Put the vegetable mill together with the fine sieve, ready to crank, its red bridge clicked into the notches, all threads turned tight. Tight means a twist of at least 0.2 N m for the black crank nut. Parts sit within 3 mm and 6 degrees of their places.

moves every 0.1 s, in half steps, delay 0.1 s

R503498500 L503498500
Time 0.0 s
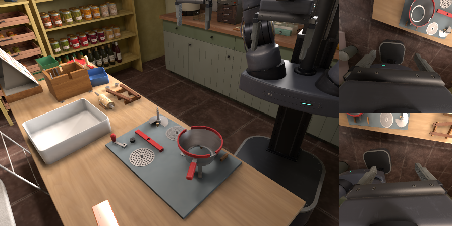C535 R518558468500600500421500561110e573496524 L567559394500600500421500561110e643498411

B505499500
B518495500
B533491500
B542489500
B542489500
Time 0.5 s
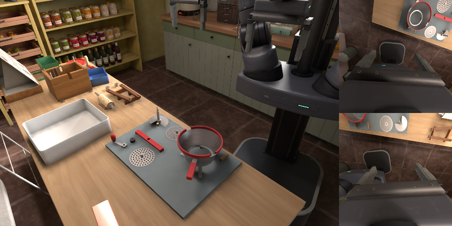C535 R507558459500600500421500561110e564496517 L555559385500600500421500561110e634498404

B530492500
B514496500
hold
hold
hold
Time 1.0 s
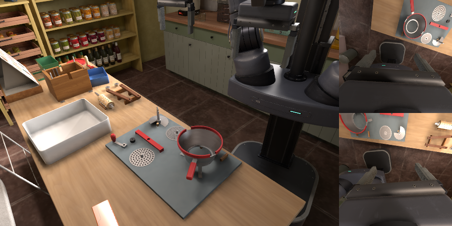C535 R503557457500600500421500561110e558497513 L551558383500600500421500561110e628498399

hold
hold
hold
hold
R503518493500500500460 L504508492499508508460
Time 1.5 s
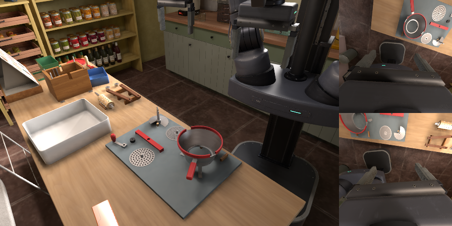C535 R503558456500600500421500561110e557496512 L551558382500600500421500561110e627498399

R501540484500500500460 L504520482499518516460
R500566473500500500460 L507526475498524521460
R500584466 L505528477496526522500
R499594464500500500460 L505528477496526525500
R499598464500500500460 L507530475496526525460
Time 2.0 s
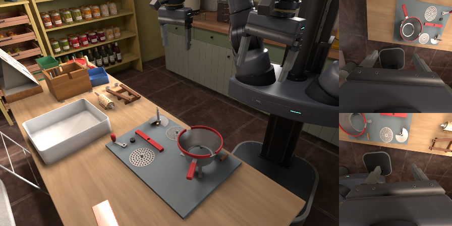C535 R502576449501600500421500561071e553495504 L551565376482598499436489576084e637496396

R499596464498500501463 L507528475497526524460
R500598463 L506528478497526524472
R499600461 L506528478497528527500
R499600461 L506528478497528527500
R498596462 L505528477497526524500
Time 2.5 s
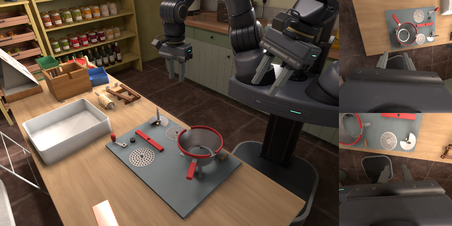C535 R501604438501600500421500561034e543496486 L552574370459591505462479590042e647496391

R498600462 L505528477497526524500
R498596462 L506526478497528524500
R499598464 L508528480497528524500
R498596462 L508528480497528524500
R497590465 L508526480496526525500
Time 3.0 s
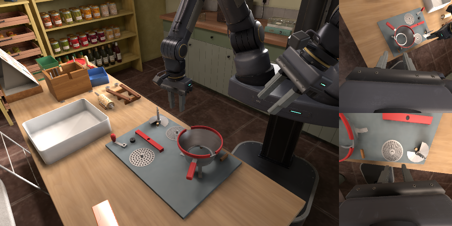C535 R500628429501600500421500561034e530506464 L554581364445582514487475596042e652500383

R499572474 L508522480496524522500
R500548486 L507518485496520518500
R501524494 L505510494498512511500
hold
L501498502
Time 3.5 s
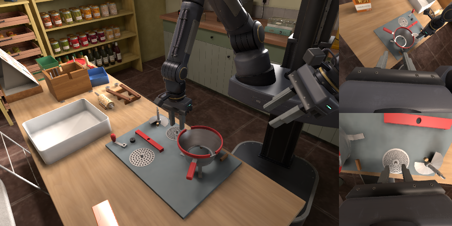C535 R500640425500600500421500561034e525513455 L555585361436575520504477597042e656504376

hold
hold
hold
R501496502501500502500
L502498503
hold
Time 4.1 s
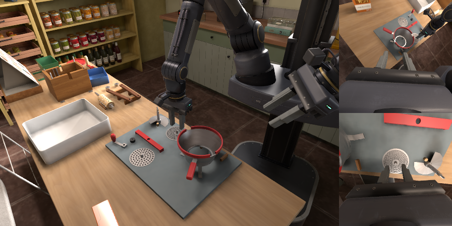C535 R500639425500600500421500561034e526513455 L555585361437575520504477597042e656504376

hold
R503498500
hold
R500508500
R497524500
R496534498
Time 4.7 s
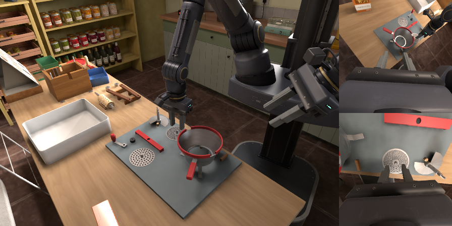C535 R500641425500600500421500561034e525514454 L555585361437575520504477597042e656504376

R499534498
R501524502
hold
hold
hold
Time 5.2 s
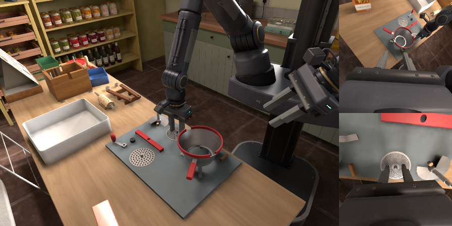C535 R499647425500600500421500561034e522518451 L555585361437575520504477597042e656504376

R500498500500500500466
hold
hold
hold
hold
hold
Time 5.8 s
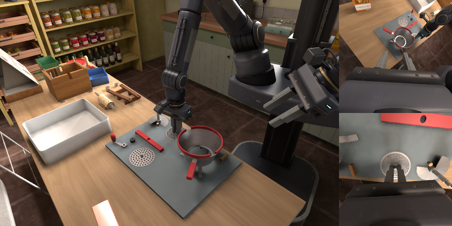C535 R499647425500600500421500561008e522518451 L555585361437575520504477597042e656504376

hold
hold
R503480500500504500500
R503458500500510500500
R505432494500516500500
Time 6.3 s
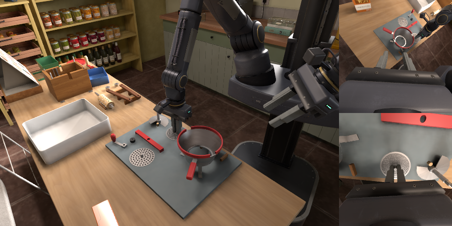C535 R499644424500600500422500563008e524515453 L555585361437575520504477597042e656504376

R508416487500520500500
R513404473500522500500
R518408460500524500500
R529430440500528500500
R537452422500530500500
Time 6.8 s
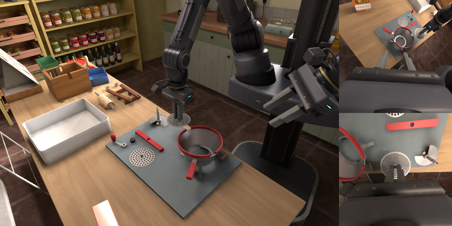C535 R502623418500600500435500576008e536505457 L555585361437575520504477597042e656504376

R545478411500526500500
R544492410500524500500
R544500410500524500500
R543502413498522501500
R534502431498516501500
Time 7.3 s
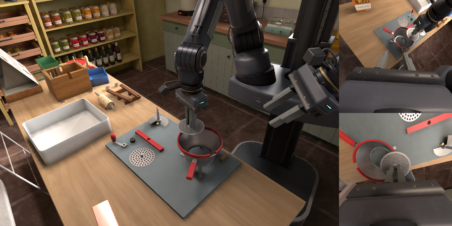C535 R513619395500600501455499590008e544508443 L555585361437575520504477597042e656504376

R523500457499512498500
R511498477
hold
R501498502498500501500
hold
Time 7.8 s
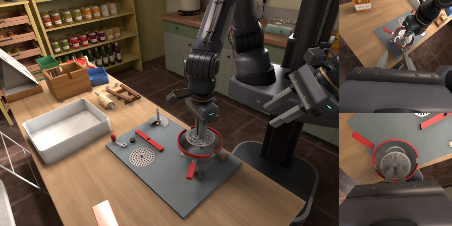C535 R517619386500600500462500592008e546509439 L555585361437575520504477597042e656504376

hold
hold
hold
R498518501
R498540501
R498564501
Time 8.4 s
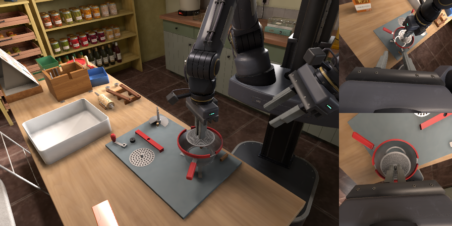C535 R517621386500600500462500593008e545511437 L555585361437575520504477597042e656504376

R500572500
R500566500
R500544500
R500528503
R500518503
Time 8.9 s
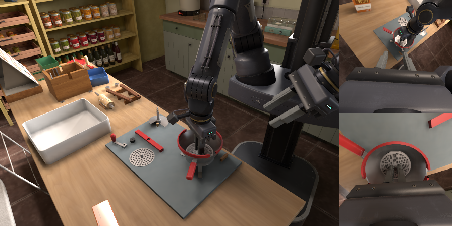C535 R517637386500600500462500592008e542519430 L555585361437575520504477597042e656504376

R501508502
hold
hold
R501502502500500500513
hold
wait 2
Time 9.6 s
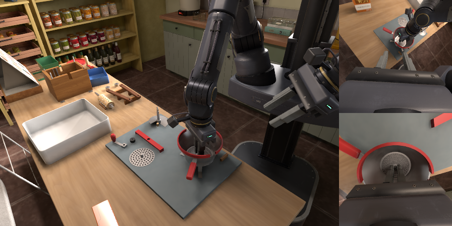C535 R517638386500600500462500593014e541520430 L555585361437575520504477597042e656504376

hold
hold
R501484502
R501462502500504500500
R498436504500506500512
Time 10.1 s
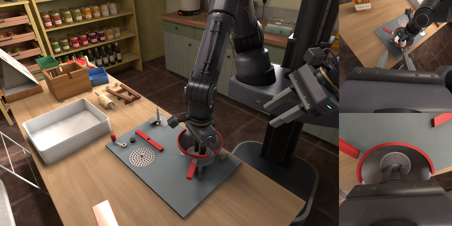C535 R517637386500600500462500593021e542518431 L555585361437575520504477597042e656504376

R494412509500508500500
R480414531500510500500
R461444565500512500500
R443480592500512500500
R437494601500510500500
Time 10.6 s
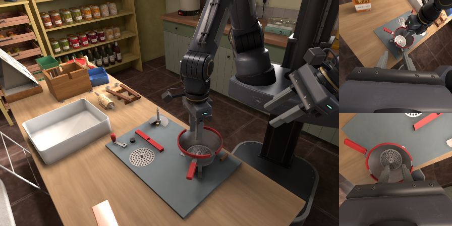C535 R511620395500600500471500596033e542507445 L555585361437575520504477597042e656504376

R437500604500510500500
R439502600500510500500
R439504597502510499500
R439504597503510500500
R439506600501510502500
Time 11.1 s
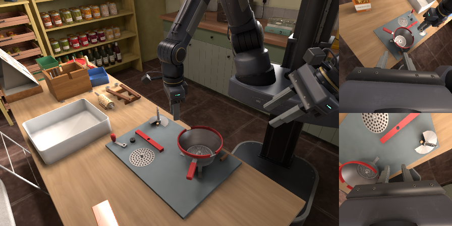C535 R495621420500600500479500598033e534505458 L555585361437575520504477597042e656504376

R439506600500510500500
R445506588500510500500
R461504562
R476502539501504502500
R491500519
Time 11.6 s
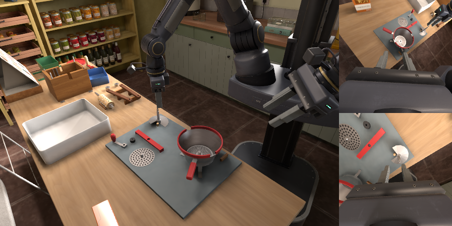C535 R481622442500600500486500599033e529506466 L555585361437575520504477597042e656504376

hold
hold
hold
R502518499
R500538497
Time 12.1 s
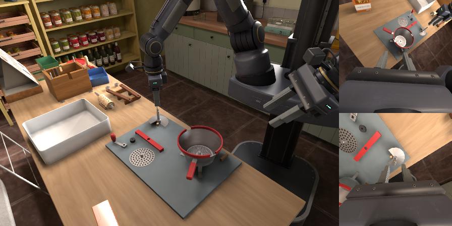C535 R481624443500600500487500599033e528507466 L555585361437575520504477597042e656504376

R500558497
R500566500
R501556502
R503538500
R503514500
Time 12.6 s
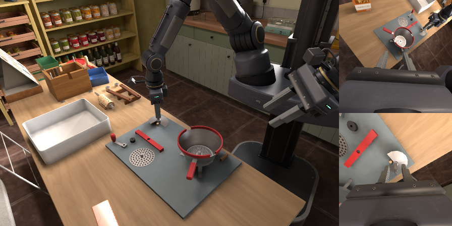C535 R480638442500600501487499599033e521514460 L555585361437575520504477597042e656504376

hold
R501498502
R501498502500500500466
hold
hold
hold
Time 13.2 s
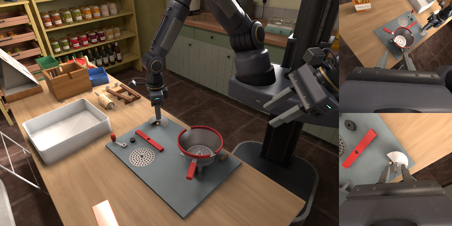C535 R481638442500600501487499599018e521514460 L555585361437575520504477597042e656504376

hold
hold
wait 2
R501476502
R503450498500502500500
R513426481498504501500
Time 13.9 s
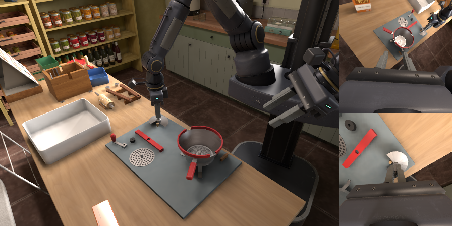C535 R480636443500600501487499599008e523512462 L555585361437575520504477597042e656504376

R526416461500504500500
R540422439500504500500
R550432422500504500500
R557440415500504500500
R559444414500504500500
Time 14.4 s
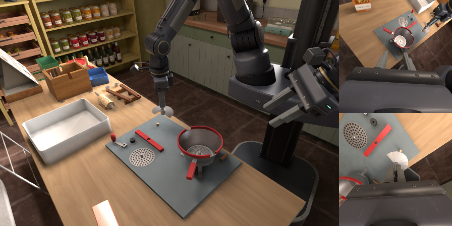C535 R489617429500600500491500600008e536503462 L555585361437575520504477597042e656504376

R561452410
R561466407500504500500e537498459
R563480403499504498500e534504448
R563492403499504498500
R565498405500504500500
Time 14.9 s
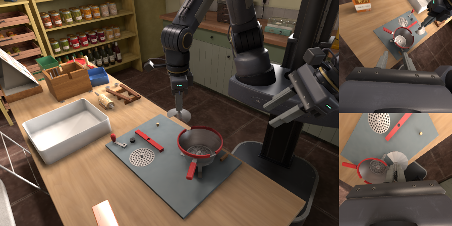C535 R505608404500600500495500600008e546502451 L555585361437575520504477597042e656504376

R562502409500504500500
R546510433
R530518456497502500500
R515514480
R504504495
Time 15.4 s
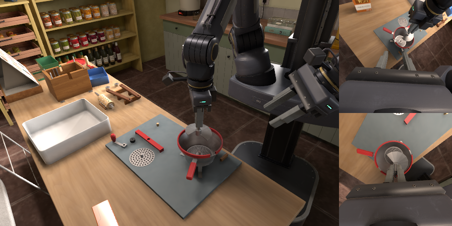C535 R517611386500600500497500600008e551506441 L555585361437575520504477597042e656504376

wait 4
R500498503
hold
R500498503
hold
hold
R501516502
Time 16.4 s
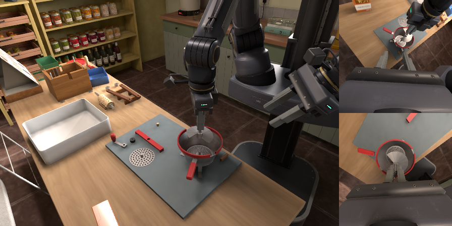C535 R517611386500600500497500600008e550506441 L555585361437575520504477597042e656504376

R501536502
R501554502
R501560502500502500500
R502552503
R501538502
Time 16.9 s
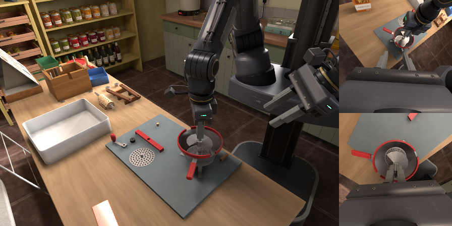C535 R517622386500600500498500600008e548512435 L555585361437575520504477597042e656504376

R501526502
R500524503
R500518503
R501514502
R501508502
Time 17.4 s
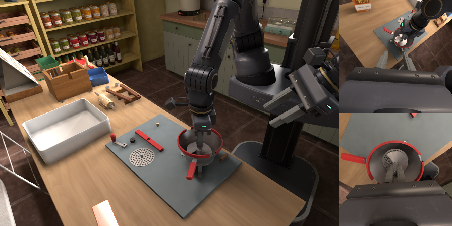C535 R517630386500600500498500600008e547514432 L555585361437575520504477597042e656504376

hold
hold
R500500500500500500512
hold
hold
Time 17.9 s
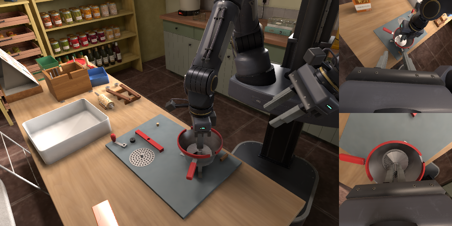C535 R517630386500600500498500600008e547515432 L555585361437575520504477597042e656504376

hold
hold
hold
R501488502500502500500
R501468502500510500500
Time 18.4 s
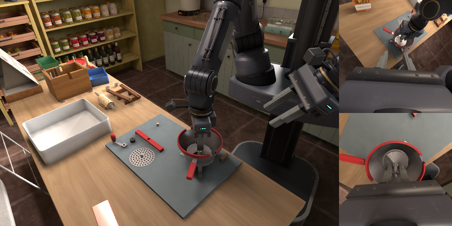C535 R517630386500600500499500600020e547514432 L555585361437575520504477597042e656504376

R500442503500518500500
R496416505500528500500
R477424516500532500522
R447462536500534500500
R421498551500534500500
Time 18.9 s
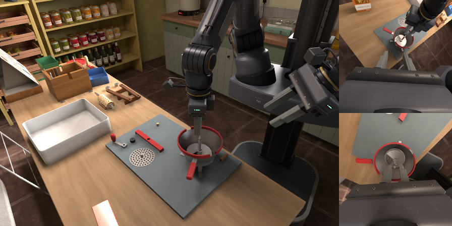C535 R512614389500600500522500597020e549508439 L555585361436575520504477597042e656504376

R413518557500534500500
R413528557500534500500
R415538556501534502500
R420550553501534502500
R426560548500534500500
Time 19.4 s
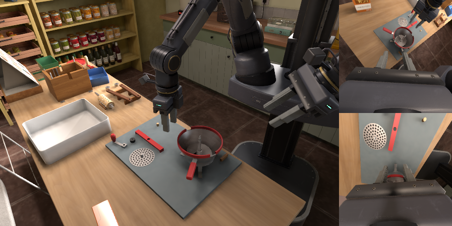C535 R488624404500600501553499585042e538513439 L555585361437575520504477597042e656504376

R429568548500536500500
R431570544498534501500
R444560538500528503500
R458546530500522503500
R476526517500512500500
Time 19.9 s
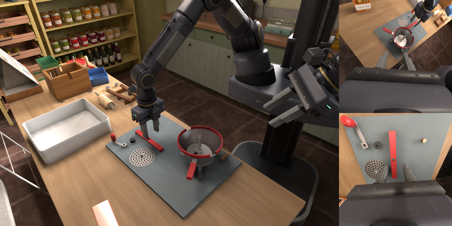C535 R474639413500600500572500569042e525526437 L555585361437575520504477597042e656504376

R489510508500506500500
hold
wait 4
R503498500
hold
hold
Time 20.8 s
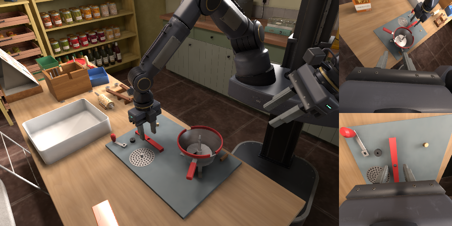C535 R472640414500600500574500567042e524527437 L555585361437575520504477597042e656504376

hold
R500514500
R500528497
R502532499
R503524500
R501512502
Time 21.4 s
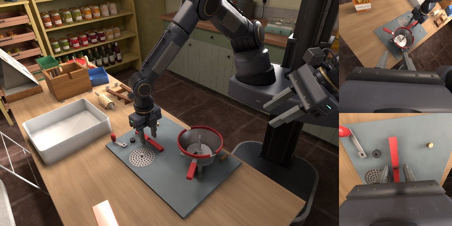C535 R472646414500600501574500567042e522531435 L555585361437575520504477597042e656504376

hold
hold
R503500500500500500460
R501500502500500500460
R501498502500500500460
hold
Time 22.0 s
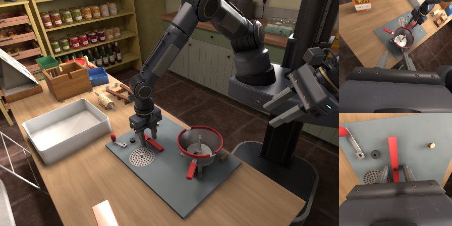C535 R472647414500600500574500567039e522531435 L555585361437575520504477597042e656504376

R501498502500500500468
hold
hold
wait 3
R502480499500502500500
R502456499500504500500
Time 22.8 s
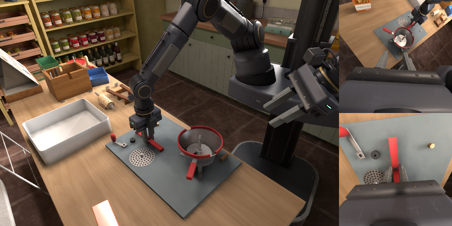C535 R472646414500600501574499567017e522531435 L555585361437575520504477597042e656504376

R511426495498506501500
R522410489500508500500
R532400482500512500500
R540402476500512500500
R554418469500512500500
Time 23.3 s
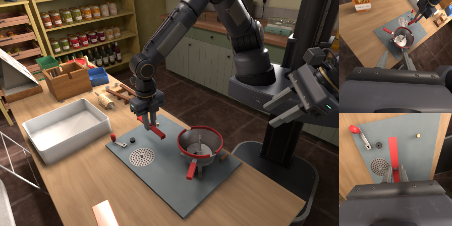C535 R478624410500600500580500561017e533517439 L555585361437575520504477597042e656504376

R569434458502510499500
R581456452502510499500
R586474448500510500500
R592488446500512500500
R592494446500512500500
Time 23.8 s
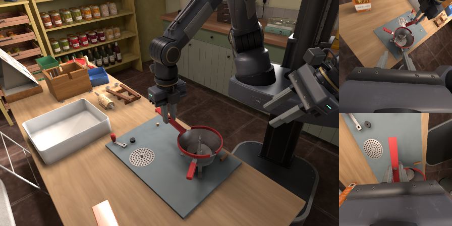C535 R500613396500600501586500551017e549509437 L555585361437575520504477597042e656504376

R591500445500512500500
R584504449500510500500
R564512462500508500500
R541516475499506498500
R519514492
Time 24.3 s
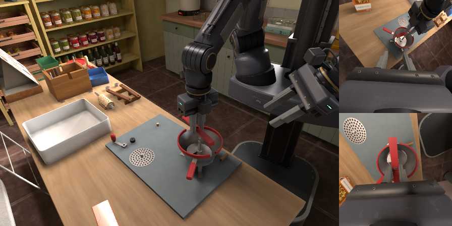C535 R517616386500600501589500545017e560510432 L555585361437575520504477597042e656504376

R504504499
hold
hold
R500510503496500505500
R500522503494500509500
R500528503495500511500
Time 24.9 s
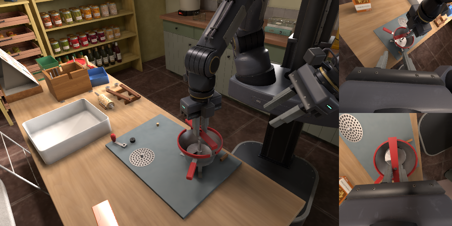C535 R517618386498600499589502545017e561510431 L555585361437575520504477597042e656504376

R498526501
R498522501498500504500
R500514500
R504508502
R505504504
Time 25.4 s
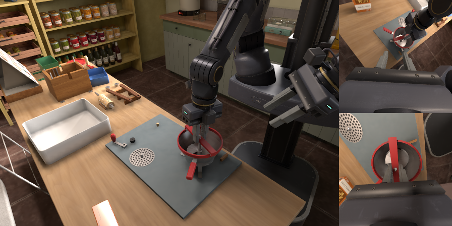C535 R517624386494600497589507545017e561512429 L555585361437575520504477597042e656504376

R505504504502500496500
R502504503503500493500
R500506503504500492500
R498506501504500492500
hold
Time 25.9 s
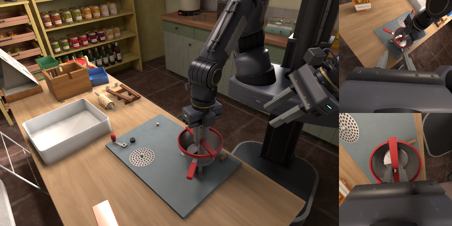C535 R517625386498600499589502545017e559514428 L555585361437575520504477597042e656504376

R501500502500500497500
hold
hold
R498506501
R498514501
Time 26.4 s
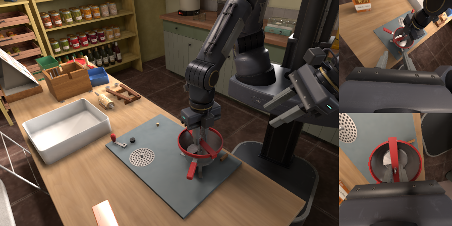C535 R517626386500600500589500545017e558514428 L555585361437575520504477597042e656504376

R500520503
R500528503
R498532501
R498536501
R498538501 L497500500
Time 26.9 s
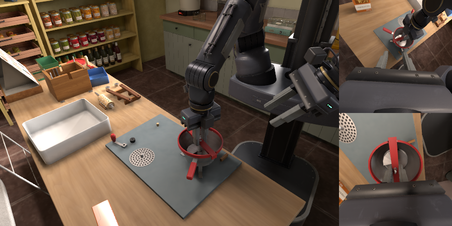C535 R517626386500600500589500545017e557515427 L555585361436575520504477597042e656504376

hold
hold
R500526503
R500516503
R500504503
R498494501
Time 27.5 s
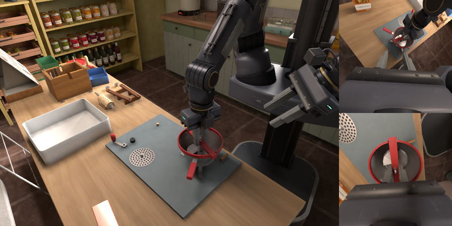C535 R517626386500600500589500545017e558515427 L555585361437575520504477597042e656504376

hold
R501492502
hold
hold
hold
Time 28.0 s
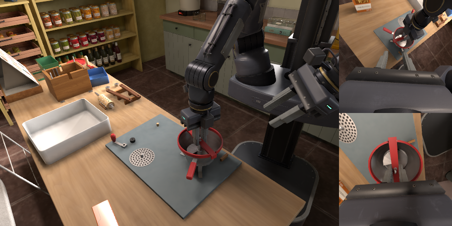C535 R517626386500600500589500545017e558514428 L555585361437575520504477597042e656504376

R501498502500500500512
R501500502
hold
R500494500
R500478503500496500500
R496458505500492500494
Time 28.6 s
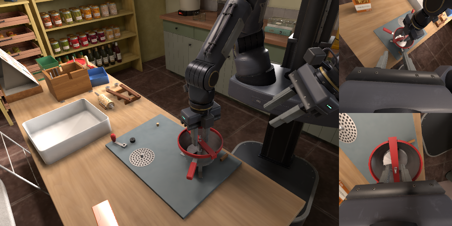C535 R517625386500600500589500545029e558514428 L555585361437575520504477597042e656504376

R480444510500486500500
R457444516500482500500
R427470525500482500500
R410500532500482500500
R402522535500482500500
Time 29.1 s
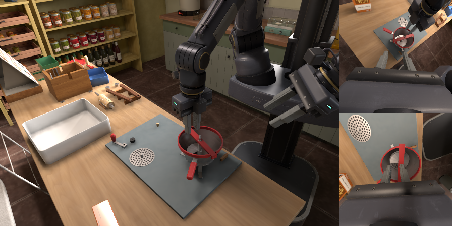C535 R506615390500600500582500557023e550511434 L555585361437575520504477597042e656504376

R404528534500482500500
R404536534500482500500
R407540535498482501500
R407544535498480501500
R410544532498482501500
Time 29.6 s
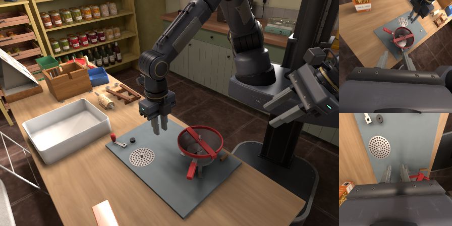C535 R481624398500600500572500570023e532521435 L555585361437575520504477597042e656504376

R409546531500482500500
R412544531500482500500
R413544530498482501500
R418542529498484501500
R431534524498486501500
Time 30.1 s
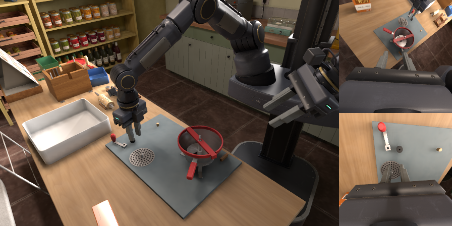C535 R457636406500600500559500581023e515538437 L555585361437575520504477597042e656504376

R454522518501490502500
R479508508
hold
R500498500498500501500
hold
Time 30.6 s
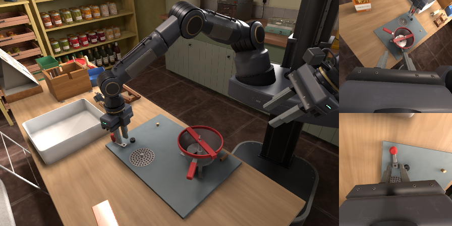C535 R449640409500600501554499584023e511544439 L555585361437575520504477597042e656504376

hold
R503514500500502500500
R502530499
R502536499
R500528500
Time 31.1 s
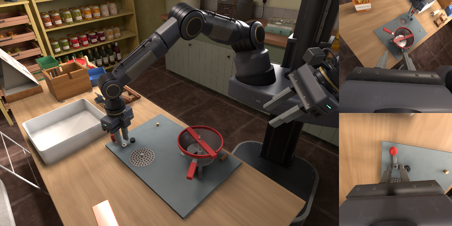C535 R449645409500600500555500584023e510547438 L555585361437575520504477597042e656504376

R501514502
R503504500
hold
R503498500500500500477
R501498502
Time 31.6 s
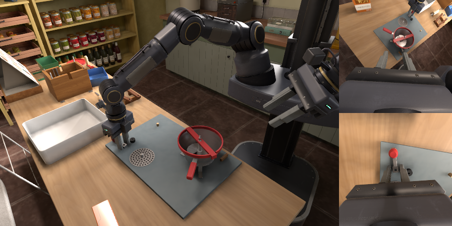C535 R449647409500600500555500584023e510548438 L555585361437575520504477597042e656504376

hold
hold
hold
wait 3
R503476500500492500500
R509456499500482500500
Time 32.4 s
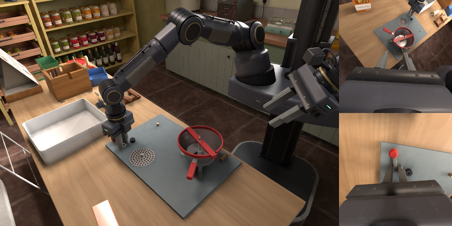C535 R449647409500600500555500584015e510548438 L555585361437575520504477597042e656504376

R527440490500472500500
R552440483500464500500
R568440478500460500500e545432495
R573444478500460500500
R574444476500462500500
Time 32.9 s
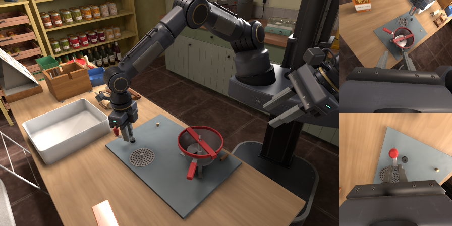C535 R459633405500600500529500596015e519532438 L555585361437575520504477597042e656504376

R574444476500462500500
R574448476502462499500
R573454478502462499500
R576458475500462500500
R582460473500462500500
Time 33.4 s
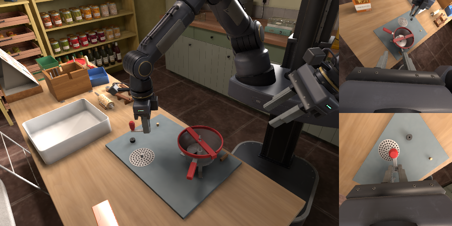C535 R478620399500600500495500600015e530518441 L555585361437575520504477597042e656504376

R583470472500462500500
R586478473500464500500
R585486474500464500500
R583490472500462500500
R583496472502462499500
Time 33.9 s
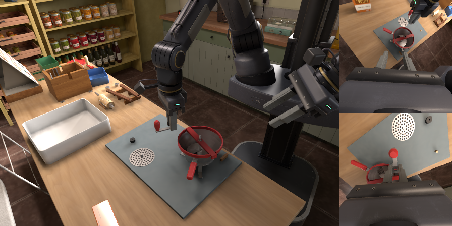C535 R500614391499600500462500592015e540510443 L555585361437575520504477597042e656504376

R585496471499464498500
R573498478499470498500
R553498484500474500500
R527498493500474500500
R512498499500464500500
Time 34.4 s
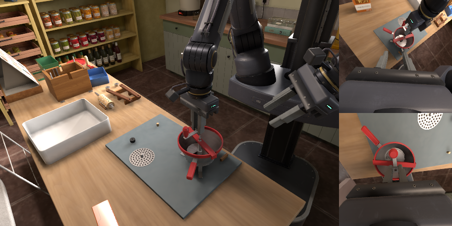C535 R517614385500600500437500578015e545508442 L555585361437575520504477597042e656504376

R501498502500434500500
R501498502500404500500
R498498501500388500500
R500500503500384500500
R500500503500384500500
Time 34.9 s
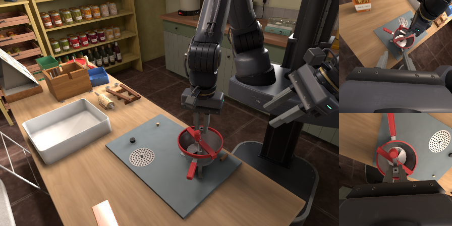C535 R518614385500600500401500516015e538509446 L555585361437575520504477597042e656504376

R501498502500388500500
R500498500500416500500
R500498500500450500500
R501498502500476500500
R501498502500492500500
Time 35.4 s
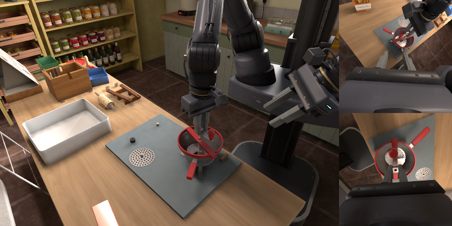C535 R518614385500600500416500445015e533511448 L555585361437575520504477597042e656504376

hold
hold
R502510503499500498500
R501522504
R501528504500498500500
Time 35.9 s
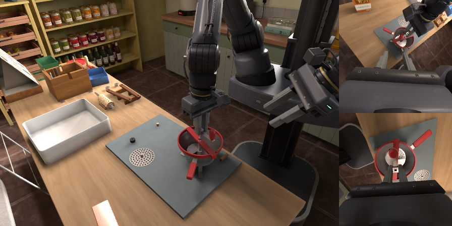C535 R518616385501600500417500444015e532512448 L555585361437575520504477597042e656504376

R501524502
R501522502
R501520502
R501518502
R501516502
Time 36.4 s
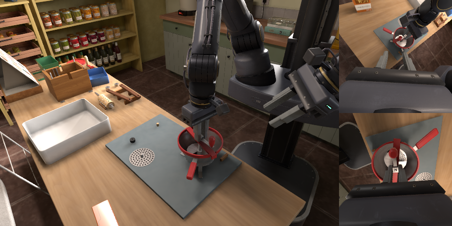C535 R518622385500600500418500443015e531514445 L555585361437575520504477597042e656504376

hold
hold
hold
R501500502500500500512
hold
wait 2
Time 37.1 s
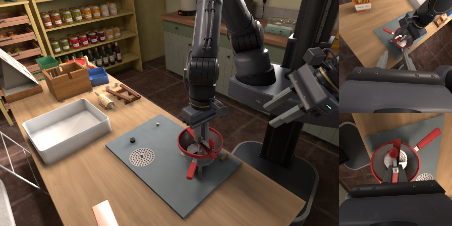C535 R518623385500600500418500443019e531515445 L555585361437575520504477597042e656504376

hold
hold
R501488502500496500500
R501468502500488500500
R497446502498480501515
R493434505500474500500
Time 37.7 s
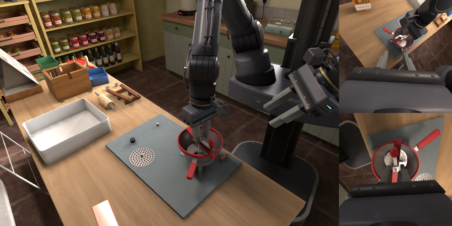C535 R518619385500600500421500439027e531512447 L555585361437575520504477597042e656504376

R479448512500472500500
R459480522500472500500
R439510531500470500500
R431524534500468500500
R426528538500464500500
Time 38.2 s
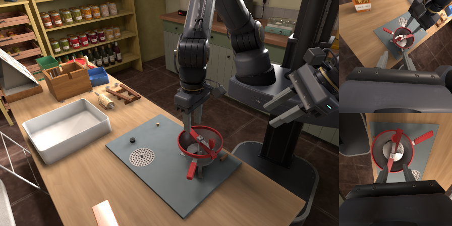C535 R506614391500600500442500419042e526513454 L555585361437575520504477597042e656504376

R419530541500462500500
R419534541500464500500
R420536540500464500500
R421540541500462500500
R422542539500460500500
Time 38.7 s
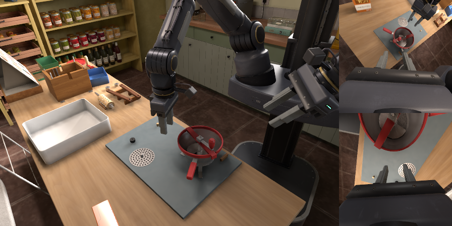C535 R485623401501600500472501404042e515521459 L555585361437575520504477597042e656504376

R422544539498462501500
R422546539498462501500
R423546540498462501500
R425544536500462500500
R433538533500466500500
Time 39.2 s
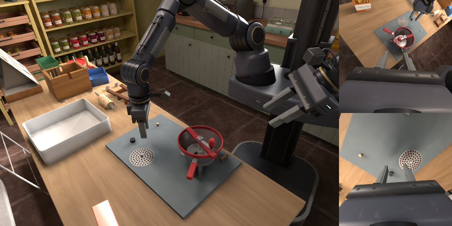C535 R466634410500600500503500400042e504534463 L555585361437575520504477597042e656504376

R450528526500474500500
R468516518500484503500
hold
R498500501
hold
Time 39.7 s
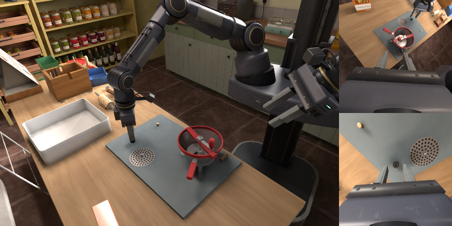C535 R457640415500600500519500402042e501539465 L555585361437575520504477597042e656504376

hold
R503500500500512500500
R502504499500522500500
R502516499500524500500
R502524499500520500500
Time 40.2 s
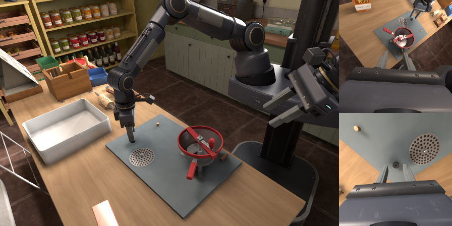C535 R457641414500600500507500400042e501540464 L555585361437575520504477597042e656504376

R500528500500512500500
R500524500
R503516500
hold
hold
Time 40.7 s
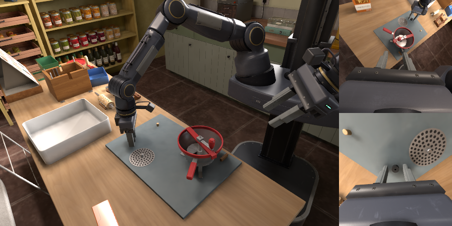C535 R457647414500600500502500400042e500543462 L555585361437575520504477597042e656504376

R501498502500500500460
R501498502500500500460
R501498502500500500460
R503498500500500500461
hold
hold
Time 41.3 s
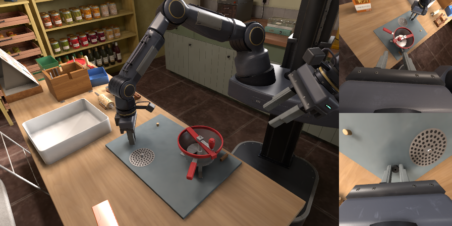C535 R457647414500600500502500400019e500543462 L555585361437575520504477597042e656504376

hold
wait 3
R503478500498492501500 L489512505499508508500
R506458498498482501500 L475528510499518516500
R525446490500474500500 L468540513498524521500
R548448478502468499500 L462544515497526524500
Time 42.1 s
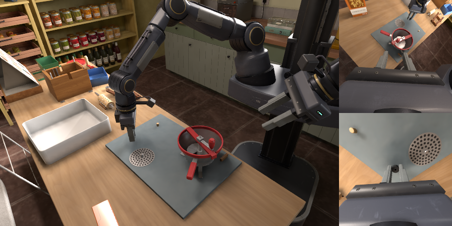C535 R458640414500600500513500401019e501539464 L550590363433569526516479596042e654510369

R565450471500462500500 L461548518496528525500
R569454470500462500500 L461548518497528527500
R572454470500462500500 L461546518497528527500
R573454468500464500500 L463546517497528527500
R571456469500464500500 L463546517496528525500
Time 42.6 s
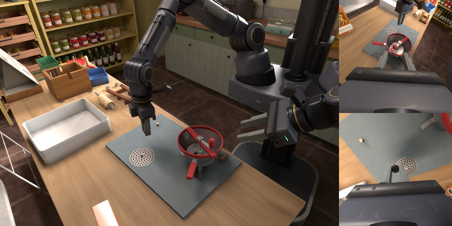C535 R476628405500600500545500411019e508528464 L539602367427554543544488589042e650531351

R573456468500464500500 L464546518496528525500
R573458468502464499500 L467540516496524522500
R574458466502464499500 L473534514498520518500
R573464468499464498500 L486518508498510511500
R576464465499464498500
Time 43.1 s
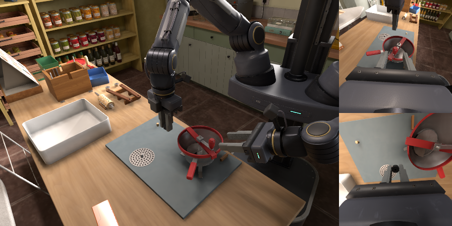C535 R494618396500600500571500430019e514521463 L532612370428542556561500579042e643551343

R578468469500464500500
R577470467500462500500 L501498502500500500500
R569476470500464500500
R561480471500464500500
R548492478500472500500
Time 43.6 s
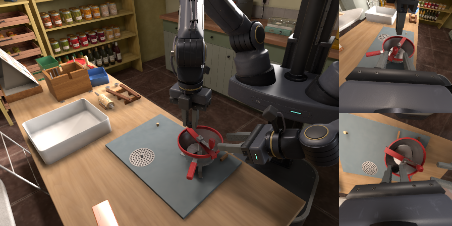C535 R513611388500600500590500457019e518518459 L532612370428542556561500579042e643552343

R537502486499480498500
R520506493
hold
R501500502500500500500
R500498503
R500500503 L500500503
R498512501 L491504509
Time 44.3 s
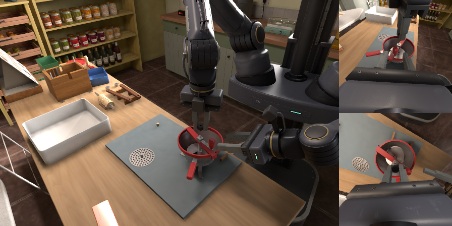C535 R517612386500600500594500465019e518518457 L532612370428542556561500579042e643552343

R498524501 L480510517
R498530501 L472516523
R501526502 L469516525
R501522502 L469516522500500500500
R501514502 L475512520
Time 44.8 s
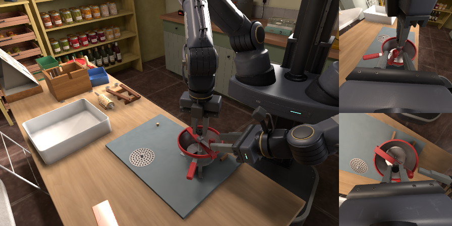C535 R517618386500600500594500465019e517521454 L525616375428542556561500579042e636555343

R501506502 L487508512
R501502502
hold
hold
hold
R501500502500520500504 L501498502500500500474
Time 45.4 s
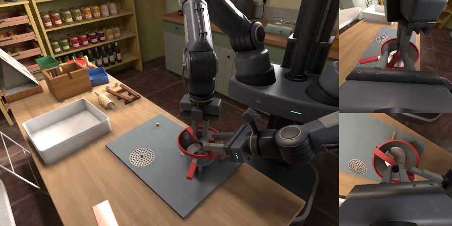C535 R517619386500600500594500465019e517521454 L523617377428542556561500579042e634557343

R501500502500546500500
R501500502500578500500
R501500502500602500500
R501500502500614500500
R501500502501618502500
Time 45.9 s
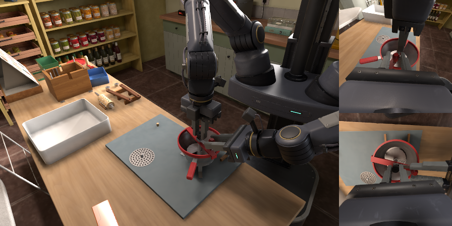C535 R517619386501600500557500418020e521518452 L523617377428542556561500579018e634556343

R501500502501616502500
R501500502500618500500
R501500502500616500500e532484480 L501498502500500500497
R501500502501618502500
R501502502501618502500
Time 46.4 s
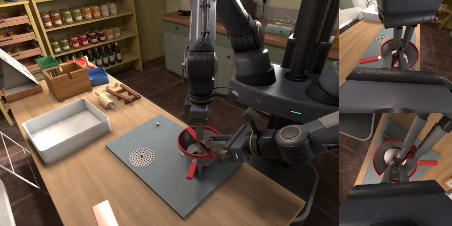C535 R517619386501600500458500409020e529514448 L523617377428542556561500579018e634556343

R501502502500618500500
R501502502500616500500
R501502502501618502500
R501502502501616502500
R501502502500614500500
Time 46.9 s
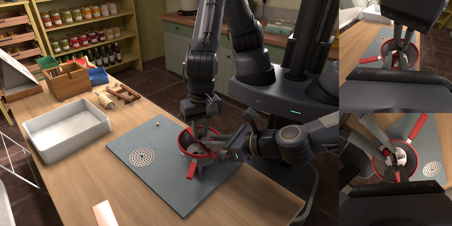C535 R517620386500600500400500492020e537511443 L523617377428542556561500579018e634556343

R500502503500616500500
R501502502500618500500
R501502502500616500500
R501502502500614500500
R501502502500616500500
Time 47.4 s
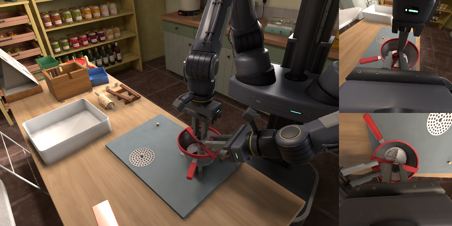C535 R517620386500600500443500582020e546510439 L523617377428542556561500579018e634556343

R501502502500616500500
R501502502500618500500
R501502502500618500500
R501502502500614500500
R501502502500616500500e544516466
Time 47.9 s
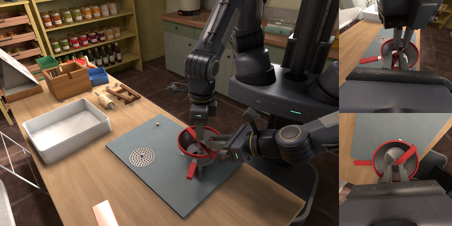C535 R517620386500600500542500591020e556510433 L523617377428542556561500579018e634556343

R501502502500616500500
R501502502500612500511
R501502502500592500500
R501502502500564500500
R501502502500534500500
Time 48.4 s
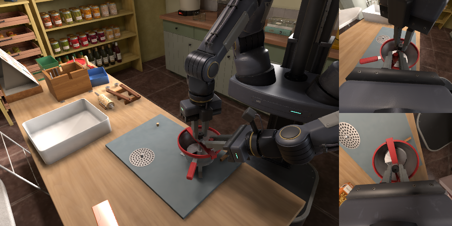C535 R517620386500600500599500517030e565514426 L523617377428542556561500579018e634556343

R501500502500508500500
R501498502500480500500
R501498502500454500500
R501498502500424500500
R501498502500398500500
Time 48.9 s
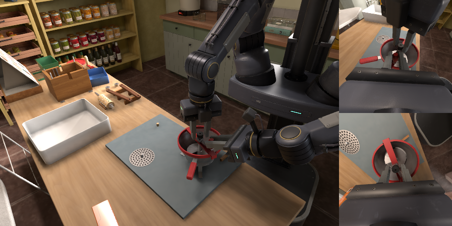C535 R517620386500600500591500541031e563513428 L523617377428542556561500579018e634556343

R501498502500386500500
R500498503500382500500
R500498503500384500500
R501498502500384500500
R501498502500384500500
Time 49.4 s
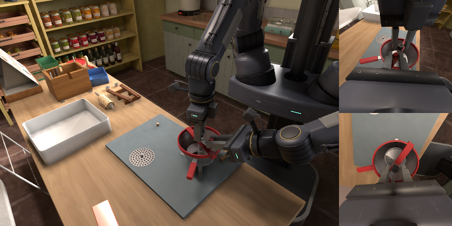C535 R517620386500600500521500598031e552510435 L523617377428542556561500579018e634556343

R501498502500386500500
R501500502500384500500
R501498502500384500500
R500498503502382499500
R500498503502382499500
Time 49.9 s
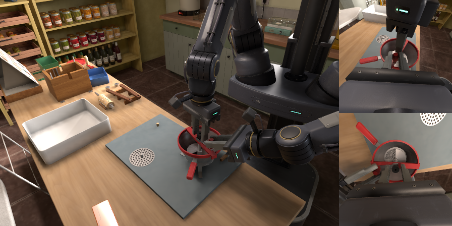C535 R517620386499600500426500568031e542510441 L523617377428542556561500579018e634556343

R500498500500384500500
R503498500499384498500
R502500503500386500500
R501498502500384500500
R501498502500382500500
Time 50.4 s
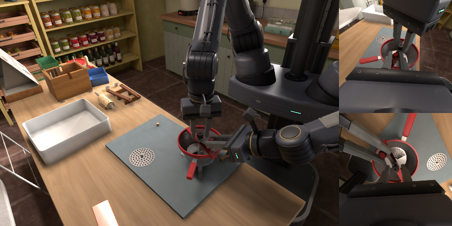C535 R517620386500600500404500471031e533512446 L523617377428542556561500579018e634556343

R500498500500382500500
R501498502500384500500
R501498502500384500500
R501498502500386500500e475514510
R501500502500384500500
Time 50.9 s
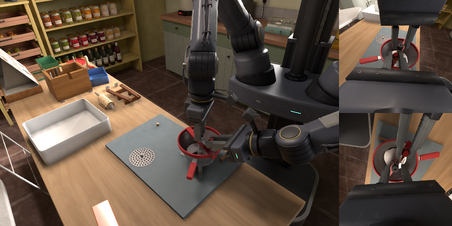C535 R517619386500600500477500403031e526515450 L523617377428542556561500579018e634556343

R501498502500384500500
R501498502500382500500
R501498502499384498500
R501500502500388500488
R501500502500410500500
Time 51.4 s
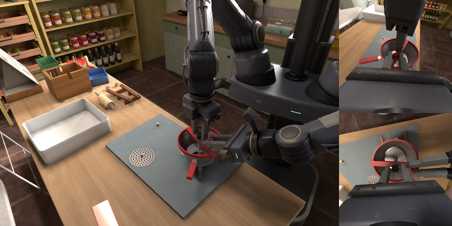C535 R517619386500600500579500439031e519520453 L523617377428542556561500579018e634556343

R503498500500436500500
R501498502500466500500
hold
hold
R501498502500500500493
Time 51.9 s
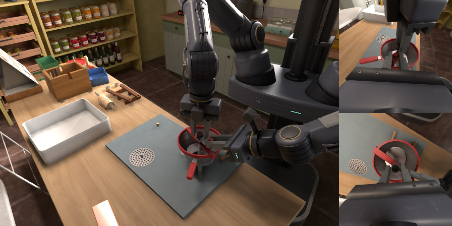C535 R517619386500600500594500465020e517521454 L523617377428542556561500579018e634556343

hold
hold
R501498502500502500493
R501498502500502500504
R501498502500500500500
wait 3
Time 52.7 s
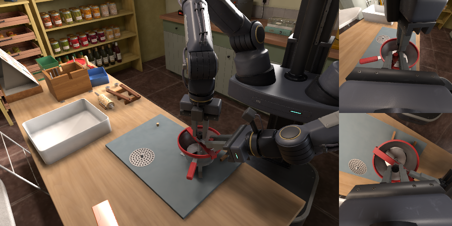C535 R517619386500600500594500465019e517521454 L523617377428542556561500579018e634556343

hold
R501498502500522500500
R501498502500546500500
R501498502500576500500
R501498502500602500500
R501498502500612500500
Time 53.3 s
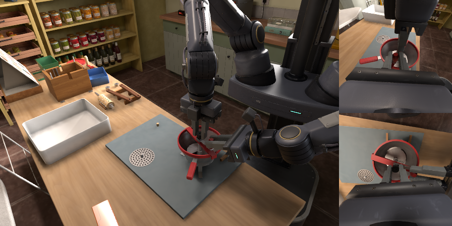C535 R517619386501600500557500418019e520519453 L523617377428542556561500579018e634556343

R501498502501618502500
R501498502501616502500
R501498502500616500500
R501498502500616500500
R501498502501618502500
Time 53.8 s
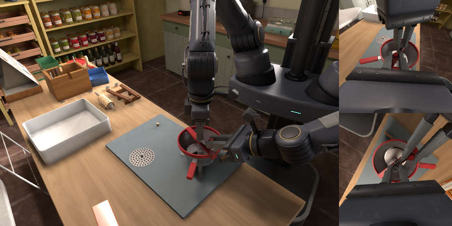C535 R517619386501600500467500406019e527515449 L523617377428542556562500579018e634556343

R501498502501616502500
R501498502501614502500
R501498502500616500500
R501498502500616500500
R501498502501616502500e537492476
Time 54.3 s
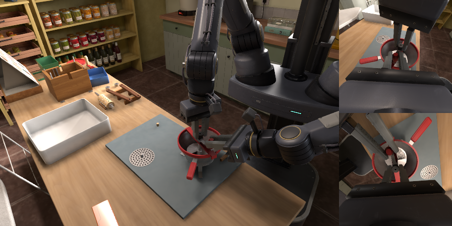C535 R517619386501600500402501481019e535512445 L523617377428542556562500579018e634556343

R501500502501614502500
R501498502501614502500
R500500503500616500500
R501500502500616500500
R501500502501620502500
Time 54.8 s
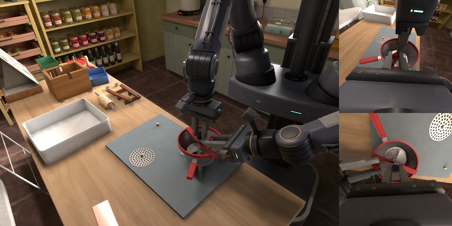C535 R517619386501600500442500582019e544510440 L523617377428542556561500579018e634556343

R501500502501618502500
R501500502500616500500
R501500502498614501500
R501500502501614502500
R501500502500616500500
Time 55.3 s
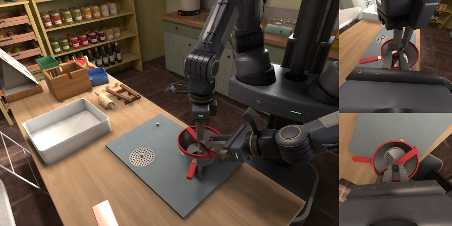C535 R517620386500600500532500595019e554510434 L523617377428542556561500579018e634556343

R501500502500616500500e542512470
R501500502500618500500
R501500502500610500511
R501500502500590500500
R501498502500566500500
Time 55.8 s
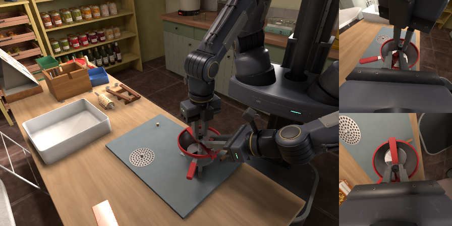C535 R517620386500600500598500521022e564513427 L523617377429542556562500579018e634556343

R501498502500536500500
R501498502498508501500
R500500503500480500500
R500500503500454500500
R498498501500424500500
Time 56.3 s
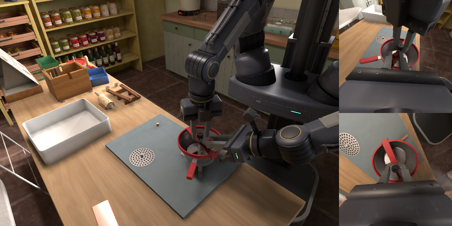C535 R517620386500600500594500533030e564513427 L523617377428542556561500579018e634556343

R501498502500398500500
R501498502500386500500
R501500502500384500500
R501498502500384500500
R500498503500384500500
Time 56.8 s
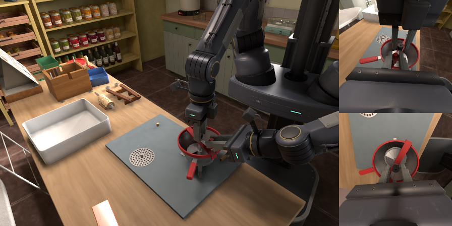C535 R517620386500600500532500595030e554510433 L523617377428542556561500579018e634556343

R500498503499382498500
R501500502499384498500
R501500502500382500500
R501498502500382500500
R501498502500382500500
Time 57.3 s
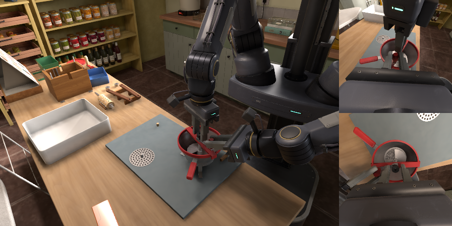C535 R517620386500600500426500567030e544510440 L523617377428542556561500579018e634556343

R500498500500386500500
R501498502500386500500
R501498502500382500500
R501500502500386500500
R501500502500386500500e474512511
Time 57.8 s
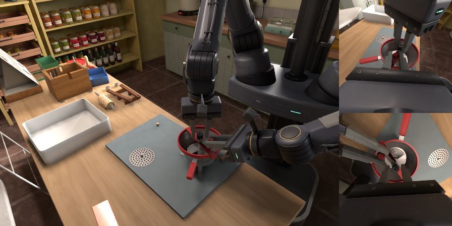C535 R517620386500600500402500481030e535512445 L523617377428542556561500579018e634556343

R501498502500382500500
R501498502500382500500
R501498502500382500500
R501500502500386500500
R501500502500384500500
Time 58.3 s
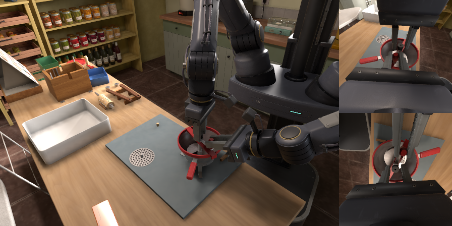C535 R517620386500600500477500403030e527515449 L523617377428542556561500579018e634556343

R501498502500382500500
R501498502500384500500
R501498502500386500500
R501500502500382500500
R501500502500388500489
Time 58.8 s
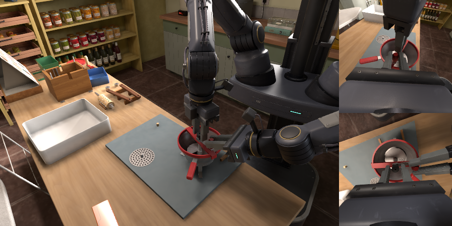C535 R517619386500600500565500424030e520519453 L523617377428542556561500579018e634556343

R501500502500410500500
R501498502500436500500
R501498502500466500500
hold
R501500502500498500497
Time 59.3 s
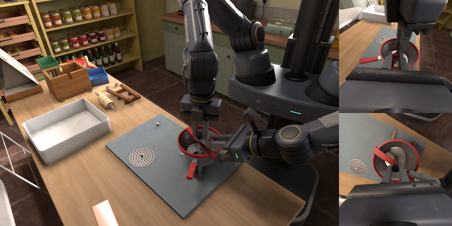C535 R517620386500600500594500465019e517521454 L523617377428542556561500579018e634556343

R501498502500500500493
hold
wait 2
R501498502500522500500
R501500502500546500500
R501500502500578500500
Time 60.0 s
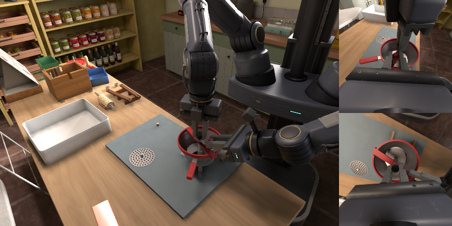C535 R517620386500600500587500452018e518521454 L523617377428542556561500579018e634556343

R501500502500602500500
R501500502500616500500
R501500502500616500500
R501500502500618500500
R501500502498616501500
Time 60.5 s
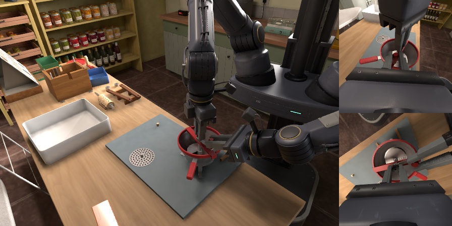C535 R517620386501600500508500400018e524517450 L523617377429542556562500579018e634556343

R501500502498616501500
R500500500500618500500
R500500500500618500500
R500500500501616502500
R501500502500614503500
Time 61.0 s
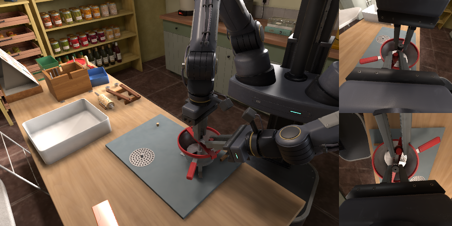C535 R517620386501600500418501442018e531513447 L523617377428542556562500579018e634556343

R501500502500618503500
R501500502498616501500
R501500502500618500500e539492475
R501500502501616502500
R501500502501618502500
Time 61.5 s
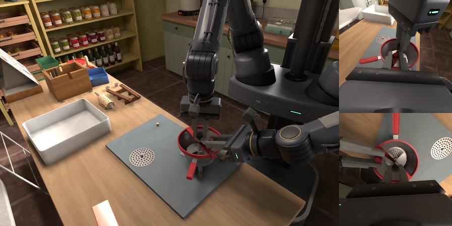C535 R517620386500600500409500542018e541510442 L523617377428542556562500579018e634556343

R501500502500618500500
R500500503500616500500
R500500503501616502500
R501500502501616502500
R501500502501618502500
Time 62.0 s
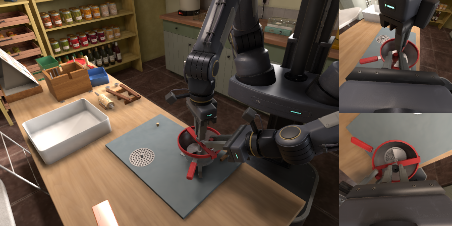C535 R517620386500600500491500600018e550510436 L523617377428542556561500579018e634556343

R501500502500616500500
R501500502500616500500
R501500502500614500500
R501500502500616500500
R501500502500614500512
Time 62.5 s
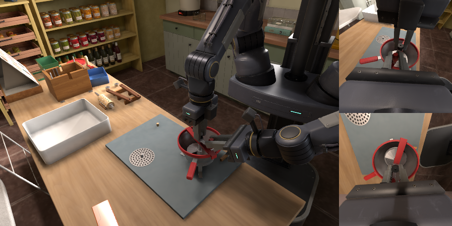C535 R517620386500600500587500550018e560512430 L523617377428542556561500579018e634556343

R501500502500590500500
R501500502500566500500
R501500502500534500500
R501500502500508500500
R500498503500480500500
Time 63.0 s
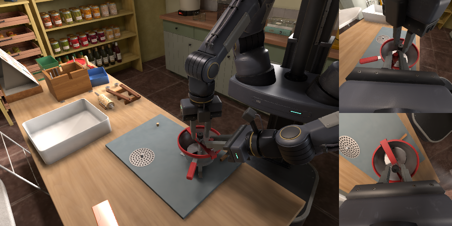C535 R517620386500600500599500512030e565514427 L523617377428542556561500579018e634556343

R500498503500454500500
R501498502500422500500
R501498502500400500500
R500498503500386500500
R500500503500382500500
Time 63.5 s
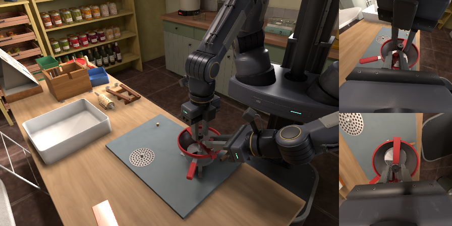C535 R517620386500600500568500574030e558511431 L523617377428542556561500579018e634556343

R501500502500384500500
R501498502499382498500
R501498502499384498500
R498498501500382500500
R501498502500382500500
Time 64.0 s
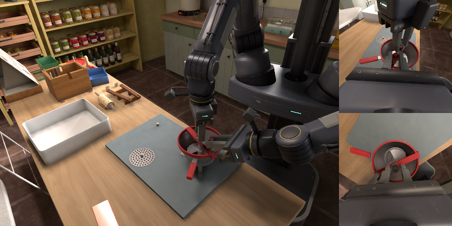C535 R517620386500600500471500596030e547510438 L523617377428542556561500579018e634556343

R501498502500382500500
R501500502500384500500
R501500502500386500500e470506514
R501498502500382500500
R501498502500386500500
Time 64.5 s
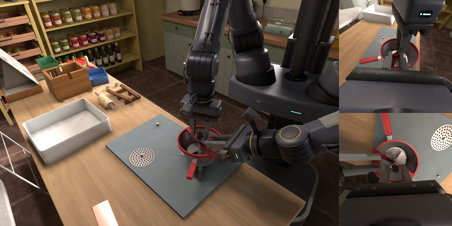C535 R517620386500600500403500522030e539511443 L523617377428542556561500579018e634556343

R501498502500384500500
R501498502500384500500
R501498502500384500500
R501500502500386500500
R501500502500382500500
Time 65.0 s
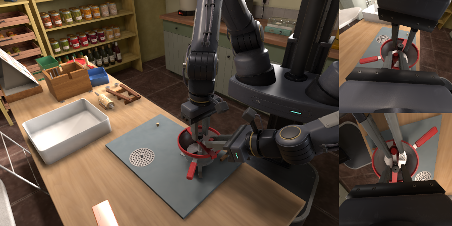C535 R517620386500600500440500420030e530513447 L523617377428542556561500579018e634556343

R501500502500382500500
R501498502500384500500
R501498502500384500500
R501498502500386500500
R501500502500382500500
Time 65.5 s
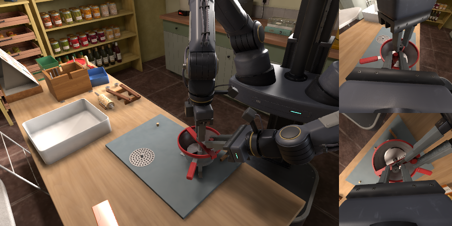C535 R517620386500600500530500405030e522517451 L523617377428542556561500579018e634556343

R501500502500384500500
R501500502500390500489
R501498502500408500500
R501498502500436500500
R501498502500466500500
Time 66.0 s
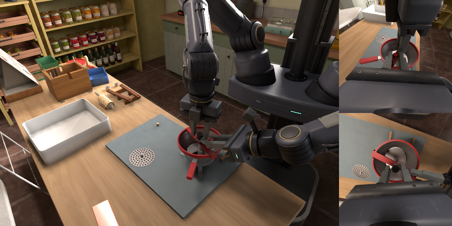C535 R517620386500600500592500460030e517521454 L523617377428542556561500579018e634556343

hold
R500500500500498500500
R502500499500500500492
hold
hold
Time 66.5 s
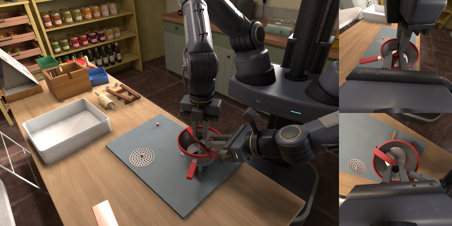C535 R517620386500600501594500465019e517522454 L523617377428542556561500579018e634556343

R501500502500500500504
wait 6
R501500502500522500500
R501500502500546500500
R501500502500576500500
R501500502500602500500
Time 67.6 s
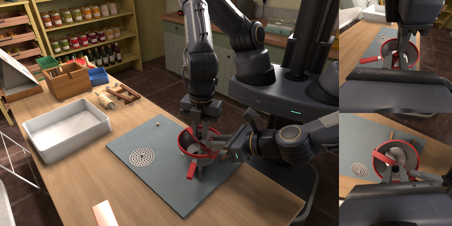C535 R517620386500600500584500446019e518520453 L523617377428542556561500579018e634556343

R500500500500614500500
R500500500498618501500
R500500500498618501500
R500500500498616501500
R500500500500616500500
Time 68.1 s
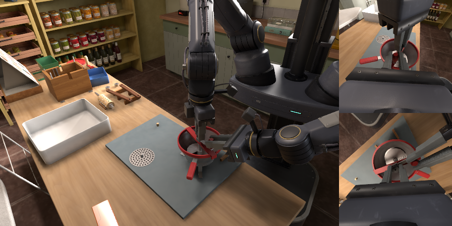C535 R517620386500600500497500400019e525516450 L523617377428542556561500579018e634556343

R500500500498614501500
R501500502498618501500
R501500502500618503500
R501500502501616502500
R501500502500616500500e537490476
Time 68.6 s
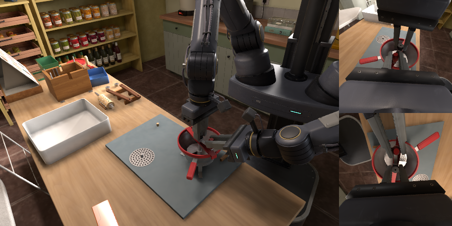C535 R517620386500600500408500461019e533512446 L523617377428542556562500579018e634556343

R500500503500616500500
R500500503501616502500
R501500502501614502500
R501500502501616502500
R501500502500616500500
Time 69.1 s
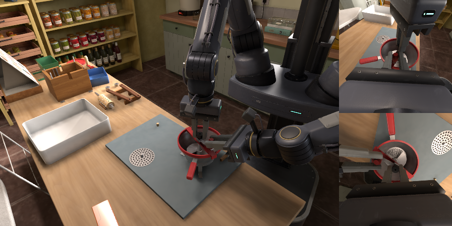C535 R517620386500600500414500551019e542510440 L523617377428542556562500579018e634556343

R501500502500618500500
R501500502501616502500
R501500502501616502500
R501500502500616500500
R501500502500618500500
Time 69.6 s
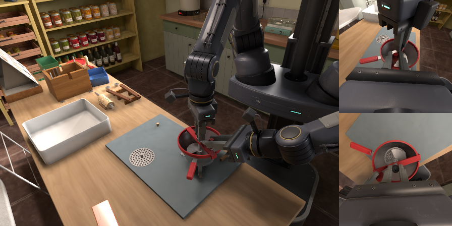C535 R517620386500600500501500600019e551510435 L523617377428542556562500579018e634556343

R501500502500616500500
R501500502501614502500
R501500502501618502500
R501500502500612500511
R501500502500590500500
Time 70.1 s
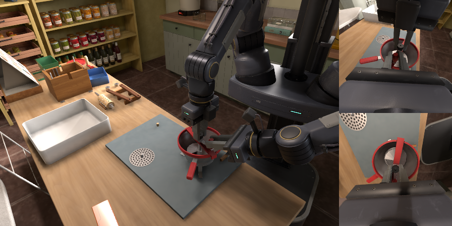C535 R517620386500600500587500549019e562513429 L523617377428542556561500579018e634556343

R501500502500562500500
R501500502500532500500
hold
R500498503500490500500
R500498503500472500500
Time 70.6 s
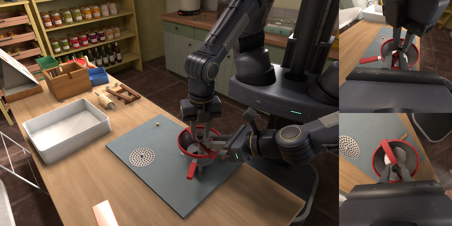C535 R517620386500600500599500514030e564514427 L523617377428542556561500579018e634556343

R501498502500438500500
R501498502500404500500
R500498503500386500500
R500498503500384500500
R501500502500384500500
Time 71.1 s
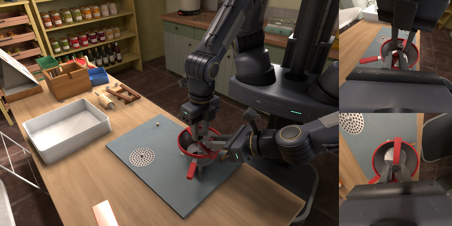C535 R517620386500600500567500574030e556511432 L523617377428542556561500579018e634556343

R501500502500382500500
R501498502499384498500
R501498502499384498500
R501498502500386500500
R501498502500384500500
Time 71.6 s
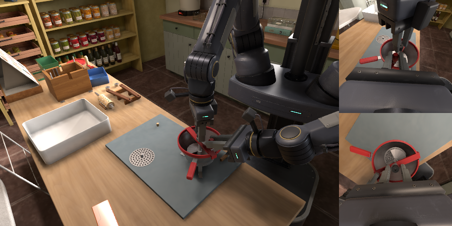C535 R517620386500600500469500595030e546510438 L523617377428542556561500579018e634556343

R501498502500382500500
R498498501500386500500e469506515
R501498502500384500500
R501498502500390500489
R501500502500418500500
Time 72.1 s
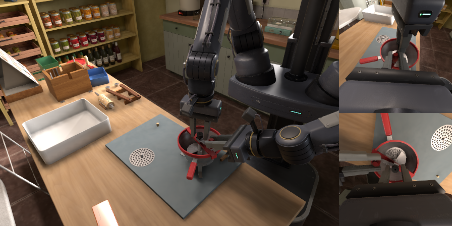C535 R517620386500600500402500521030e537511443 L523617377428542556561500579018e634556343

R501500502500454500500
R501498502500480500500
R501498502
R501498502500500500497
R501498502500500500493
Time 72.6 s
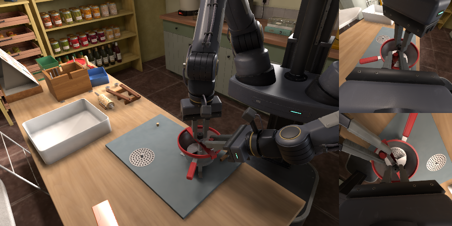C535 R517620386500600500401500490019e536512444 L523617377428542556561500579018e634556343

hold
hold
hold
R501498502500516500500
R501498502500538500500
R501498502500570500500
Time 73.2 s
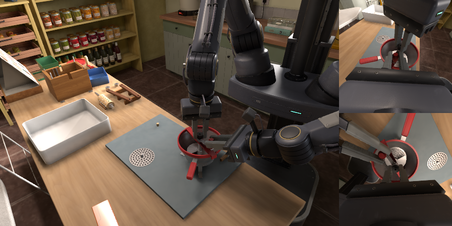C535 R517620386500600500400500502019e536511444 L523617377428542556562500579018e634556343

R501498502500598500500
R501498502500614500500
R501498502498618501500
R501498502498618501500
R501498502498612501500
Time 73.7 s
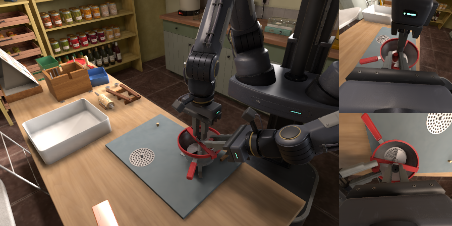C535 R517620386500600500444500583019e545510439 L522617377429542556562500579018e634556343

R500498500500588500500
R498498501500558500500
R498498501500530500500
hold
hold
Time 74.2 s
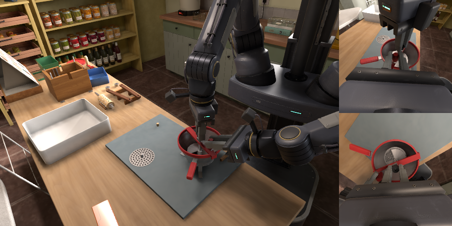C535 R517620386500600501486499599019e549510436 L522617376428542556562500579018e634556343

R498498501498502501521 L505498504500500500522
hold
hold
hold
hold
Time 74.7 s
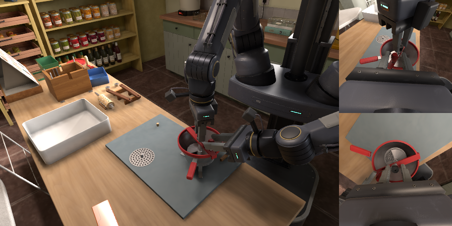C535 R517620386500600500486500599040e549510437 L523617377428542556562500579040e635556343

hold
R501496502 L502498499
R501480502 L513492491
R501460502 L528482480
R501434502 L547470466
R501420502 L559464458
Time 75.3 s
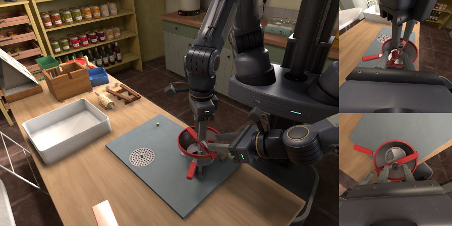C535 R517613386500600500487500599040e550507440 L528614372428542556561500579040e640553343

R501428502 L550470464
R500448503 L537478473
R501474502 L519488489
hold
hold
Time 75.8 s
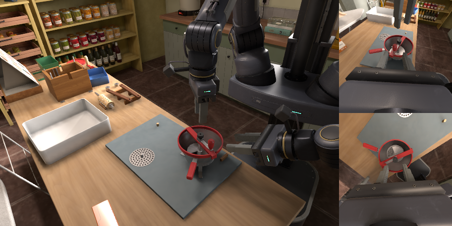C535 R517601386500600500486500599040e552503445 L536609366428542556562500579040e648550343

hold
hold
hold
R500500503
hold
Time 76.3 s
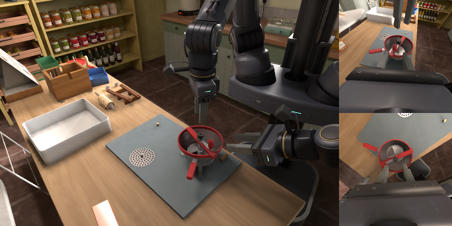C535 R517601386500600500486500599040e552503445 L536609366428542556562500579040e648550343

hold
R501500502
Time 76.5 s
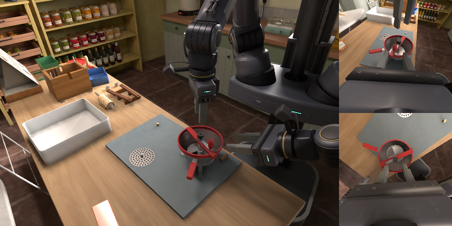C535 R517601386500600500486500599040e552503445 L536609366428542556562500579040e648550343

hold
hold
hold
hold
hold
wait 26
done
